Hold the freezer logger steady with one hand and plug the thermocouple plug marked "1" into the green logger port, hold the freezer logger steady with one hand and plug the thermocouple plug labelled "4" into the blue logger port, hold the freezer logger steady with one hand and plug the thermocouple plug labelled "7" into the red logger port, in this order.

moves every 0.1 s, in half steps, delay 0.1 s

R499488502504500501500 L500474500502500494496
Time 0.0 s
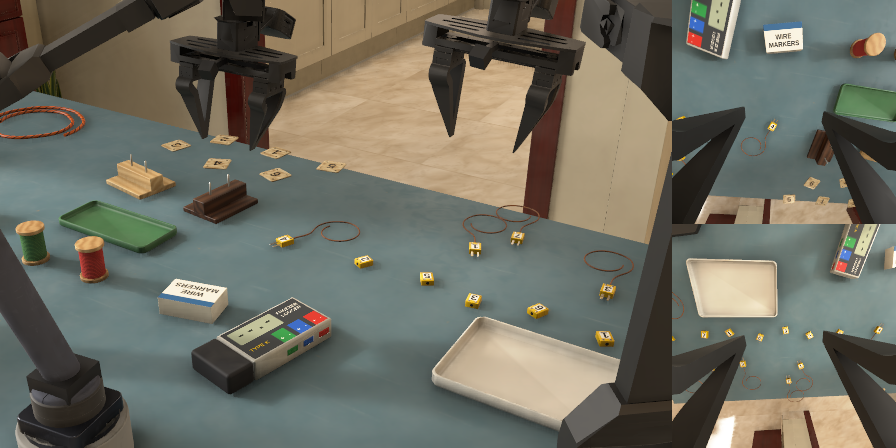C527 R536576445491600497412493546066 L468591482490599495412494547066

L507482507503504490500
L519492521506510485489
L539512542512520476500
L556520567520528465488
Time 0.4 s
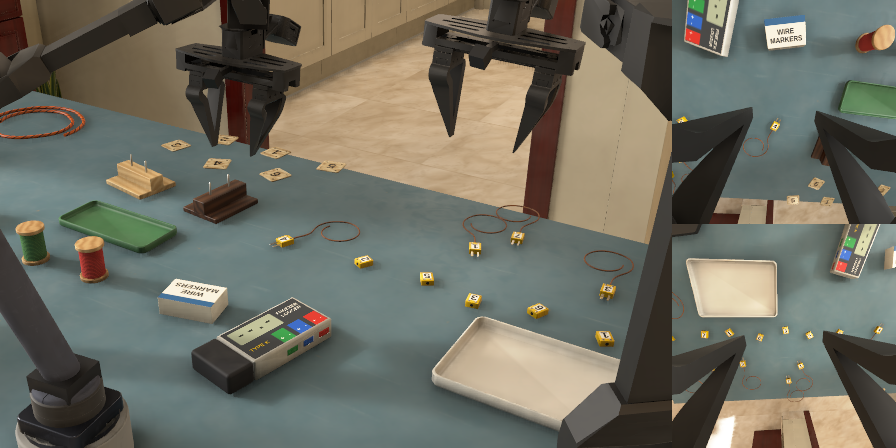C527 R536576445491600497412493546066 L471596484493600497414496551052

L563536587528536461500
L564548600535544458491
L552554596538548461500
L539556587537546465500
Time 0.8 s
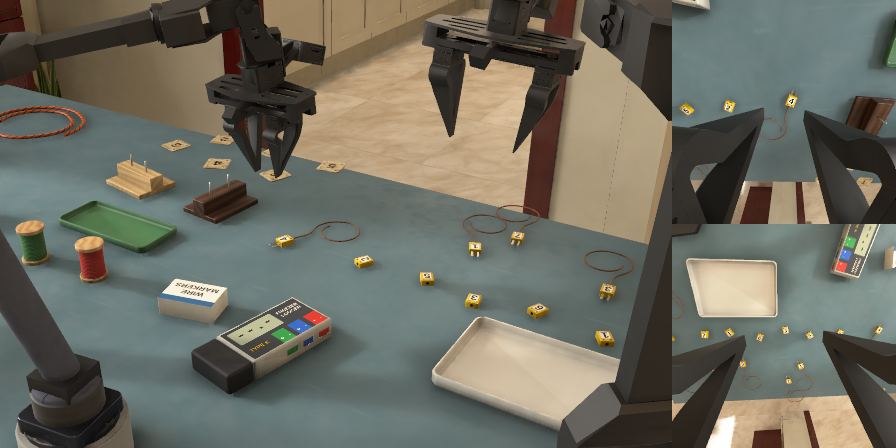C527 R536576445491600497412493546066 L482610497512599510427502568034

L527556566530538472500
L517562542521526481500
L511550523512516486500
L508532513507508490497
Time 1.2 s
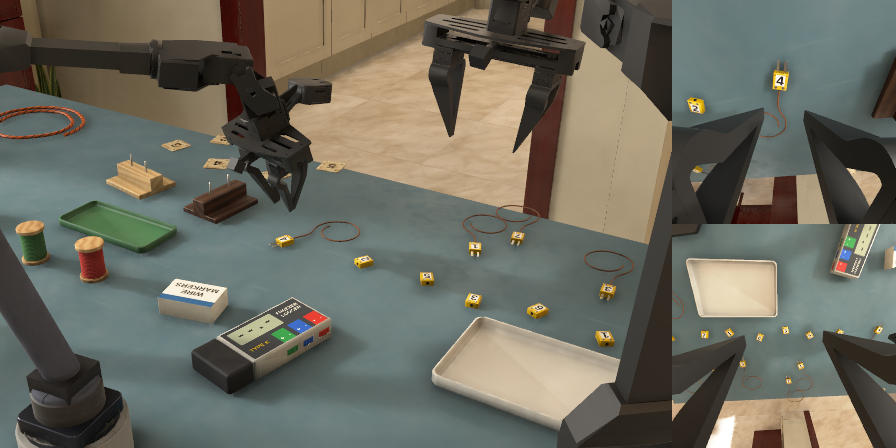C527 R536576445491600497412493546066 L485625506523595519438500579034

L506516509502504494497
hold
hold
L503488507502500497500
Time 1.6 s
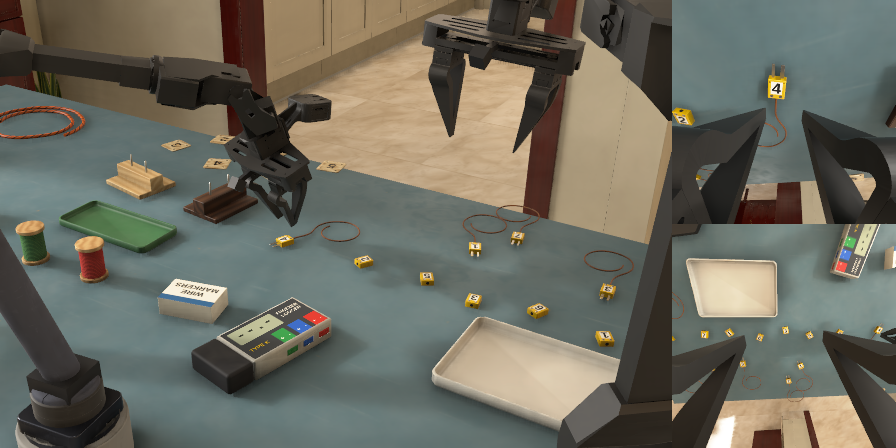C527 R536576445491600497412493546066 L485629506525595519440500580031

hold
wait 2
L504486501
L510488493502504497500
L516494482502506497500
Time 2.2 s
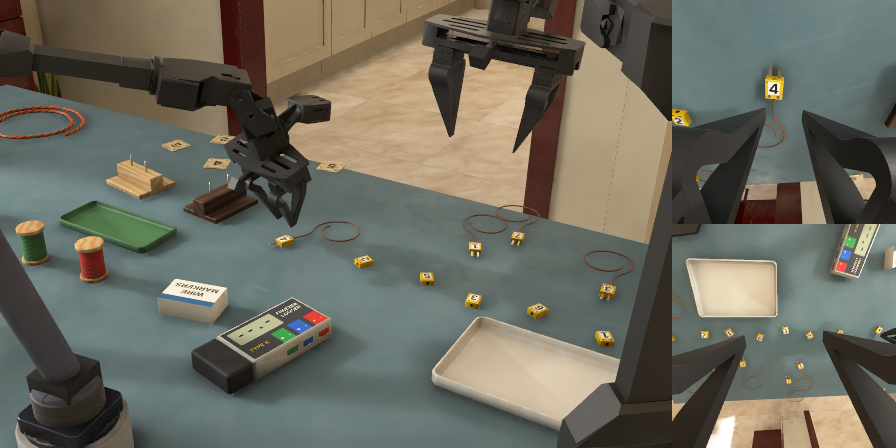C527 R536576445491600497412493546066 L485629506525595519440499580031

L515508479
L514518480502506497500
L509520487
L505520493501502498500
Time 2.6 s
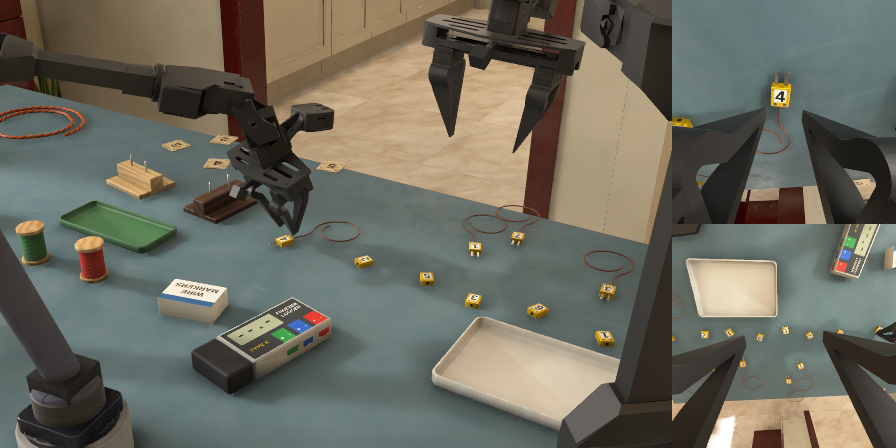C527 R536576445491600497412493546066 L486633504525595519442499581031

L504508498
L504498498500500497500
hold
hold
R503494524503496500497 L504496498500500497469
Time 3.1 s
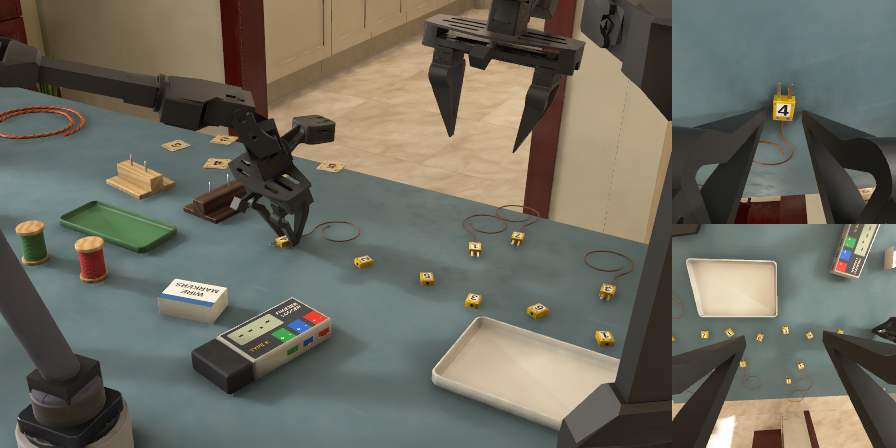C527 R536576445491600497412493546066 L486635504524595519442498581031

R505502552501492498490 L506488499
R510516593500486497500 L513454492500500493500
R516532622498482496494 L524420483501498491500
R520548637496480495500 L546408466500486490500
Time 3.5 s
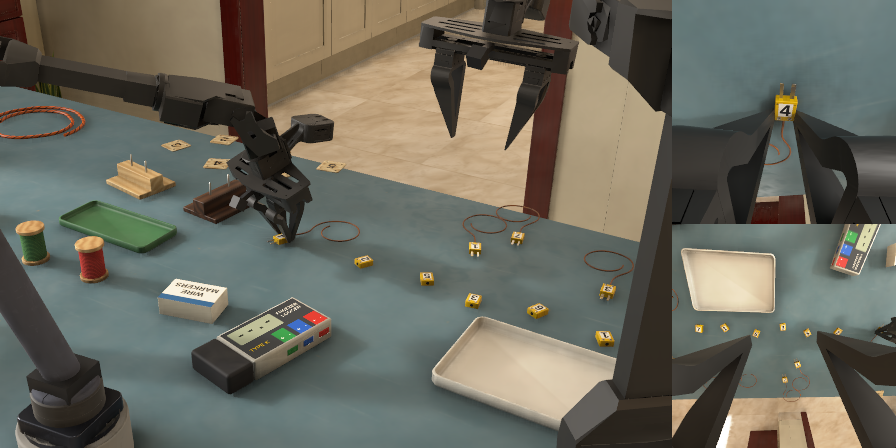C527 R536579453492600495409495541052 L485635505523595519441498581015

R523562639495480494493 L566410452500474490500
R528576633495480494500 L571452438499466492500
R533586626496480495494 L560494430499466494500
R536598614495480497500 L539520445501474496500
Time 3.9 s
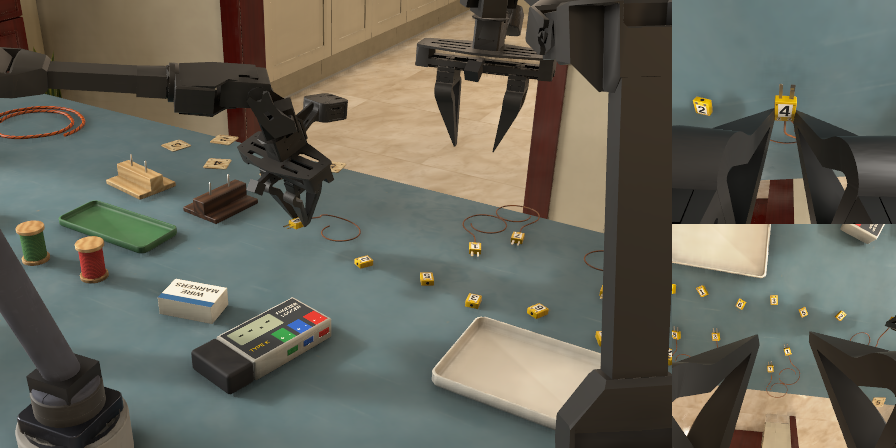C527 R539591474496599490405499530039 L493628499521595522430499572016

R540608602495480497496 L519530470501486496500
R541614588497482498500 L509526491501494496500
R538614574497484498500 L507518505501498496511
R531604554500488497500
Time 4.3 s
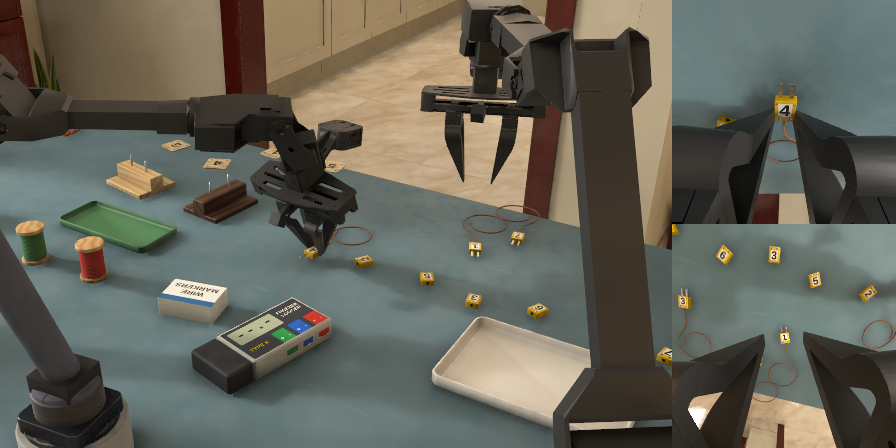C527 R544611489499599485402502519033 L495635493519595524425498566015

R523588533501492498500
R515560520503494500500
R509536511
R507518505
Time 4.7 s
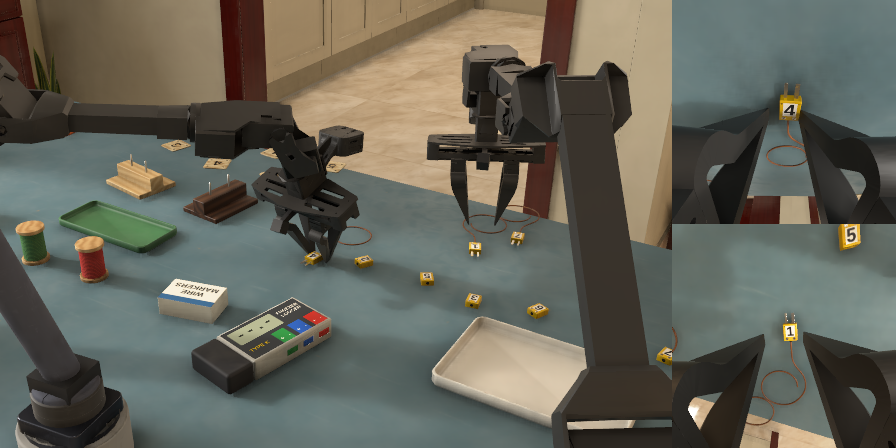C527 R547627494501599484401503515033 L496635492520595524425499566026

hold
hold
hold
R499494509503498502500 L505450506501498496500
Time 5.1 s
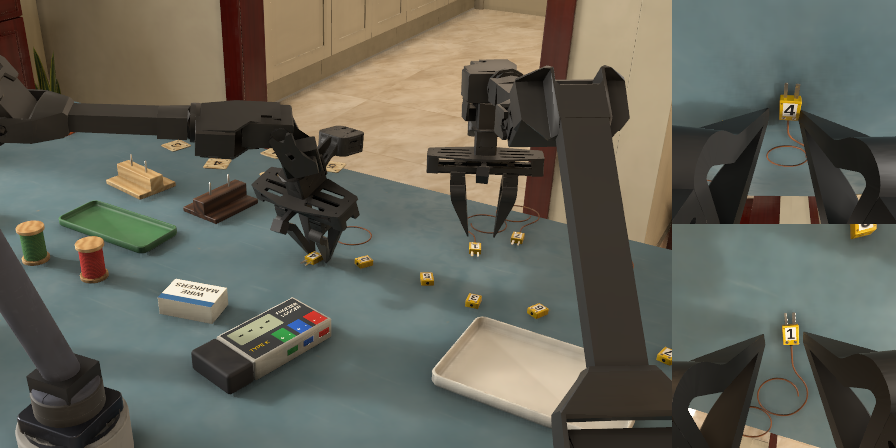C527 R547630494501599484401503514033 L496635492520595524425499566026

R492502514503496502500 L508402499501500491500
R490512515 L505354493501502488500
R489514512 L499322484500510486505
R489514509504496501500 L497318459495534487500
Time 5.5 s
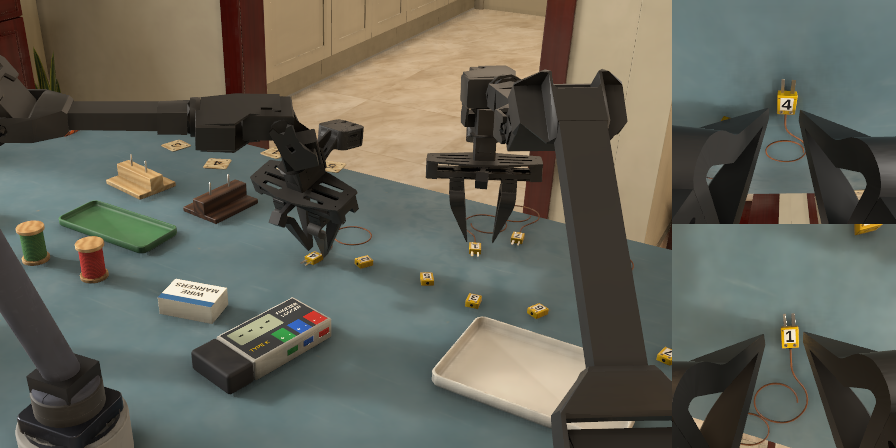C527 R547633494500599483401503514033 L495630492518595524425497566026

R488510506 L498342430491562489509
R488506504502498501500 L495394403486586488500
L491440388486598485506
R489494505 L490458383485600477500
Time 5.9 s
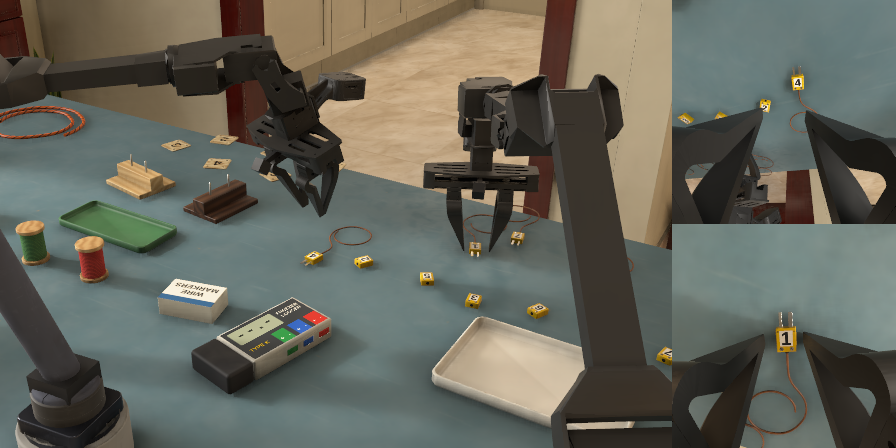C527 R547635495500599483401503513033 L495614482526596509453504588041

L487458383486598468507
L482450387490594459500
L479444392493588451506
L471442406498578444500
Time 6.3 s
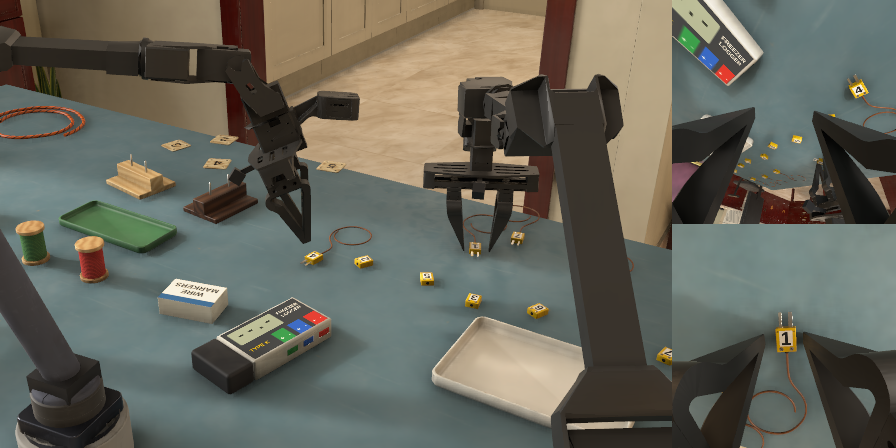C527 R547635495500599483401503513033 L494614464538591482509516598054

L465446421502566442505
L463460444507552446500
L463478462509538450500
L469508478508522464500
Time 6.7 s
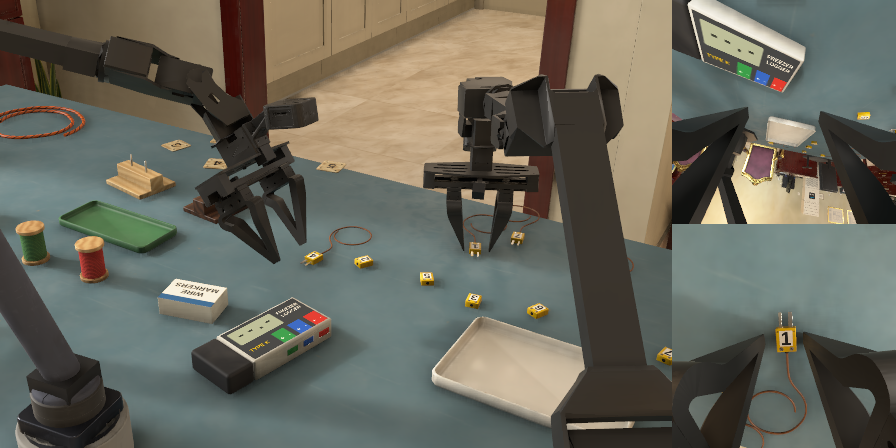C527 R547635495500599483401503513033 L489612451553577464550506587061

L476532488506510477500
L486536495
L493526495
L498514496501500496500
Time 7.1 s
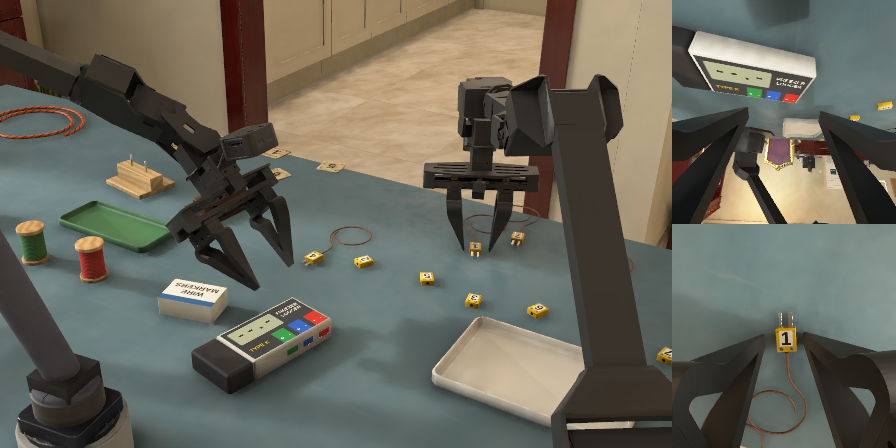C527 R547635495500599483401503513033 L485619449559571463556497583061

hold
hold
hold
R489494505502498501467 L509500484500502497500
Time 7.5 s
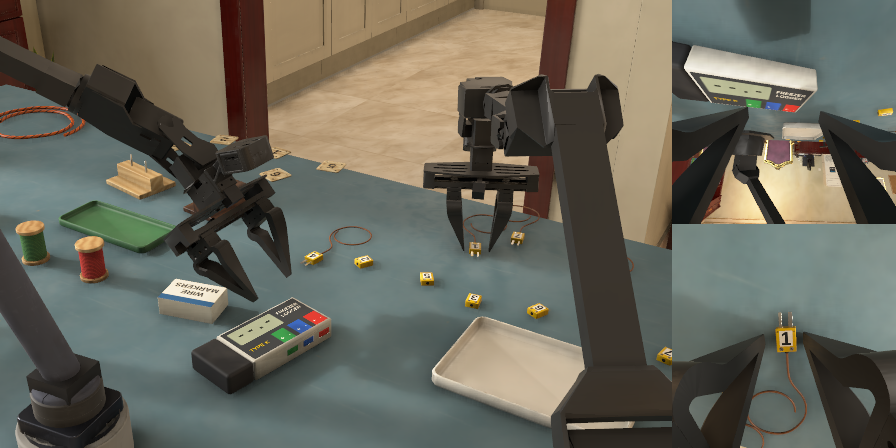C527 R547635495500599483401503513033 L485621449560571463556497583061

R489488505 L513510472500504497500
R494454508504498501500 L512518467
R505410506507500500500 L508520471500504497500
R509360504510502500500 L499526480502502501500
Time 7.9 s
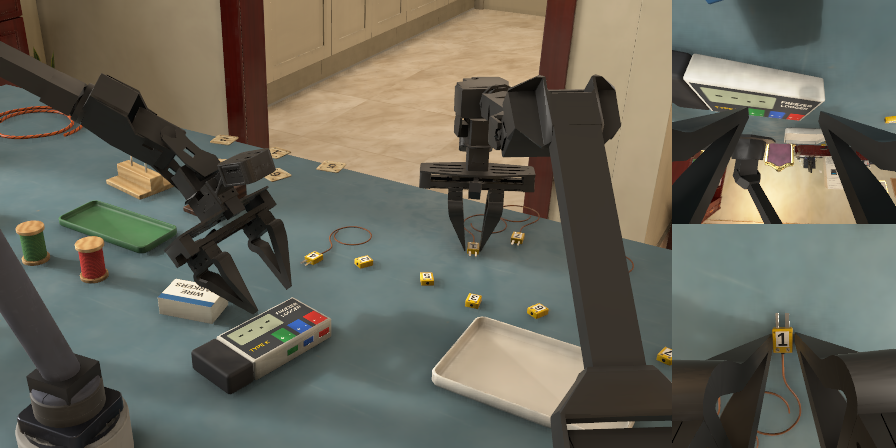C527 R545635494500598482401502512016 L485626446558572462557497582061

R506318499514504500500 L490538490503502507500
R500290490517508500500 L480554493505504511500
R487290476518516498500 L472572495504506515500
R462312461520534497500 L470576494
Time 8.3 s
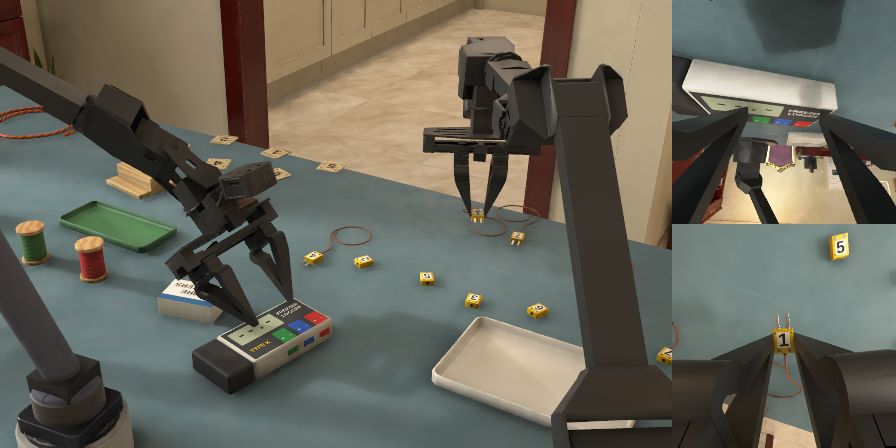C527 R546615492500598483401502513015 L485627445558572462557497582061

R432338451521550495500
R396374443526568494500 L471576496
R373408434528580495500
R367436425528590498500
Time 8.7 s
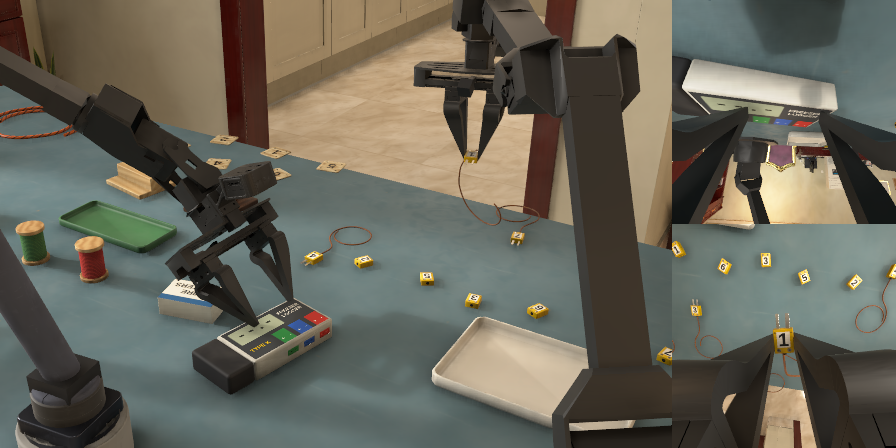C527 R537596486499599487410505544015 L485627445558572462557498582061

R372452418529594501500
R381464408528594505500
R389470401529596508500
R398478391526596511500 L471574496
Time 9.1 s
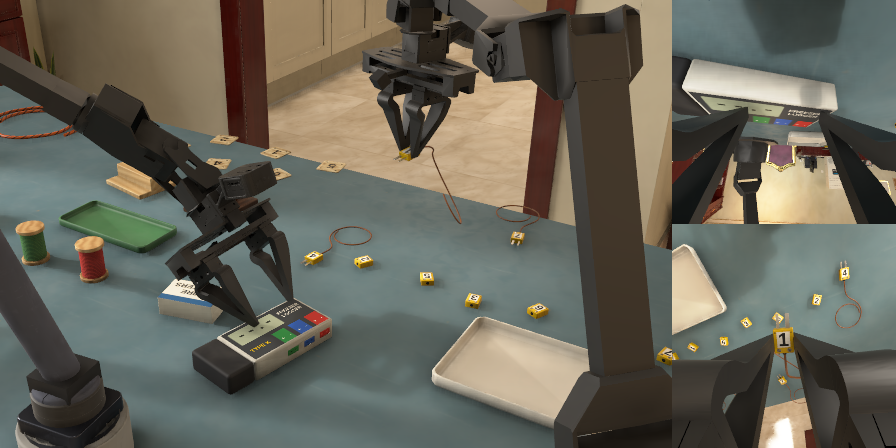C527 R517592474496600495448502585015 L485627445558571462557498582061

R407486382524596515500
R420496374522596518500
R432506368518596520500
R443516363515596523500
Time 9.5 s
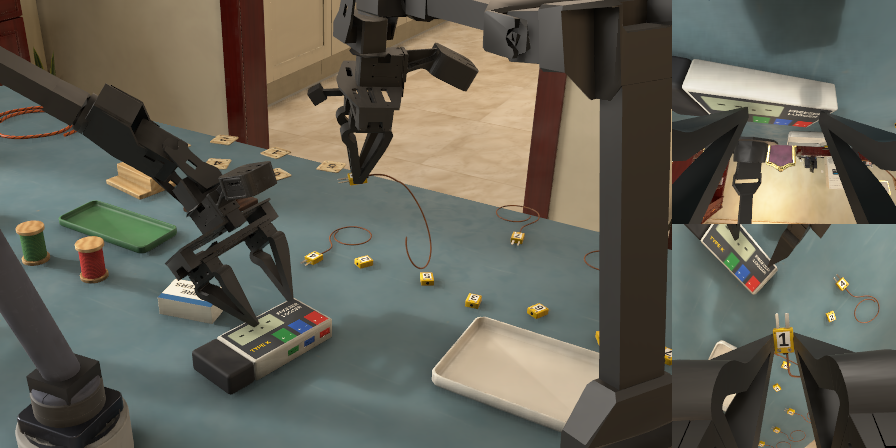C527 R504594455491600503504497600015 L485627445558571462557498582061

R450530364513594524500
R459550375510586524500
R465574394507572522500
R474596430504548518500
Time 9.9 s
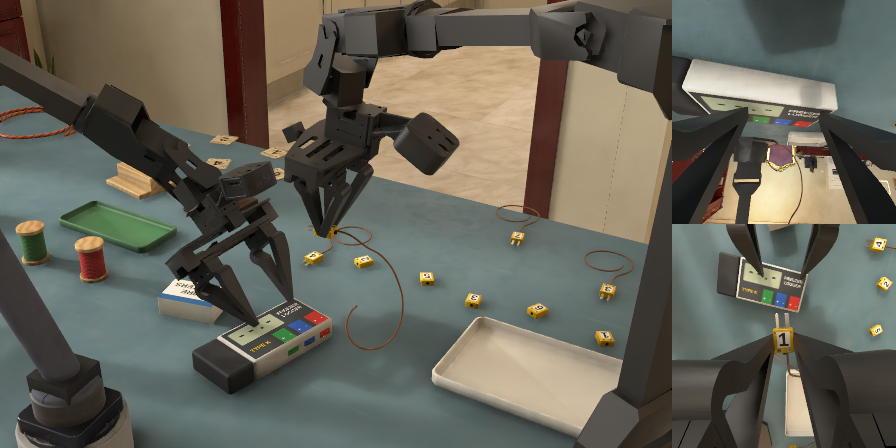C527 R497601434486599509557500582015 L486627445558571462557498582061

R482610463502526511500
R486606488
R490596500500502503500
R489572502
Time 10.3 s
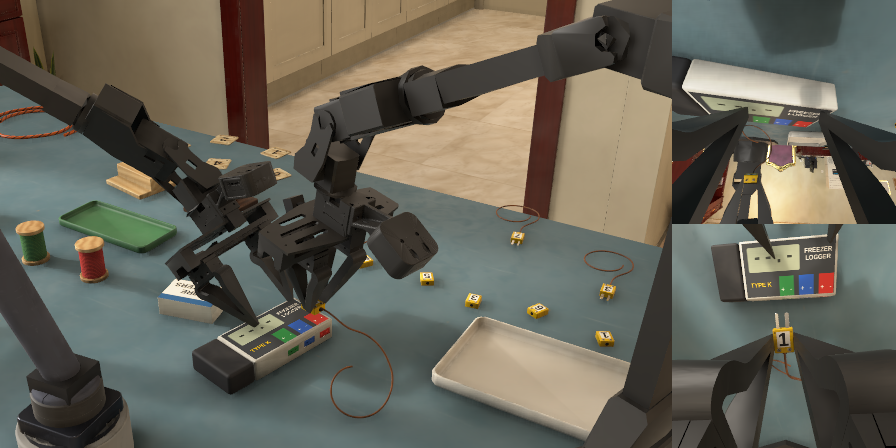C527 R496619428484598511570503571015 L486627445558571462557498582061

R490550500500498503500
hold
R493512500
hold
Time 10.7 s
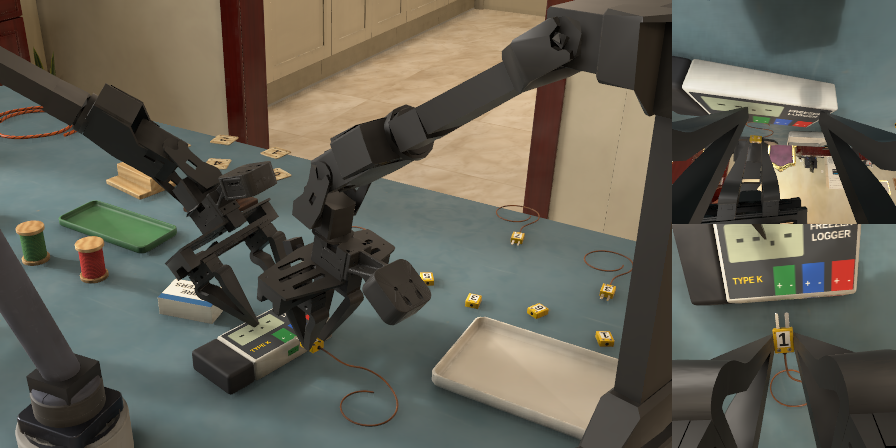C527 R495627428484598511571503571015 L486627445558571462557498582061

hold
R497508505
R497518508
R500528510501498498500
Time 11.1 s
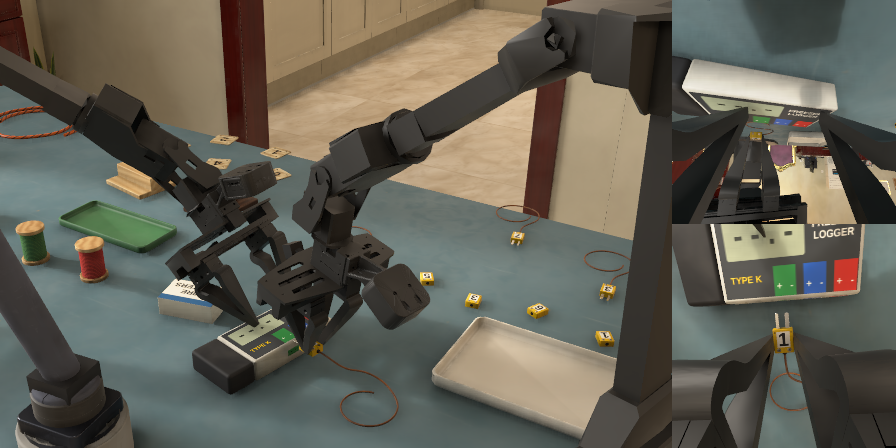C527 R495628429484598511571503571015 L486627445558571462557498582061

R501530513
R498522516
R493510520
R493500517503500502500
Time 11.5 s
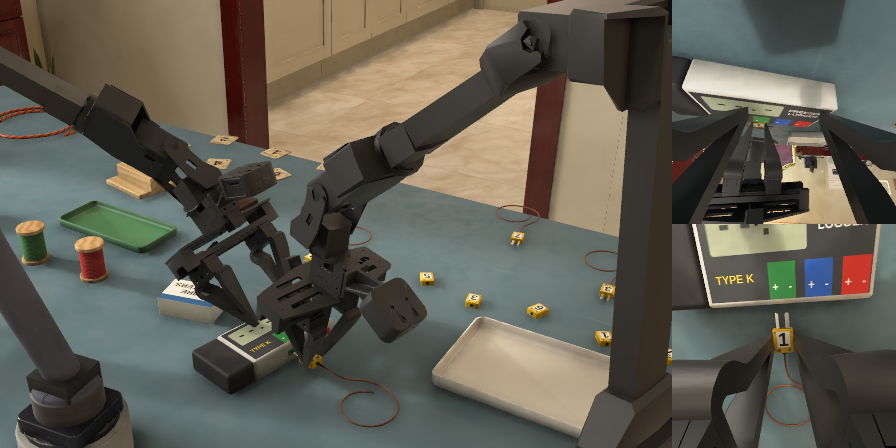C527 R495633430486598511570502571015 L486627445558571462557498582061

R490492517
hold
hold
R492488514
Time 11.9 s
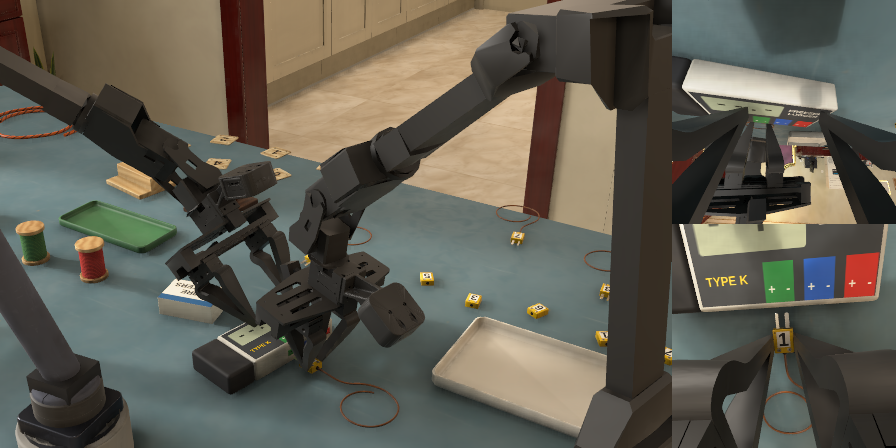C527 R495634430486598511570502571015 L486627445558571462557498582061

R494488515503502502500
R492486514
R492486514
R492484514
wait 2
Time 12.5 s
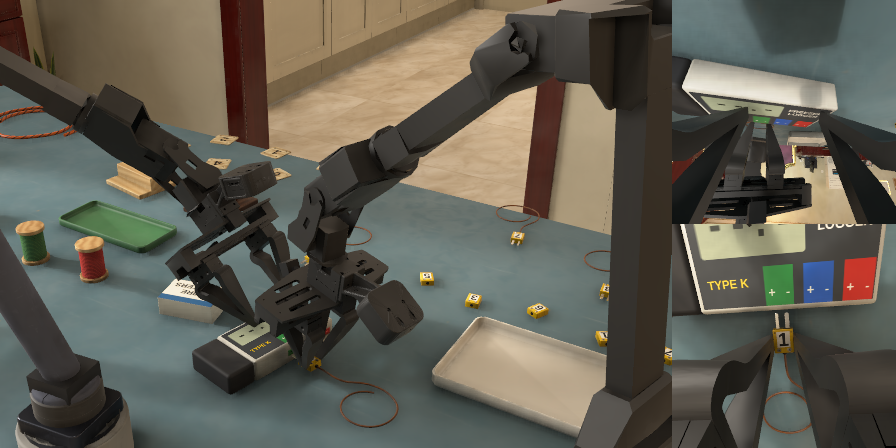C527 R494634430486598510570502571015 L486627445558571462557498582061

hold
hold
R494486513503504502500
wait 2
R492486511
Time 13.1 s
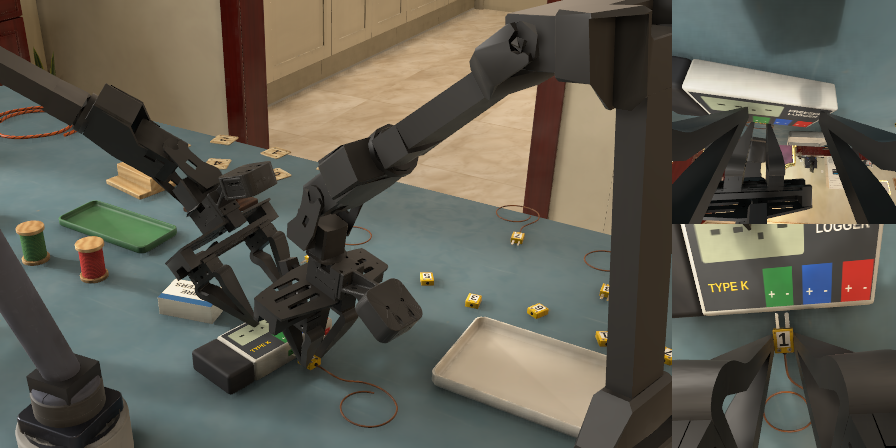C527 R494633431486599510571502570015 L486627445558571462557498582061

hold
R492488511
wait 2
R491488513
R488488514
hold
R488488514
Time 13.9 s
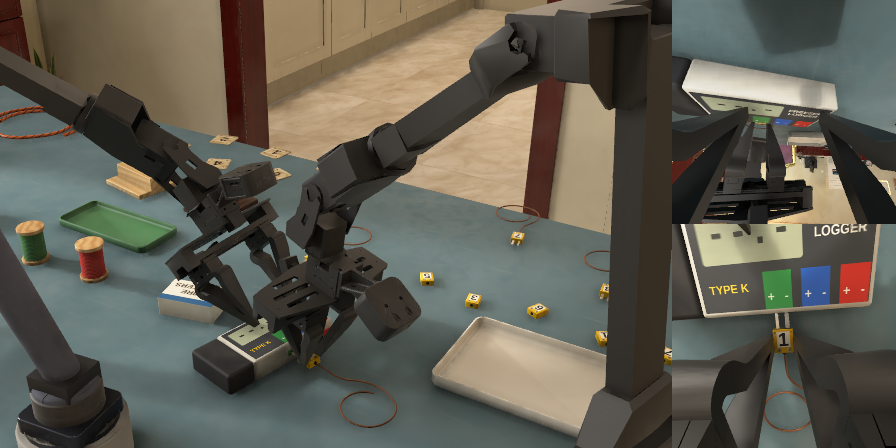C527 R494633431486599510571502570015 L486627445558571462557498582061

R487486515505500503500
R486484517
R484484513
R482484512
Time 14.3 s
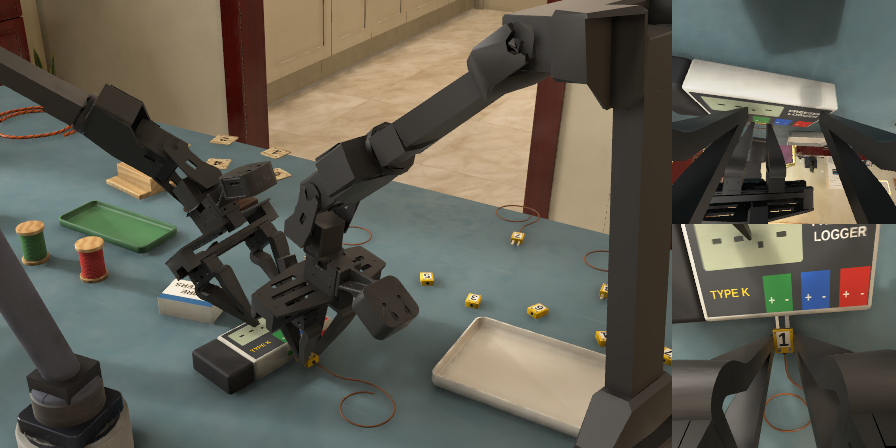C527 R494633431487599510571502570015 L486627445558571462557498582061

R482484514
R483482517
R484482518507498505500
hold
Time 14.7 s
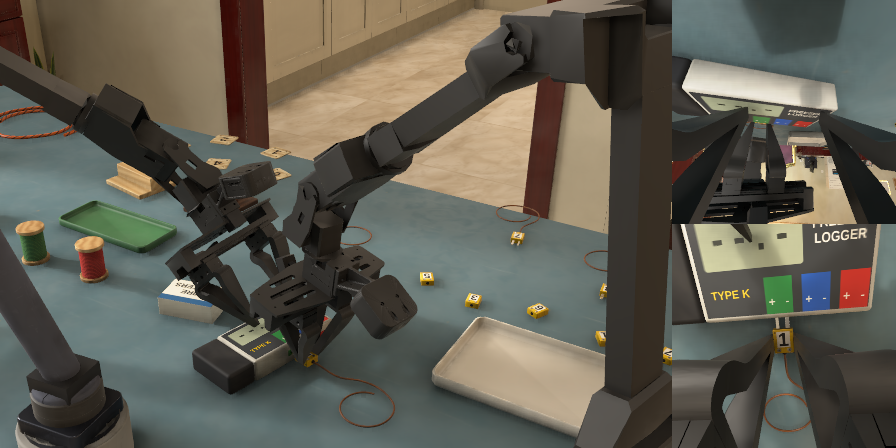C527 R494633431487599510571502570015 L486627445558571462557498582061

hold
R478480521508498506500 L469570488
R473478525509498509500 L470568481504508515500
R465474532512498511500 L469564471504510515500
R458468539514498512500 L469562458502512514500
R453464542517498514500 L468560448
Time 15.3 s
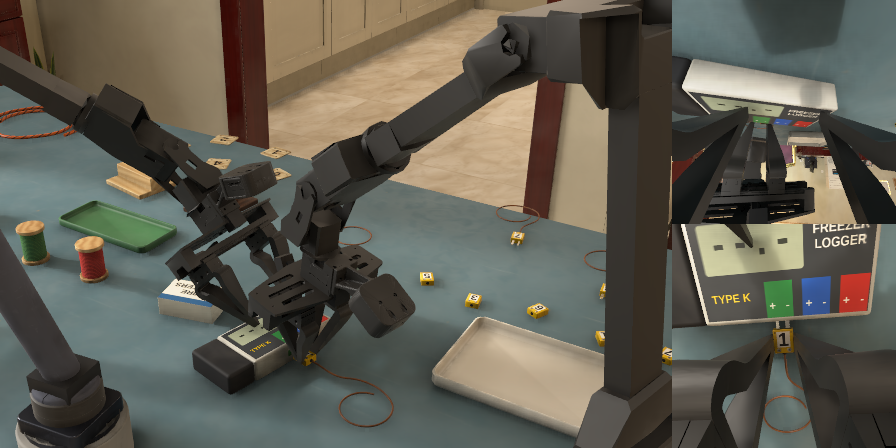C527 R493633432487599510571502570015 L486627445558571462557498582061

R448462546517498517500 L469558441502514514500
R446458548519500518500 L468558438
R448454546519500518500
R449452544519500518500
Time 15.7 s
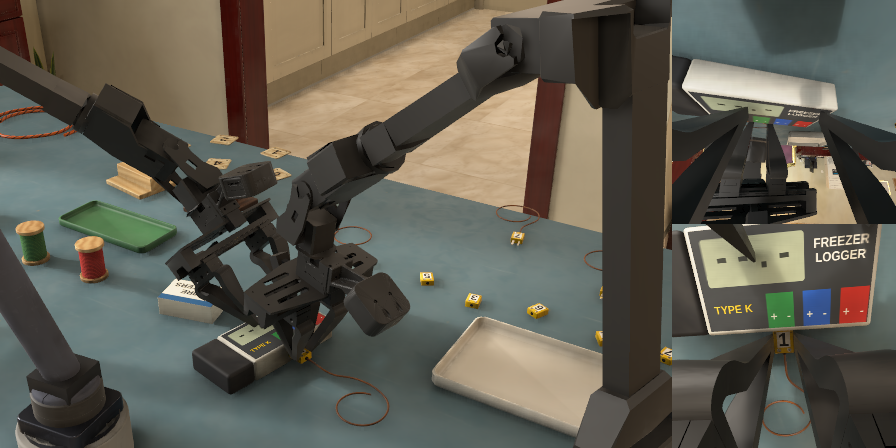C527 R492633433487598511571502571015 L485627445558572462557498582061

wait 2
R464464531515500513500 L467550460502510511500
R476476520509500509500 L469544478503508510500
R486480510505500506500 L470542486505506511500
R495484504505500503500 L473544493505506511500
R499484502503500502500
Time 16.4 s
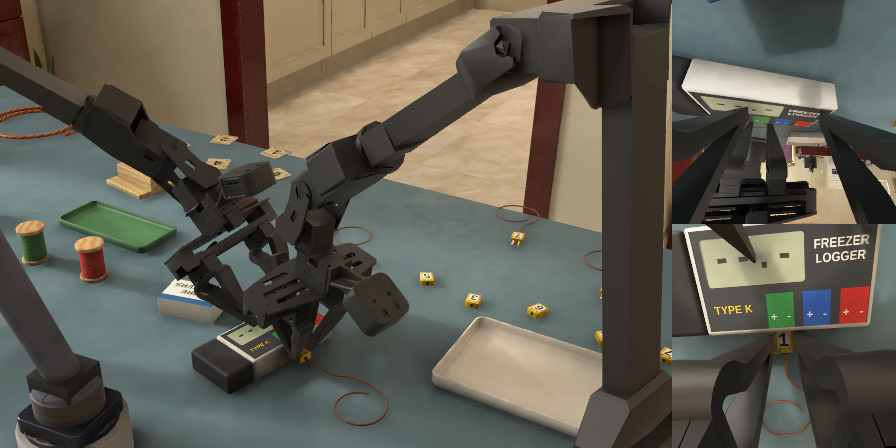C527 R492633433486598511571502571015 L485627445559572462557497582061

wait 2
R497484505
R494484508505500503510
R493484507505500503506
hold
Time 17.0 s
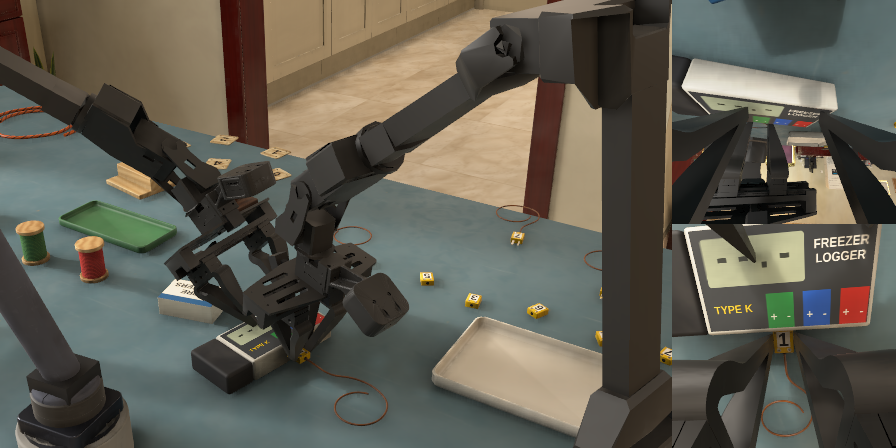C527 R492633433487598511570501571021 L485627445559572462557497582061

R491484509
R494482505
R501472498
R511456488
R524428480
R532400479504498501500
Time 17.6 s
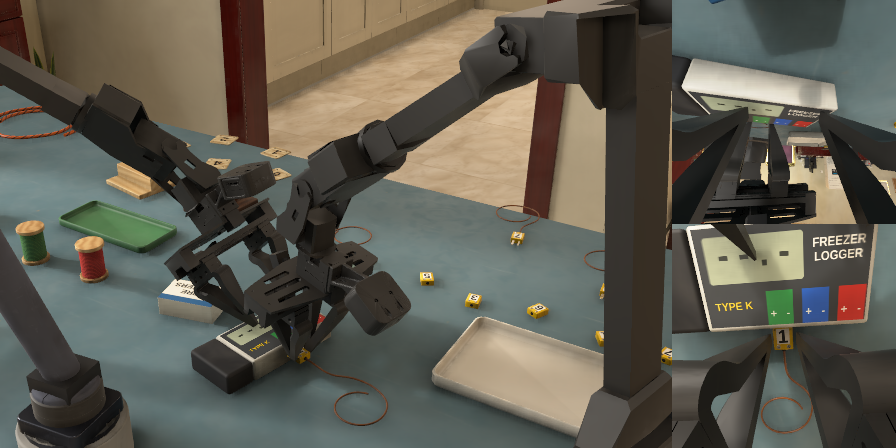C527 R493631432486598512570501571021 L485627445559572462557497582061

R534368500504482498500
R534344529502462494500
R528336564500440493500
R522342589496422492500
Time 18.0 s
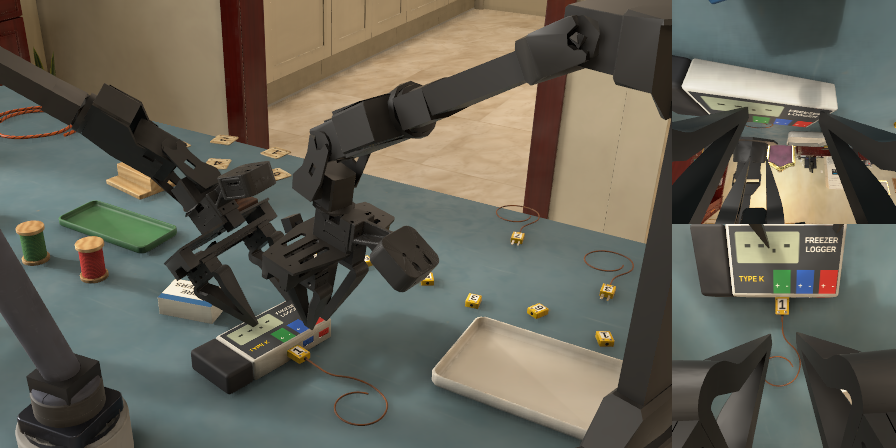C527 R497614431487599509558500581021 L485627445559572462557497582061

R519362612493410493500
R513388627491404491503
R502426642491404496500
R490462648491406499505
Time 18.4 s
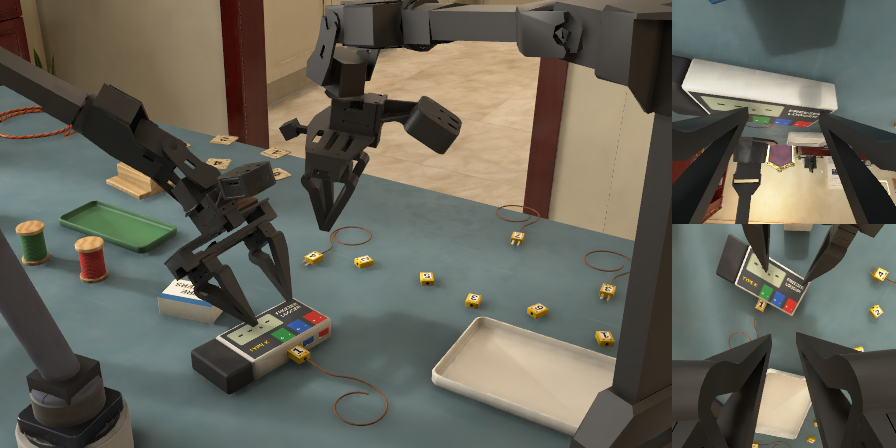C527 R499594448488599501507500600024 L485627445559572462557497582061

R482504649492414501500
R476540647493422503500
R477568639495428504500
R480588628495432507504
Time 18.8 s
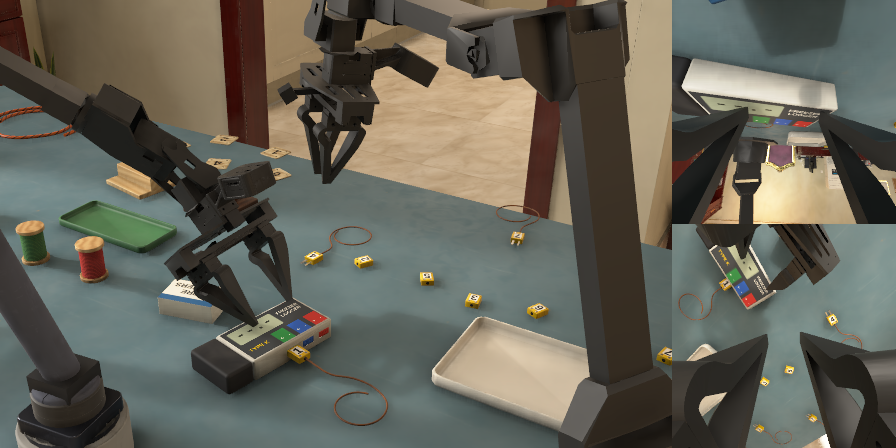C527 R495597470488599493457501590028 L485627445559572462557497582061

R488602610497440508500
R497608591498448506500
R502600563501462506500
R502584538501474506500
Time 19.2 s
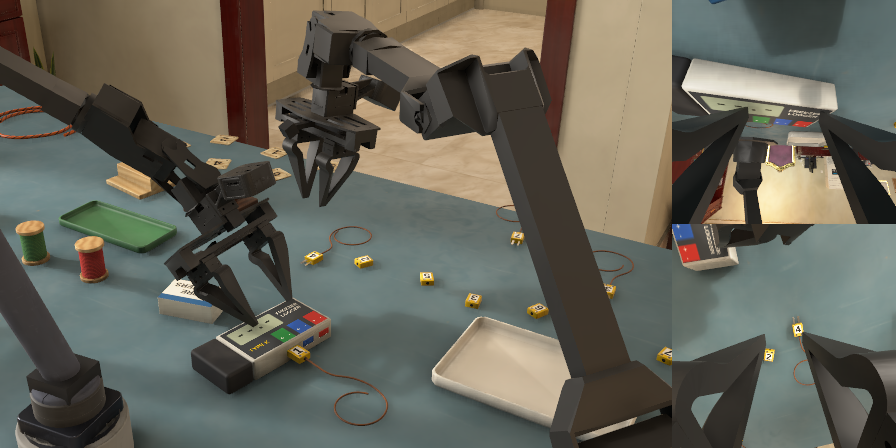C527 R492616486489599488429500570032 L485627445559572462557497582061

R498558523
R498534516
R499514512
R500500507503498502500
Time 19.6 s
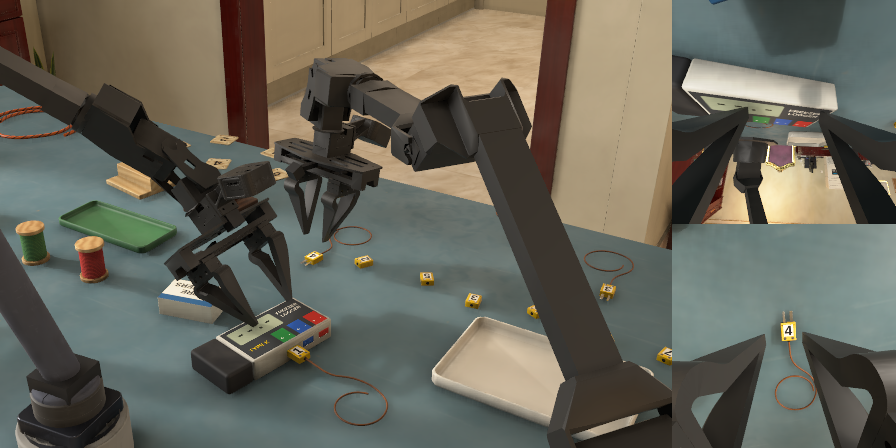C527 R492628489488598487424499565032 L485627445559572462557497582061

hold
hold
R503500507
R501512508
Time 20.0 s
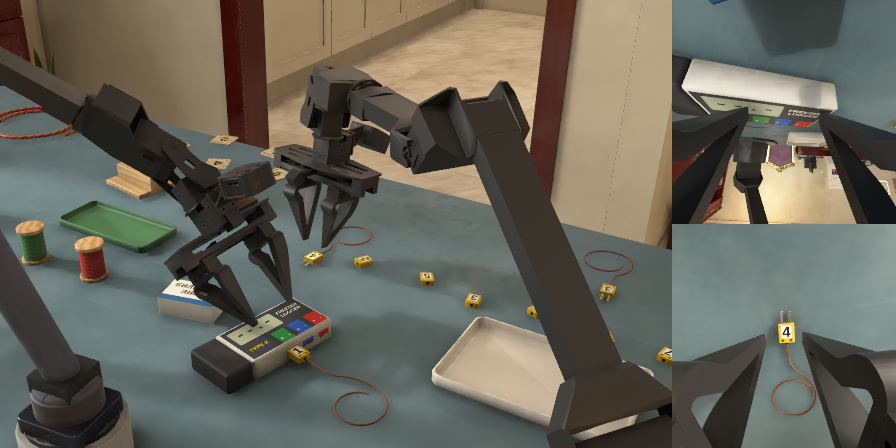C527 R492629489488598487423499564032 L485627445559572462557497582061

R503520510504498501500
R503520510
R501514508
R500508507
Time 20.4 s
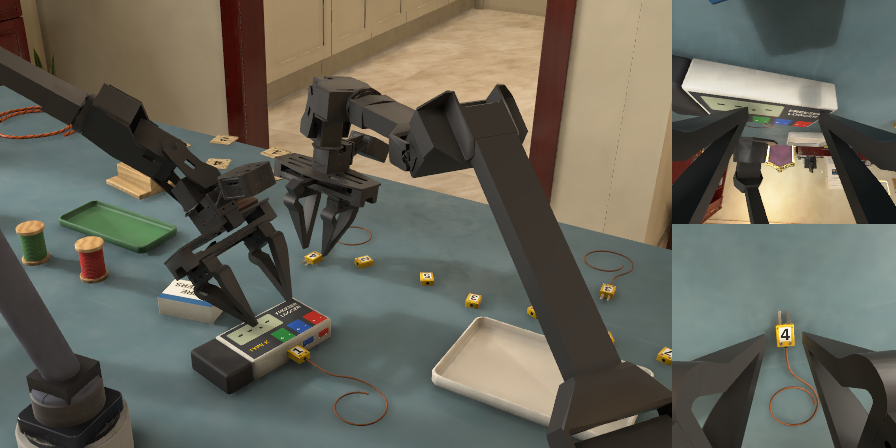C527 R492634490488599488423499564032 L485627445559572462557497582061

hold
R501494506
hold
hold
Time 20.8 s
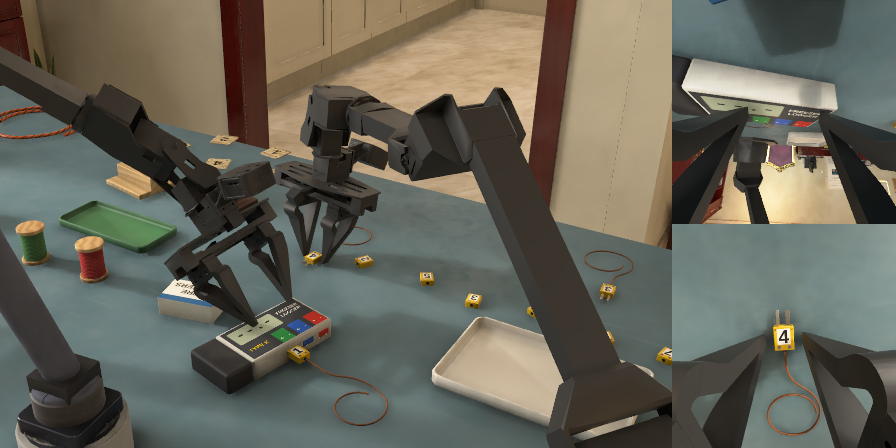C527 R492635490488599488423499564032 L485627445559572462557497582061

R501488506502498501469
hold
hold
hold
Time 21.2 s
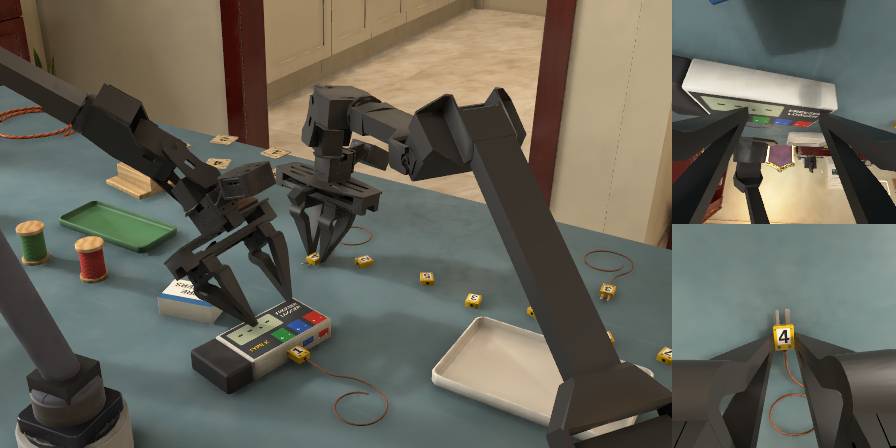C527 R493636490489599487423500564016 L485627445559572462557497582061

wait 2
R496466509506500502500
R499424512508502503500
R501374506510504503500
R502326494513506506500
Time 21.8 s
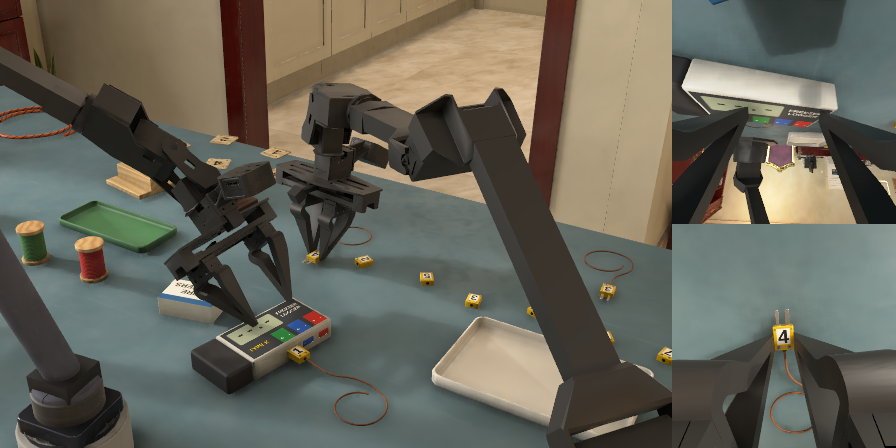C527 R493633489490598485423502564015 L485627445559572462557497582061

R503288485515508506500
R502278477515510506500
R497294459515526503500
R492318433516550502500
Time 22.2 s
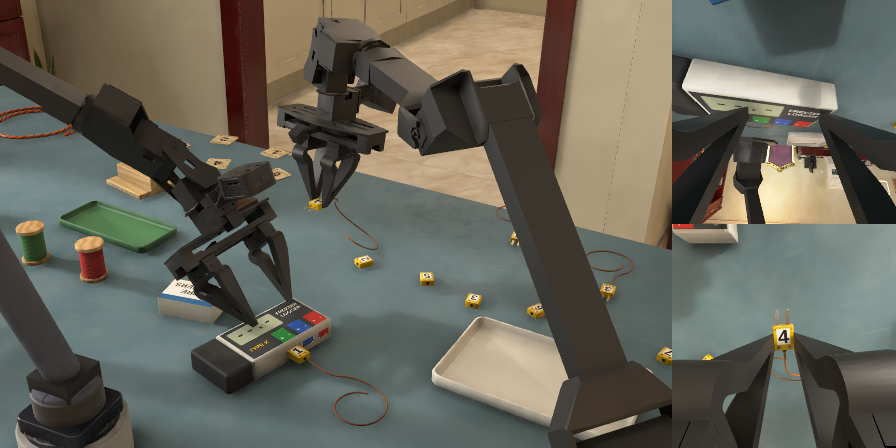C527 R495608485489599488427500568015 L485627445559572462557497582061

R483350410517574500500
R477392388517594500500
R479434374519606501500
R491464368519610504500
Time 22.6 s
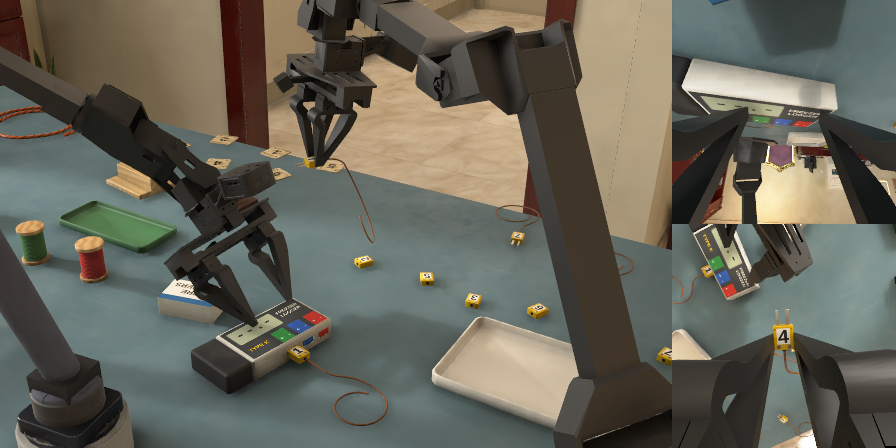C527 R493593470488599494469502595015 L485627445559572462557497582061

R504486363520610507500
R519500359519608511500
R526522364518602513500
R528550370517592514500
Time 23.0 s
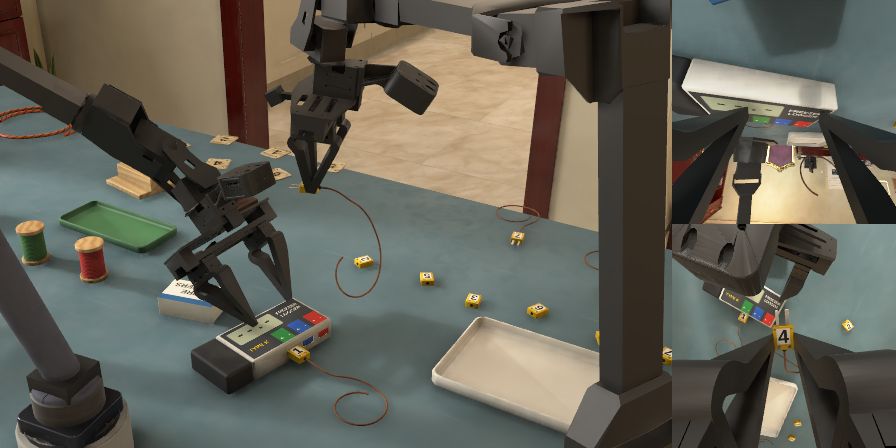C527 R496594449488599505534499594015 L485627445559572462557497582061

R523580391512576514500
R518606417509556511500
R511620444506534509500
R504624466
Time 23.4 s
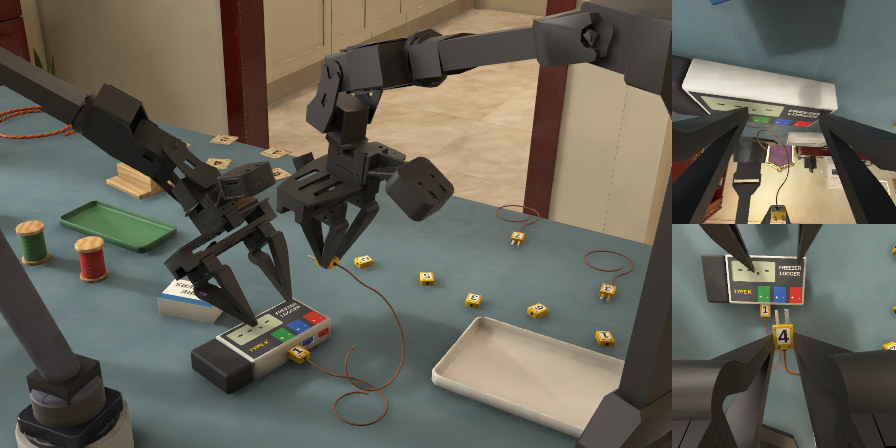C527 R501611434488599511567500574015 L485627445559572462557497582061

R499618480
R496610488500500503500
R492584497
R485550511
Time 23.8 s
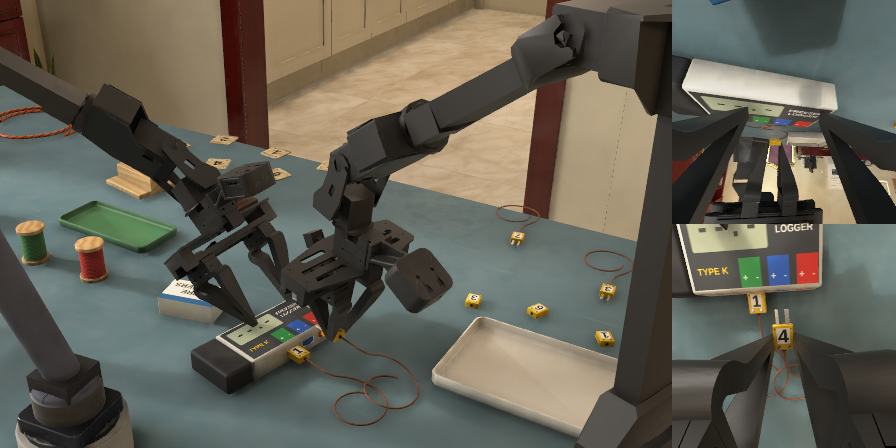C527 R501629432488599512570500571015 L485627445559572462557497582061

R483522517
hold
hold
hold
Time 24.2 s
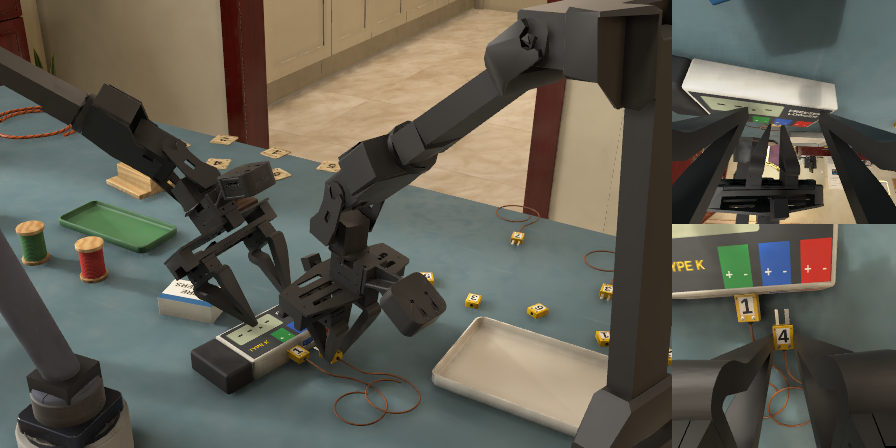C527 R501633433489599511570500571015 L485627445559572462557497582061

hold
R486490512
R485488514
R482488514
R482488514505500503500
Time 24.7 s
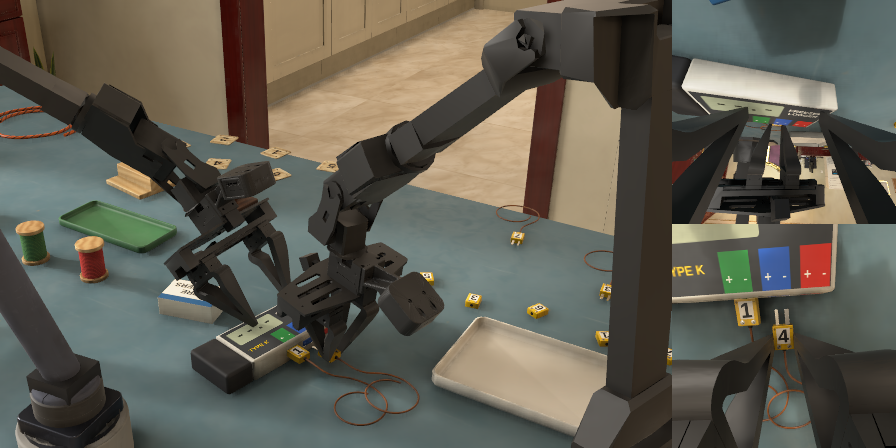C527 R500633434488599511570500571015 L485627445559572462557497582061

R481488513
R482488512
hold
R486488510
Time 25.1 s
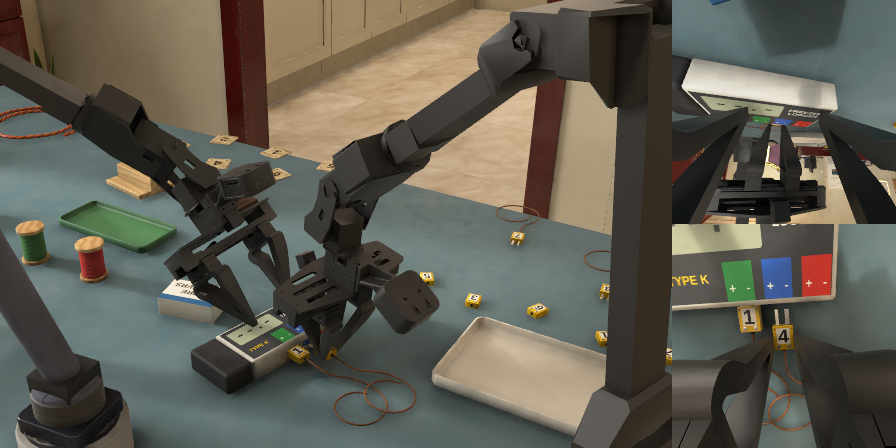C527 R499633434488599512570500571015 L485627445559572462557497582061

hold
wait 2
R486490510
R484490513502502504500
R482490512
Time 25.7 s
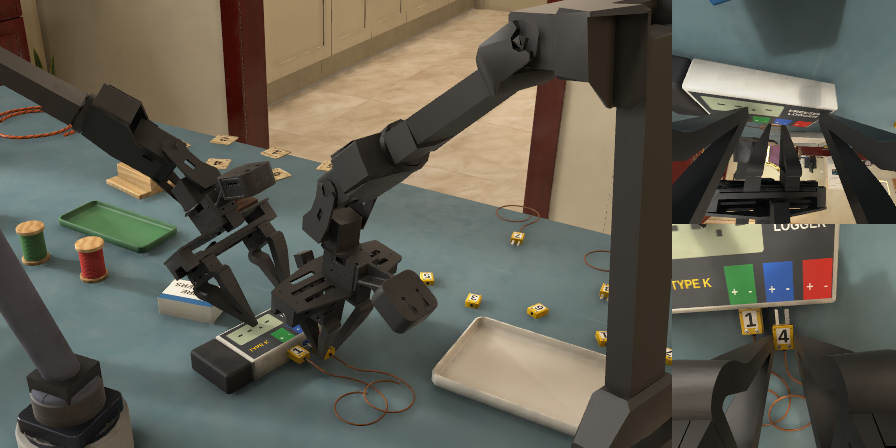C527 R499633435488599512570500571015 L485627445559572462557497582061

R484488513
R486486517505502503500
R488482521
R483484517
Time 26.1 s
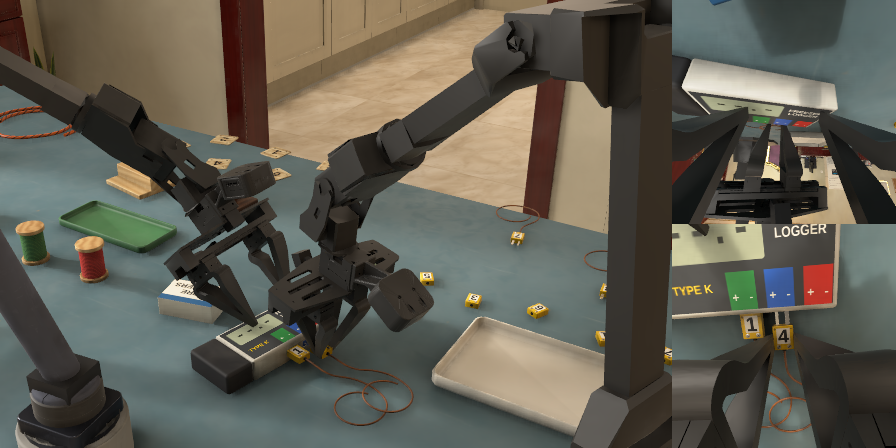C527 R498633435488599511571500570015 L485627445559572462557497582061

R481484513
R481484516
R484482518507498505500
hold
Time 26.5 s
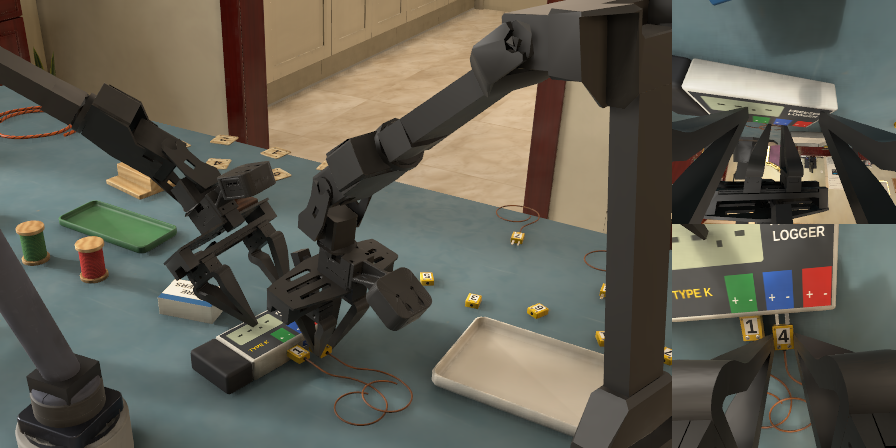C527 R498633435489599511571500570015 L485627445559572462557497582061

R486482520
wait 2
R479480522507500507500 L475542487
R473478525509500509500 L473540479
R465474532510502510500 L473538469503510510500
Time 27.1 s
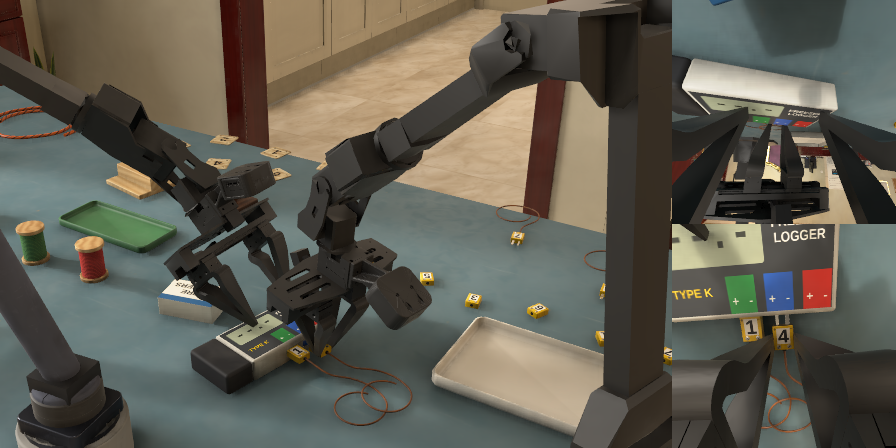C527 R498633435489599511571500571015 L485627445559572462557497582061

R459468537514500512500 L472534456
R454466541514500515500 L475532445501514508500
R450462543517500517500 L475530438500514507503
R449460544 L478530435501516506503
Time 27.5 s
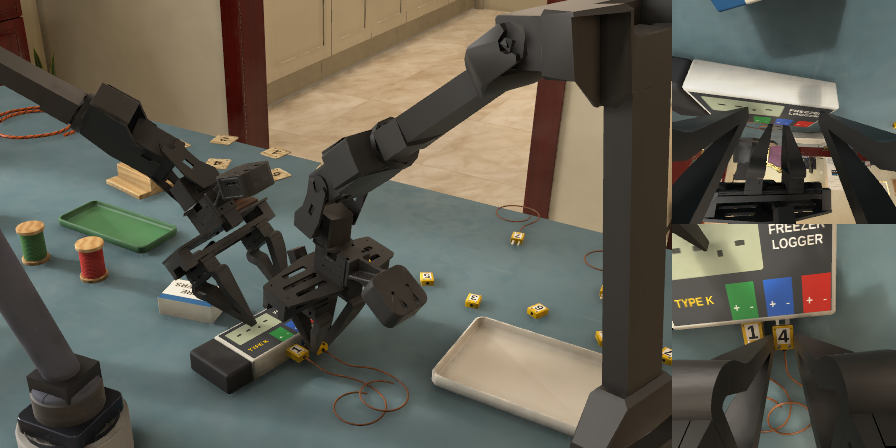C527 R496633437488599511571500570015 L485627445558572462556497583060

R449456544519500518500
R451456541 L476530437
hold
hold
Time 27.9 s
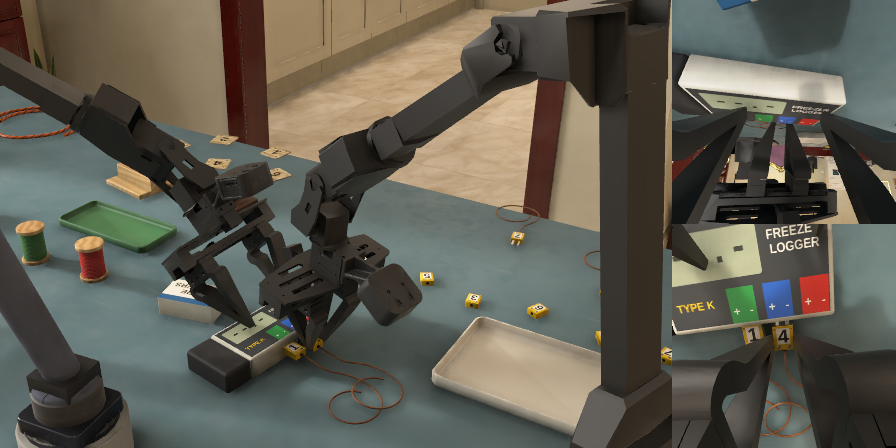C527 R495633438487598512571500570015 L484627445558572462557497582063

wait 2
R464470526510494510500 L480538456501510508500
R473480520504488505500 L480546469503508510500
R470476528507488507500 L483550473
R464472536512492511500 L482550470
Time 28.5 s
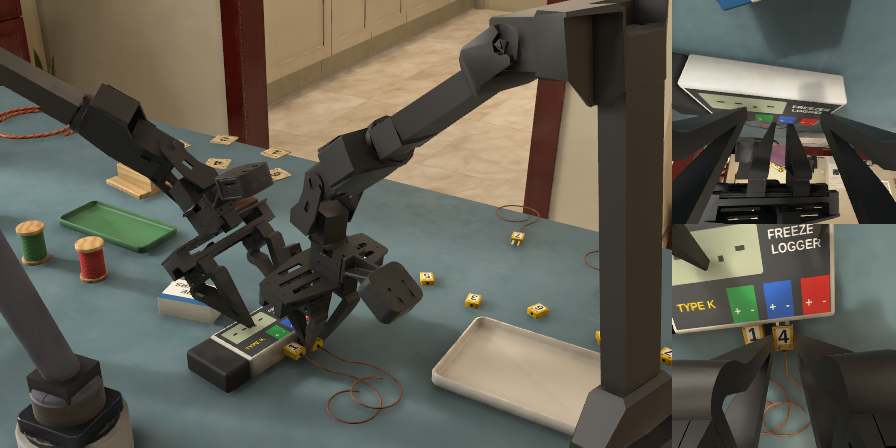C527 R495633438488599511568500573015 L484627445558572462557497582063

R452468540514496515500 L485548460
R444466541517498517500 L486546451501510508500
R442460540517498517500
R439456540519498518500 L485546448
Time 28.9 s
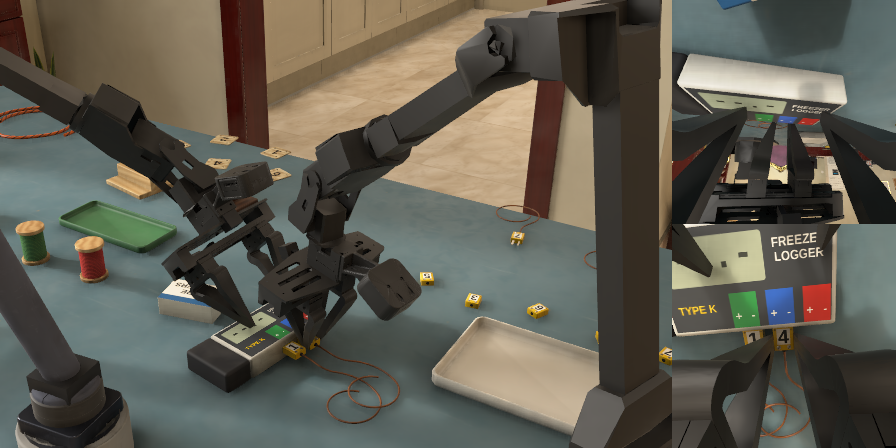C527 R494633439487598511567500574015 L485627445558572462557498582063

R442454537519498518500
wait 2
R458466524512498514500 L481554472504508512500
R472476515509500509500 L479562492504504512500
R483480507505500506500 L479564502505504513500
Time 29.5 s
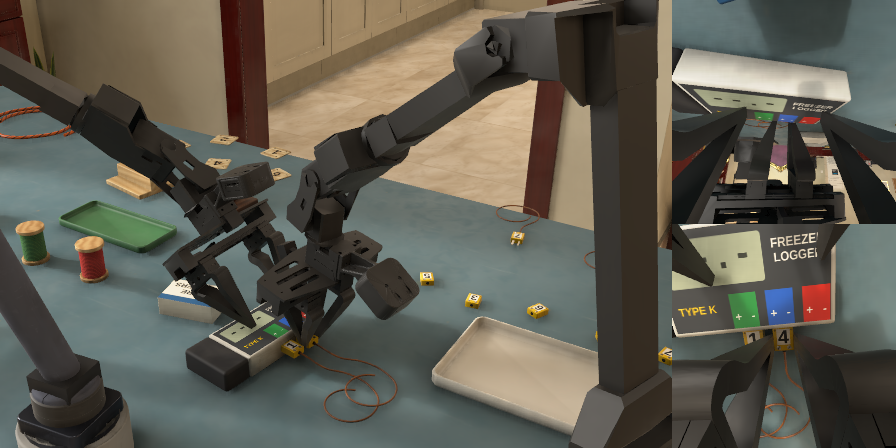C527 R494633440487598512567500574015 L485627445558572462557498582063

R489480502504502505500 L477564508
R492480501
hold
hold
R490482503
R490482507505500503510
R490482507505500503506
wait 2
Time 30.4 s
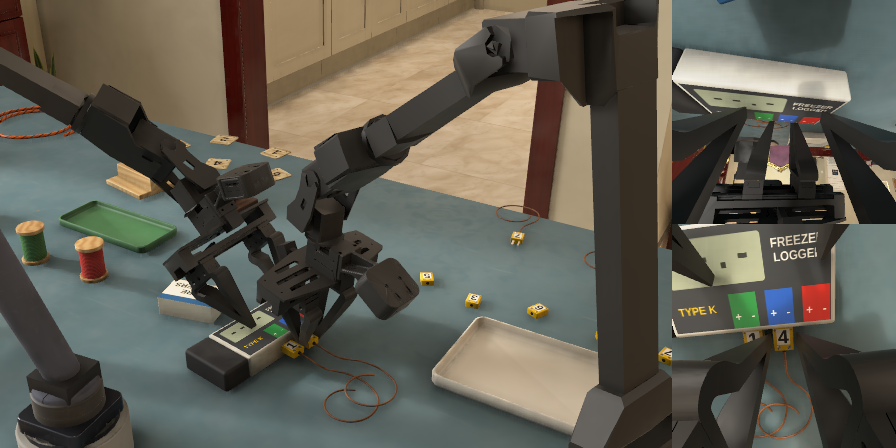C527 R494633440487598512567500574021 L485627445558572462557498582063

R491480506 L479564509505502513500
R500468500
R512450494
R524422483
R536398484506498502500
R550386513505480496500
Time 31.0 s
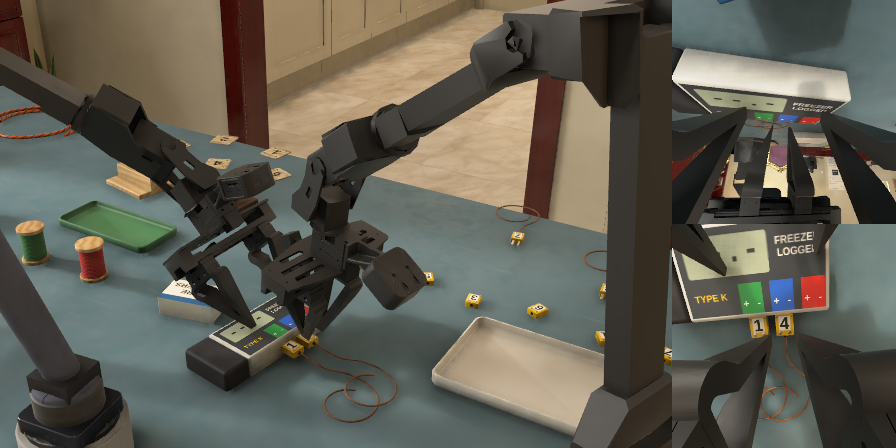C527 R497626437486598512567500575021 L485627445558572462557498582063

R562384551506458492500
R571406600504438488500
R580428633503426485500
R587456643499420484500
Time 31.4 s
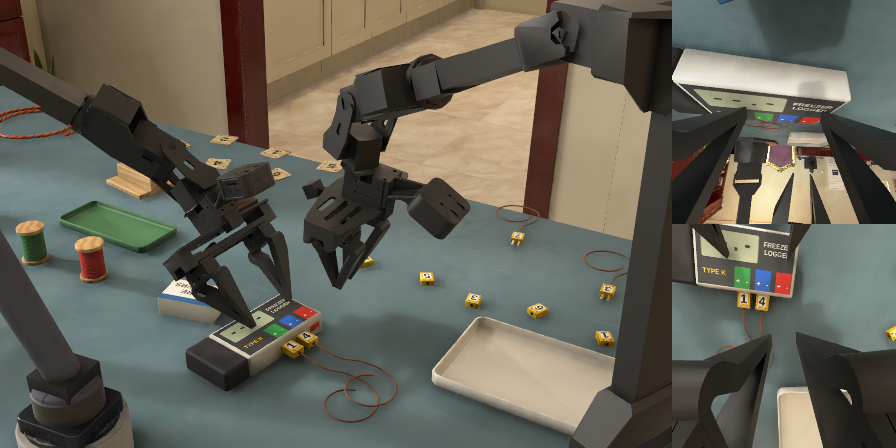C527 R506613447488599510538495592021 L485627445558572462557498582063

R597472640494418484500
R602478636493420485500
R603480635494420488503
R604482630494422491500
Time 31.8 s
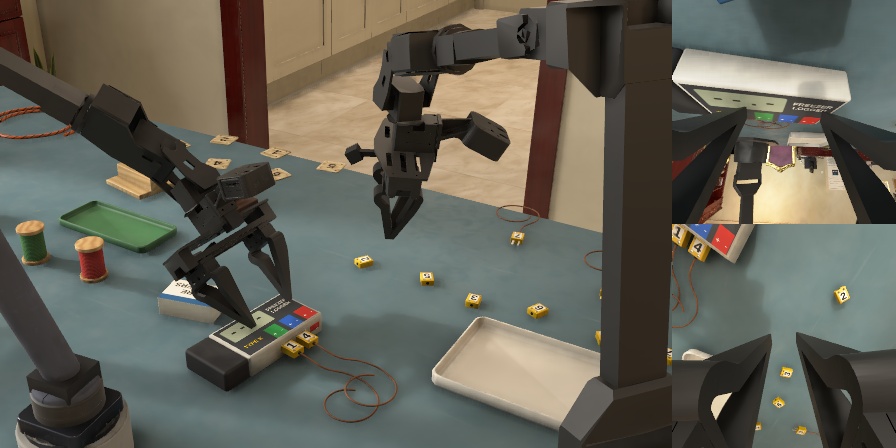C527 R520611468492600505489494599024 L485627445558572462557498582063

R607484625494420491500
R612488622493420493500
R619492616492420494505
R629500609491420496500
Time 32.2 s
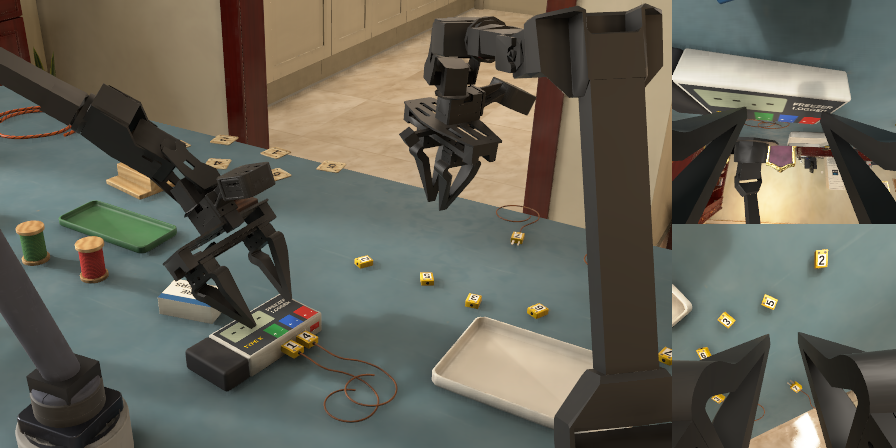C527 R536612487495600500443497582029 L485627445558572462557498582063

R637510597491422499500
R638522579491426499500
R629534560493432500503
R600548539496448499500
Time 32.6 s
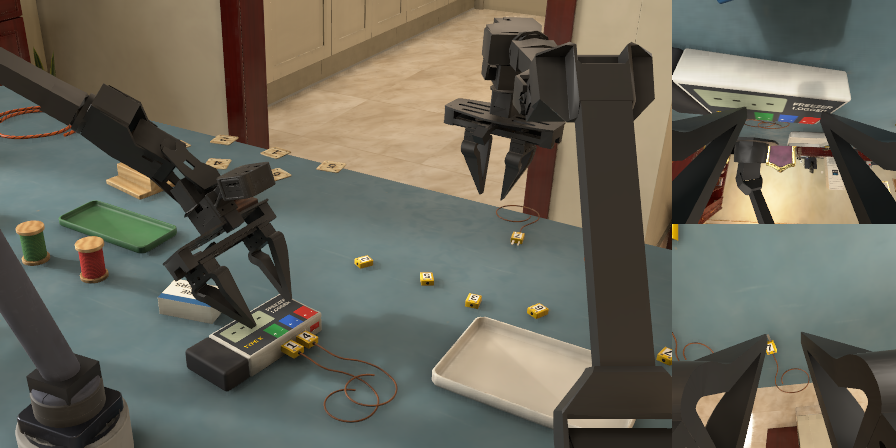C527 R556618499497600496413499549032 L485627445558572462557498582063

R567554526499464502500
R534544517502480501500
R514526512
R505506511
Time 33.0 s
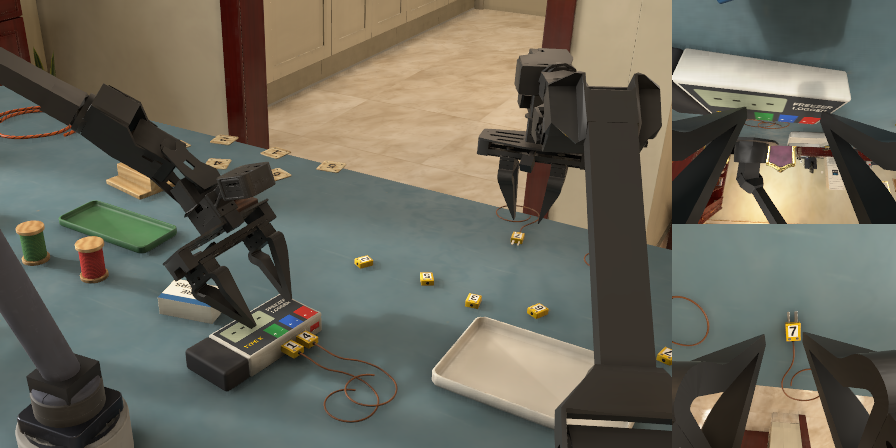C527 R564628501497600494406500535032 L485627445558572462557498582063

hold
R501492506503498500500
hold
hold
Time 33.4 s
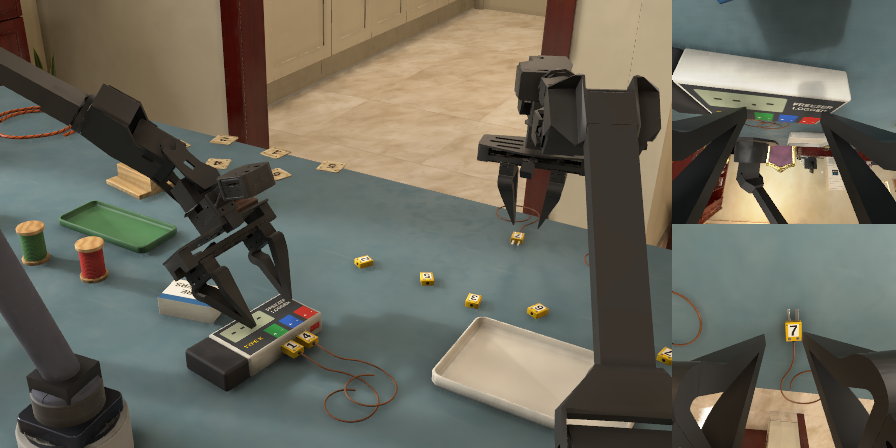C527 R564630501497600494406500534032 L485627445558572462557498582063

R494488513
R486494520506500499500
R483504520
R481514516
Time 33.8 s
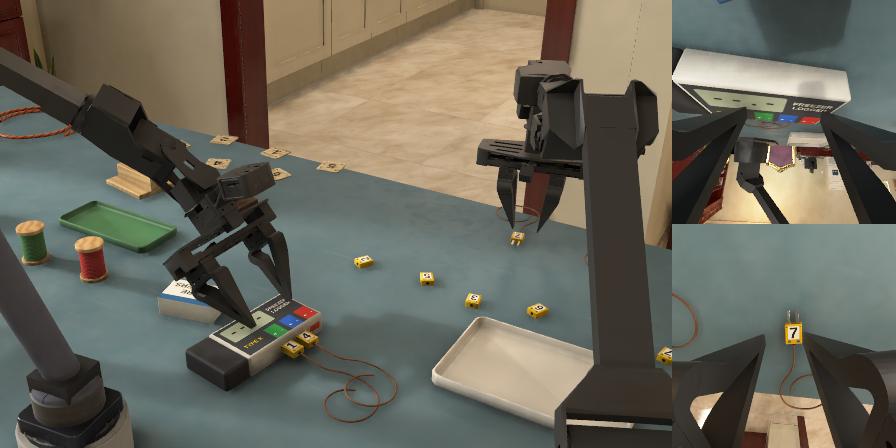C527 R564632502497600493406500535032 L485627445558572462557498582063

R484514513
R490512507504500501500
R494506505
hold
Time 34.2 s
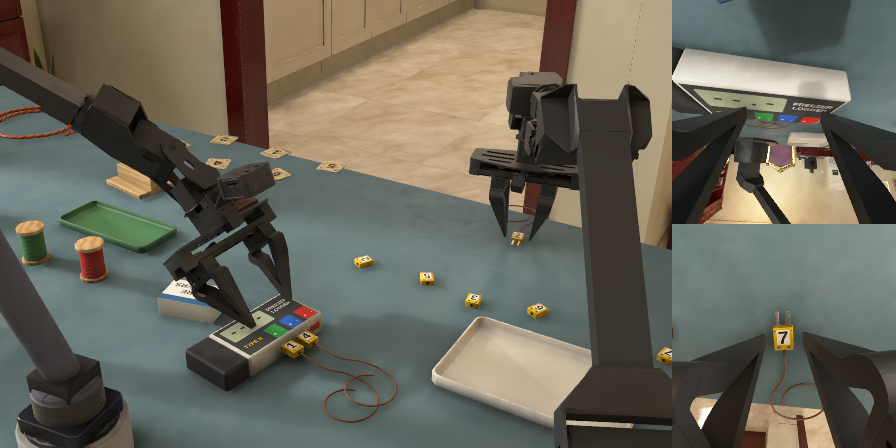C527 R562636503497600494406499534032 L485627445558572462557498582063

hold
R497490505503500500468
hold
hold
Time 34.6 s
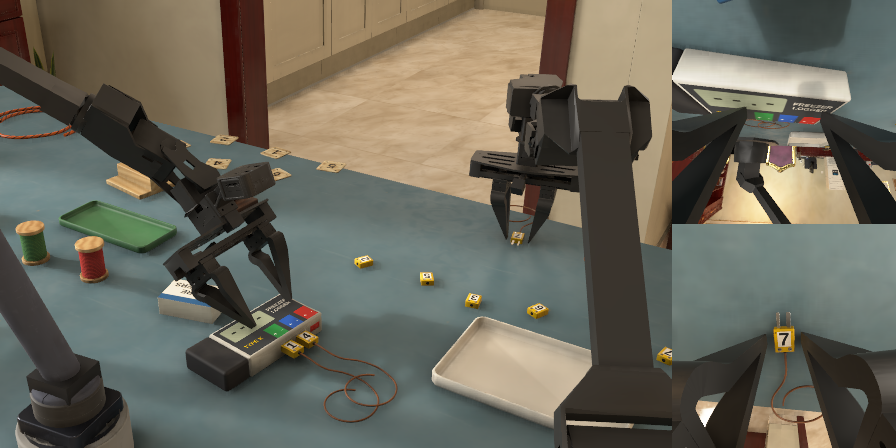C527 R563636503498600494406500535020 L485627445558572462557498582063

hold
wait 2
R487484508
R485448507506500502500
R485404507509500501500
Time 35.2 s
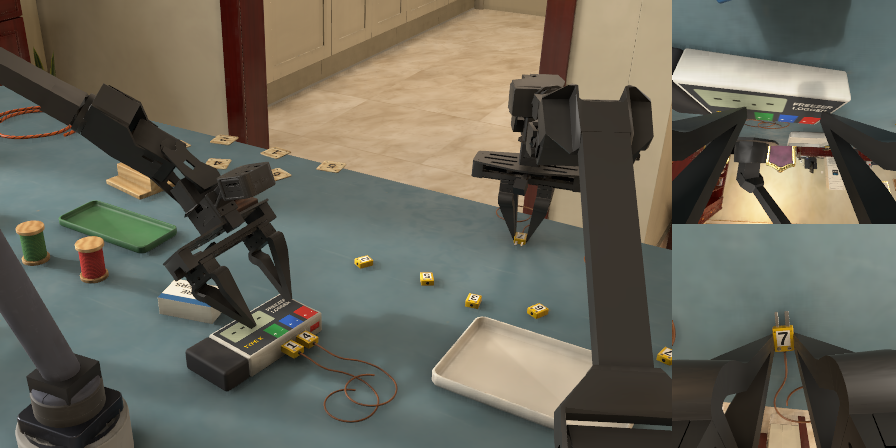C527 R563636502498600493406500535015 L485627445558572462557498582063

R484354501512502501500
R486306495516502499500
R483284483518506498500
R472288468516512499500
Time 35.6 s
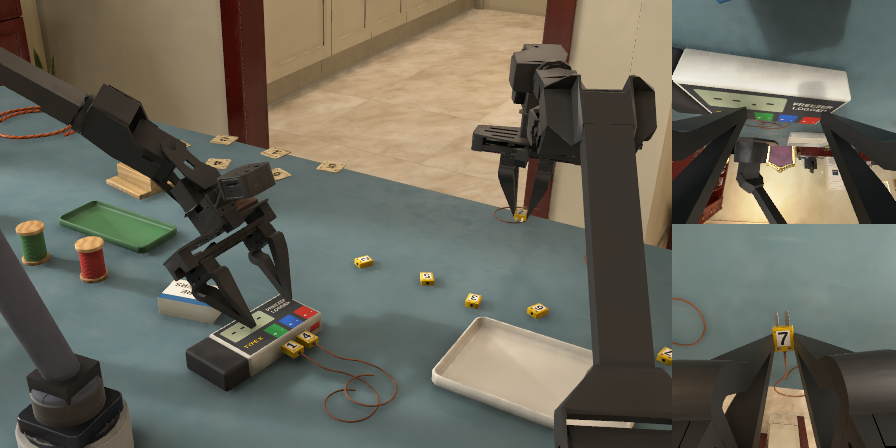C527 R562619500497600493406500535015 L485627445558572462557498582063

R448310456516528499500
R419336448516544499500
R386374443517562497500
R362410439516574499500
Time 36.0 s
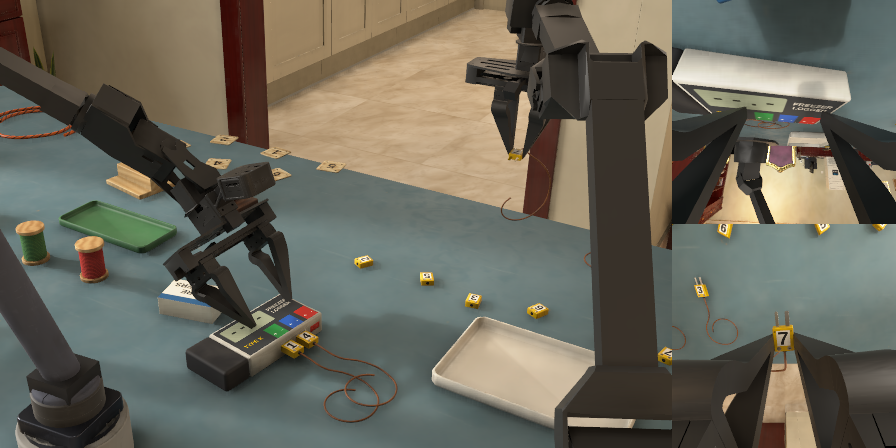C527 R553597493497600496417500556015 L485627445558572462557498582063

R351444433517584500500
R352464424519588501500
R362474411519590501500
R371478401519590504500
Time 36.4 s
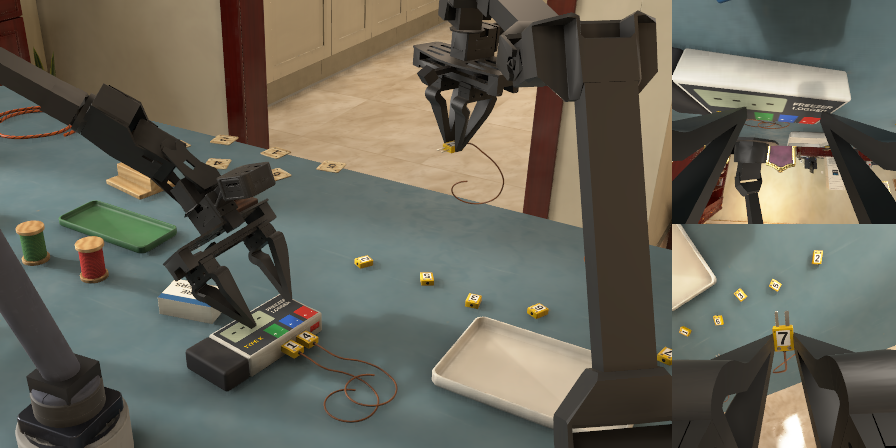C527 R530594482496600497456500590015 L485627445558572462557498582063

R383486392518590506500
R393494385517590507500
R408500378517590507500
R418508373516590509500
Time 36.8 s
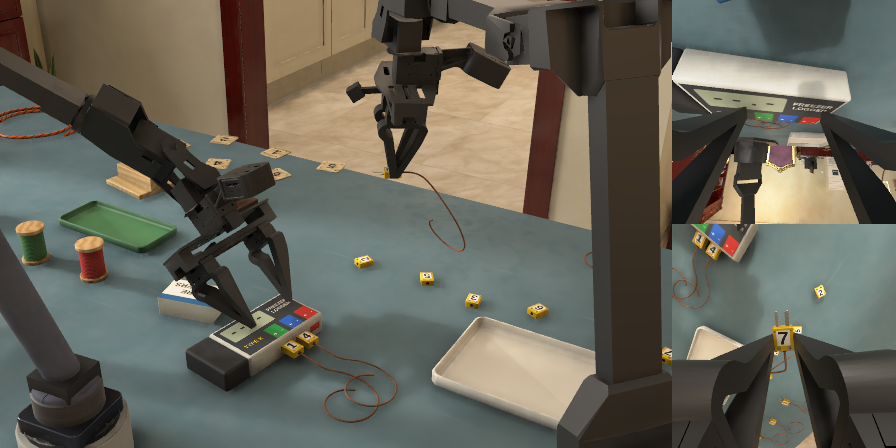C527 R514596465495600501509500600015 L485627445558572462557498582063

R427526372515586510500
R437548379513580509500
R451576404509562509500
R465598431505544506500
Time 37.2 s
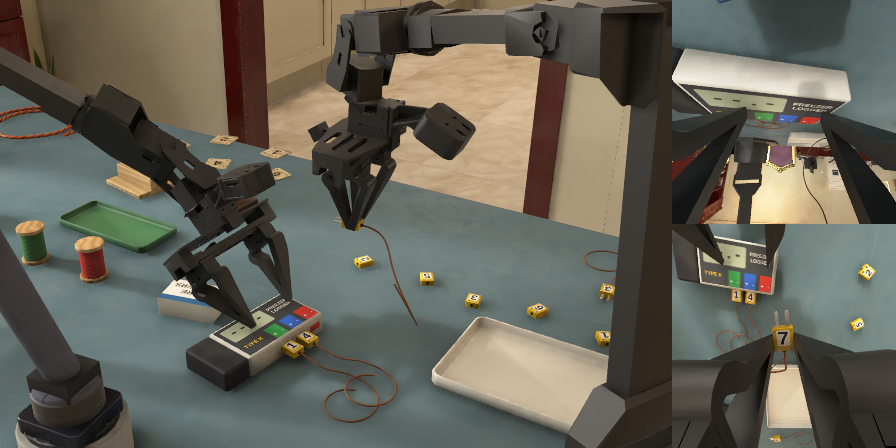C527 R504605445494600503555501584015 L485627445558572462557498582063

R479610461
R488614479
R493612490500502503500
R493596495
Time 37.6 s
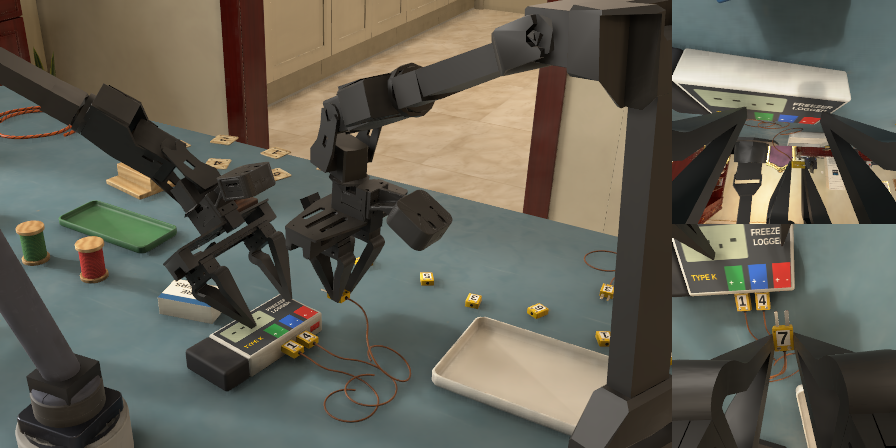C527 R503624440494600504564501577015 L485627445558572462557498582063

R488564504
R480534510
R479512512
hold
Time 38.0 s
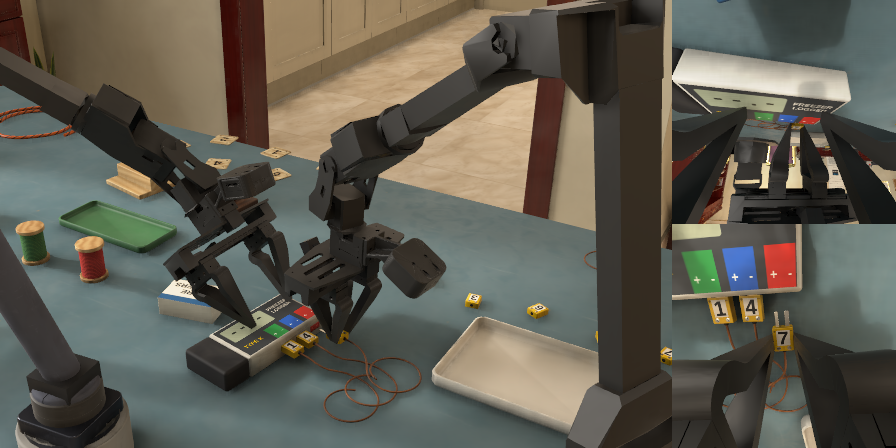C527 R502633440495600503565501576015 L485627445558572462557498582063

hold
R487490511505500503500
hold
hold
R490488510
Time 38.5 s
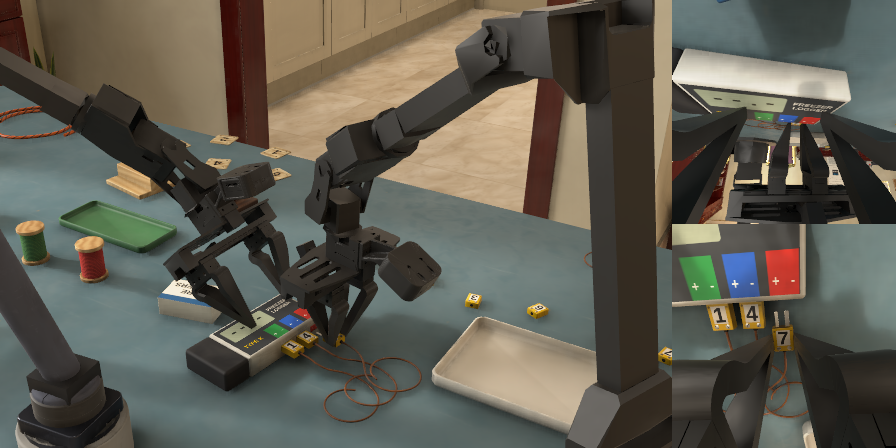C527 R501634440494600503565501576015 L485627445558572462557498582063

R489488512
hold
R490488515504500501500
R490488515
hold
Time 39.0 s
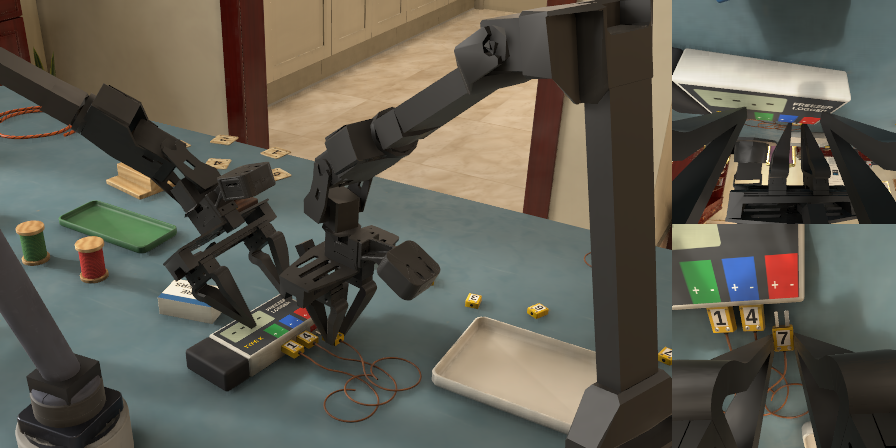C527 R501633441495600503565501576015 L485627445558572462557498582063

R489488512
hold
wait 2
R490488510505502503500
hold
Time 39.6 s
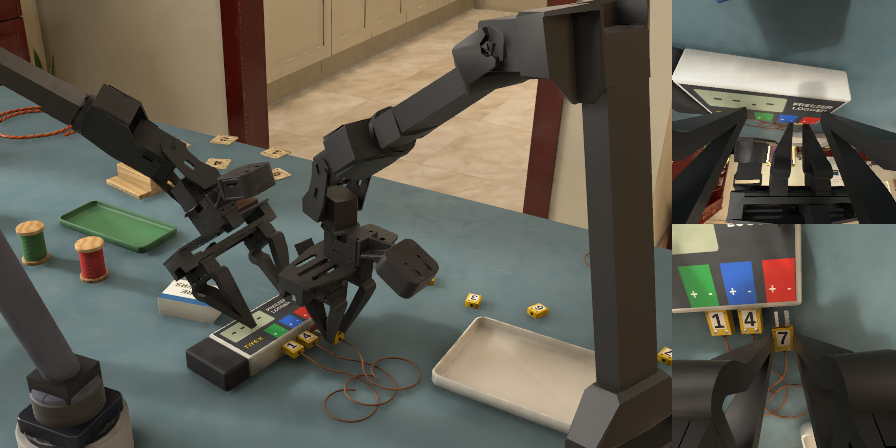C527 R501633442495600503565501576015 L485627445558572462557498582063

R489488512
R489490512
hold
hold
R489488509
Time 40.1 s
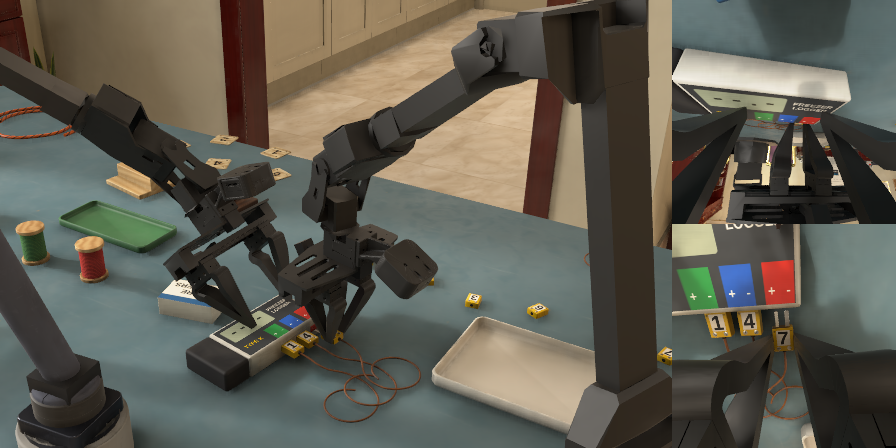C527 R501634442495600504565501576015 L485627445558572462557498582063

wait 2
R487488511
R485488514
R484488516
R486488517505500503500
R486484517508502503500
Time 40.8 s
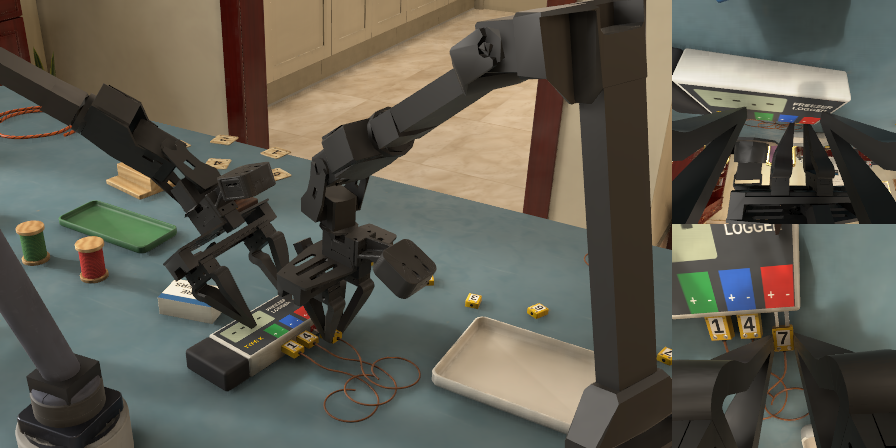C527 R500634443495600504565501576015 L485627445558572462557498582063

R486484520
R483484517
R480486515505500503500
R480484518507498505500
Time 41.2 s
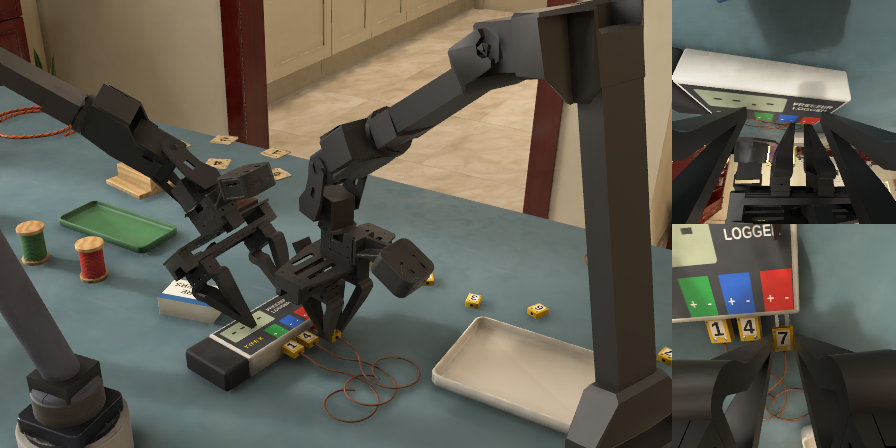C527 R500634443495600504566500575015 L485627445558572462557498582063

R483482520
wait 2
R478484517
R477484515507498507500
R480486518
R484486518
R482486519507500507500
R478484517
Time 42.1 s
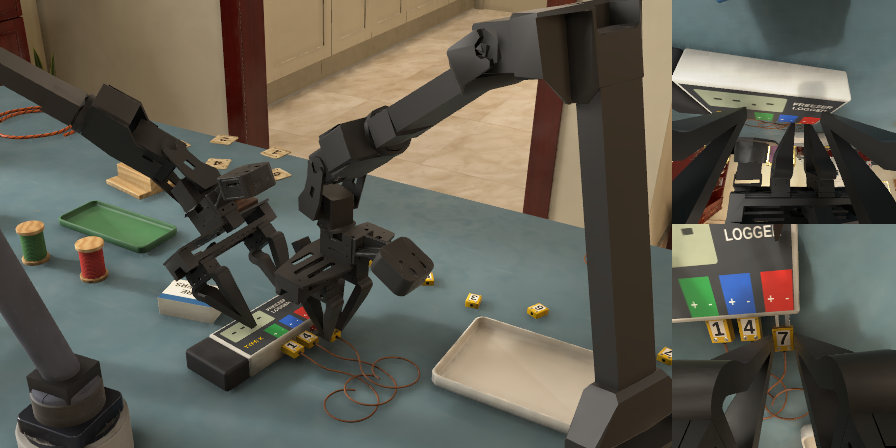C527 R500633443496600503565501576015 L485627445558572462557498582063

hold
hold
R484486513505500503500
R489488509503500502500
R491490509
R493490507503498502500
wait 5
R484484508505498503500
R477482511507496507500
R481484516508498506500
R486486520
R482486519
R478488517
hold
hold
R478488514506498509500
R478486514503498510500
R481484516508498506500
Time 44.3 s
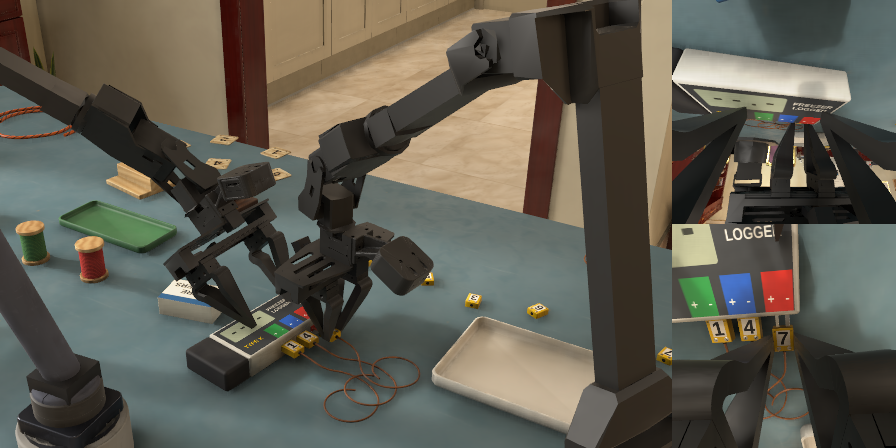C527 R500634443495600503565501576015 L485627445558572462557498582063

R485482521513500502500
R485482521513500502500
R482484519508498506500
hold
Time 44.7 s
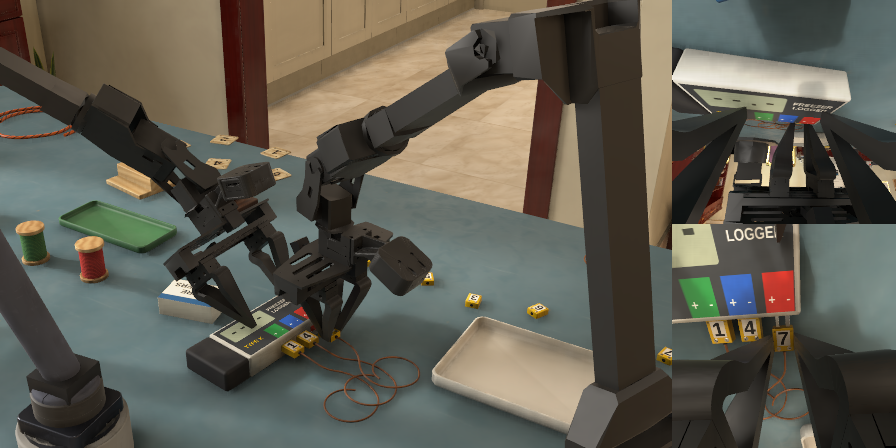C527 R500633443497600504565499576015 L485627445558572462557498582063

hold
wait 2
R481482520507500507500 L469574492503504517500
R473482525509498509500 L462580478501508520500
R465478529510498510500 L461580465
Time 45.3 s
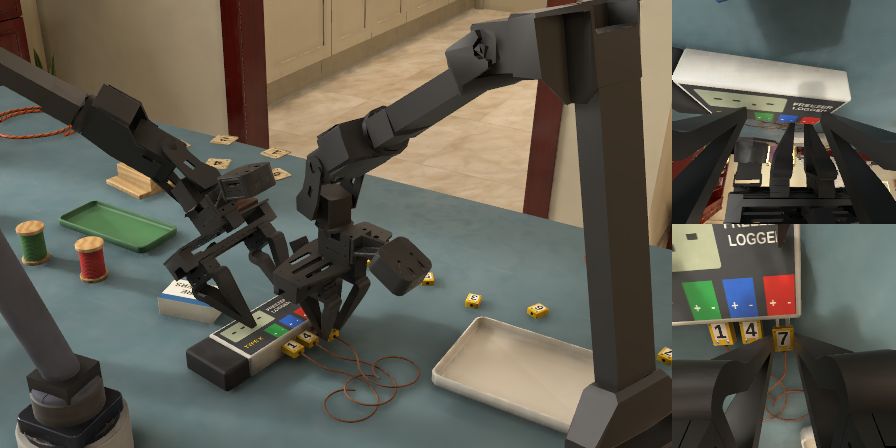C527 R500634443495600504565500576015 L485627445558572462557498582063

R456474535514498512500 L461576455501510520500
R448470534515498513500 L462574446499512519500
R443468535517498514500 L461572438
R442464533518498516500 L462572436
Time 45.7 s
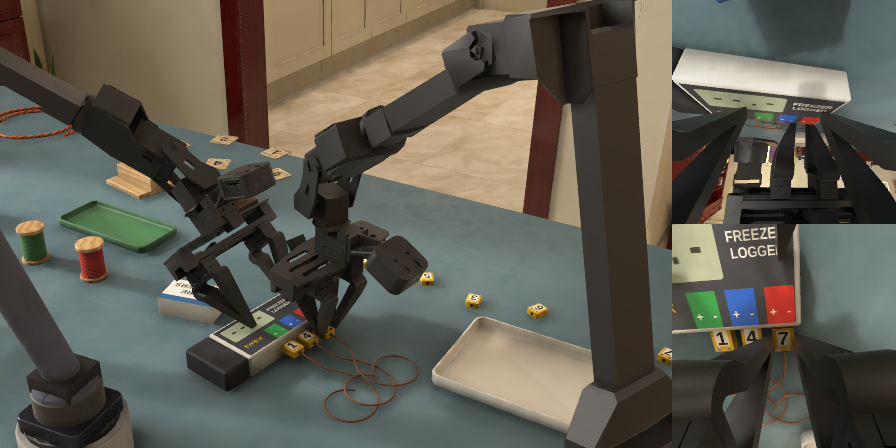C527 R498634444494600504565500576015 L485627445558572462557498582063

R441462534
R441462534517496517500 L462572436500514517500
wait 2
R457470526514498512500 L462578461501508520500
R471478516509500509500 L461582482501504520500
R484478508507502505500 L461584492
R493478503505502503500 L461584497501502523500
R496480502
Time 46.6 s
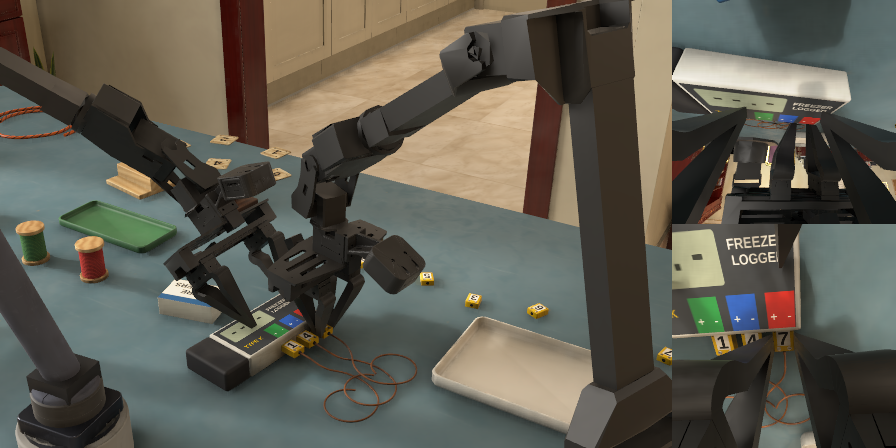C527 R498634445495600504565500576015 L485627445558572462556498583063

L462584498
hold
hold
R494482505 L468574500502502518500
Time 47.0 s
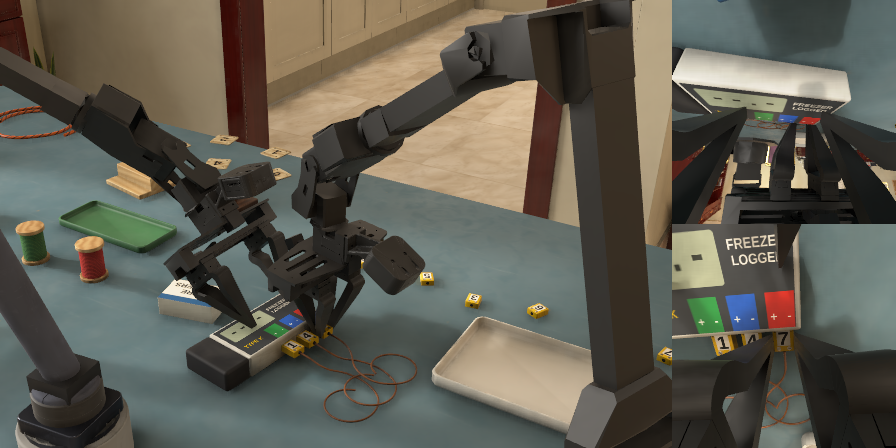C527 R498634445494600505565500576015 L485627445558572462556498583063

R493484507505500503510 L473564500504502515500
R493484507505500503506 L473562500
hold
R493484507
R494482505
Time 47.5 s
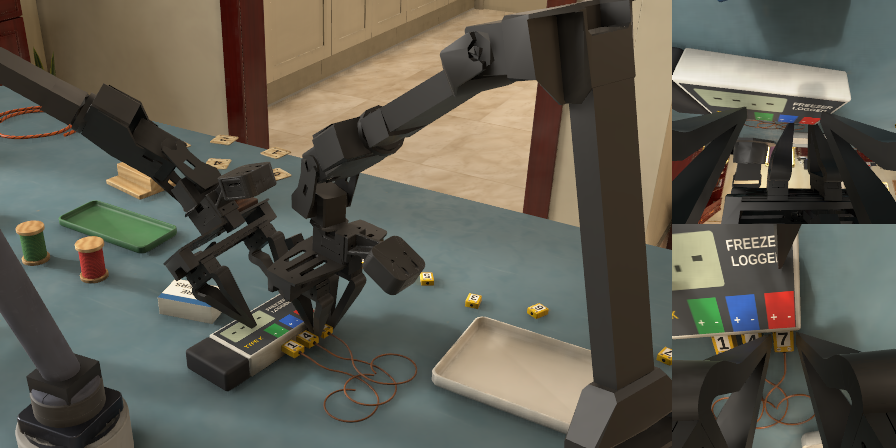C527 R498634445494600505565500576021 L485627445558572462556498583063

R504470501
R515452493 L476558500502502514500
R532426479 L480548501502502511500
R545402471505502503500 L488532499500502507500
R546380474506504502500 L494516498500500503500
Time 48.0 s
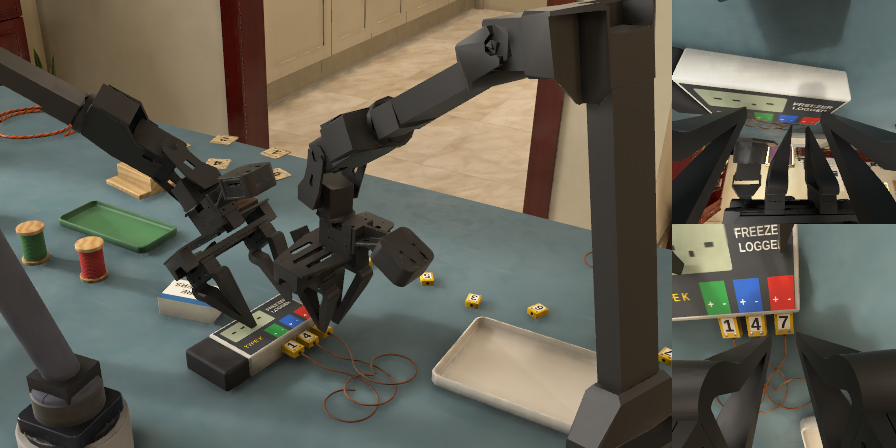C527 R501627441494600505565500576021 L485627445558572462556498583063

R539366483 L500498500500500500500
R527368490 L507468500498498496500
R518380496506502502500 L510436500499498492500
R512402501 L502402504
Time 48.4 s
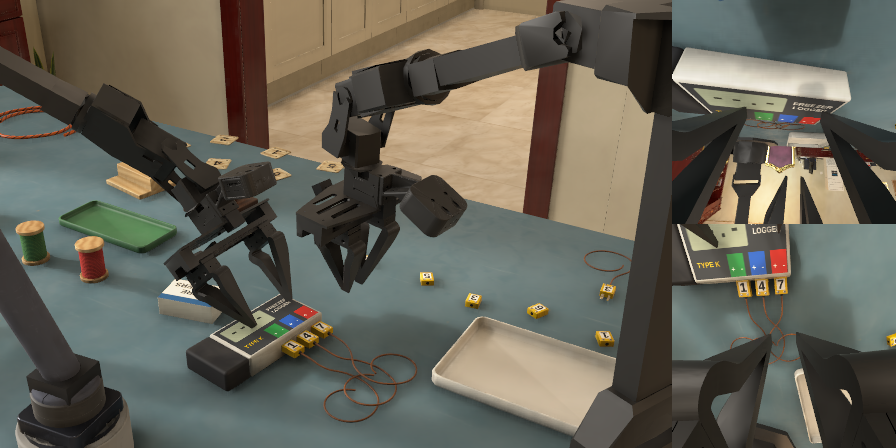C527 R507610437494600504565500576021 L485627445558572462556499583063

R506426502 L492370511498500489500
R504448505 L484346518
R501462506 L479348529
L474368533
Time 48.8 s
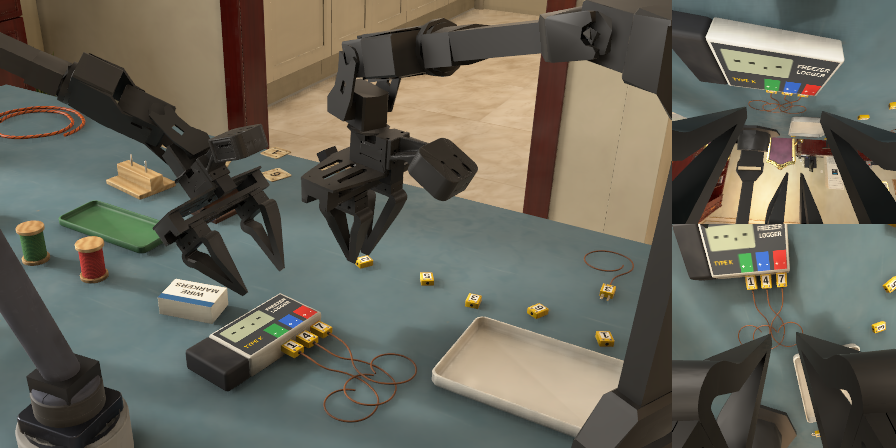C527 R508604436495600504565500576021 L482612446558572461557499582063

L475390529
L481414520
L488434514502498494500
L494448508
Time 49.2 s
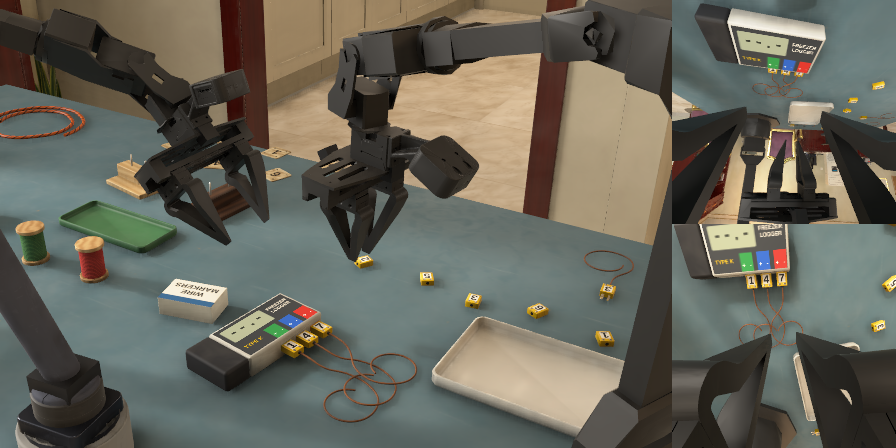C527 R508604436495600504565500576021 L478602449558572461557498582063

hold
hold
L502460504499498492500
hold
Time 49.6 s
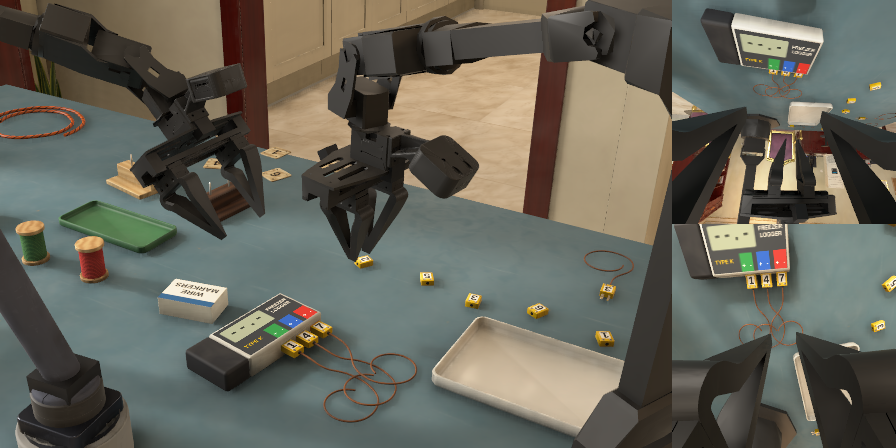C527 R508604436495600504565500576021 L478602450557573462557498582063

hold
hold
hold
hold
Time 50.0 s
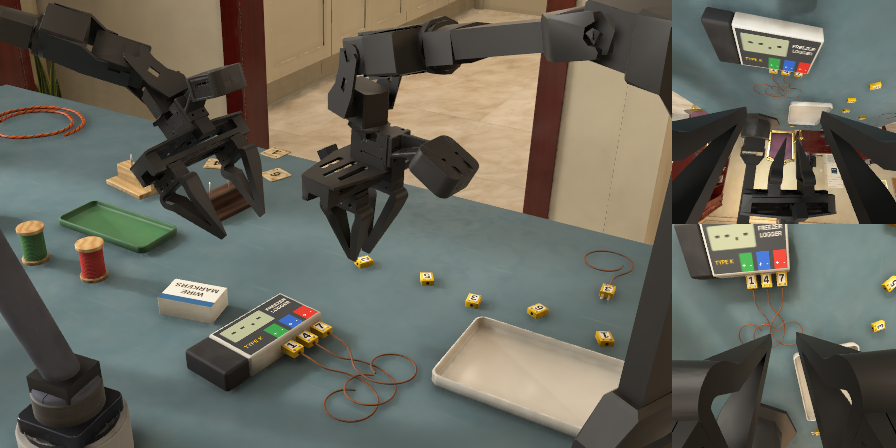C527 R508603436495600504565500576021 L478602450558572462557498582063

hold
hold
hold
hold
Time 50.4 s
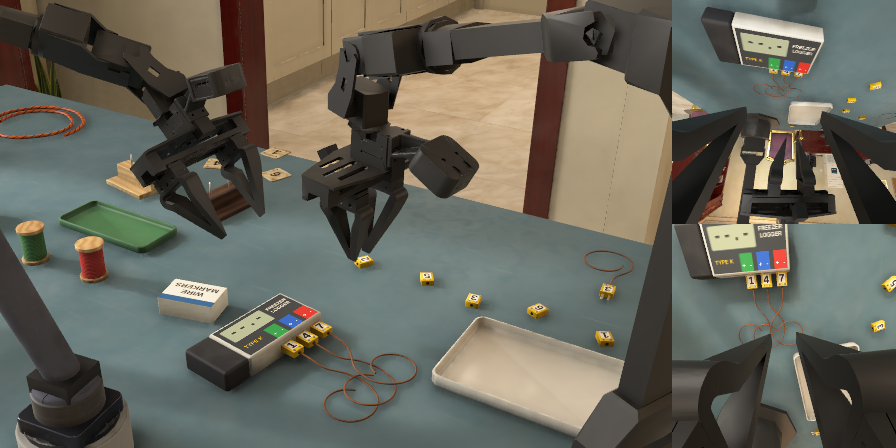C527 R508603436495600504565500576021 L478602450558572462557498582063

done
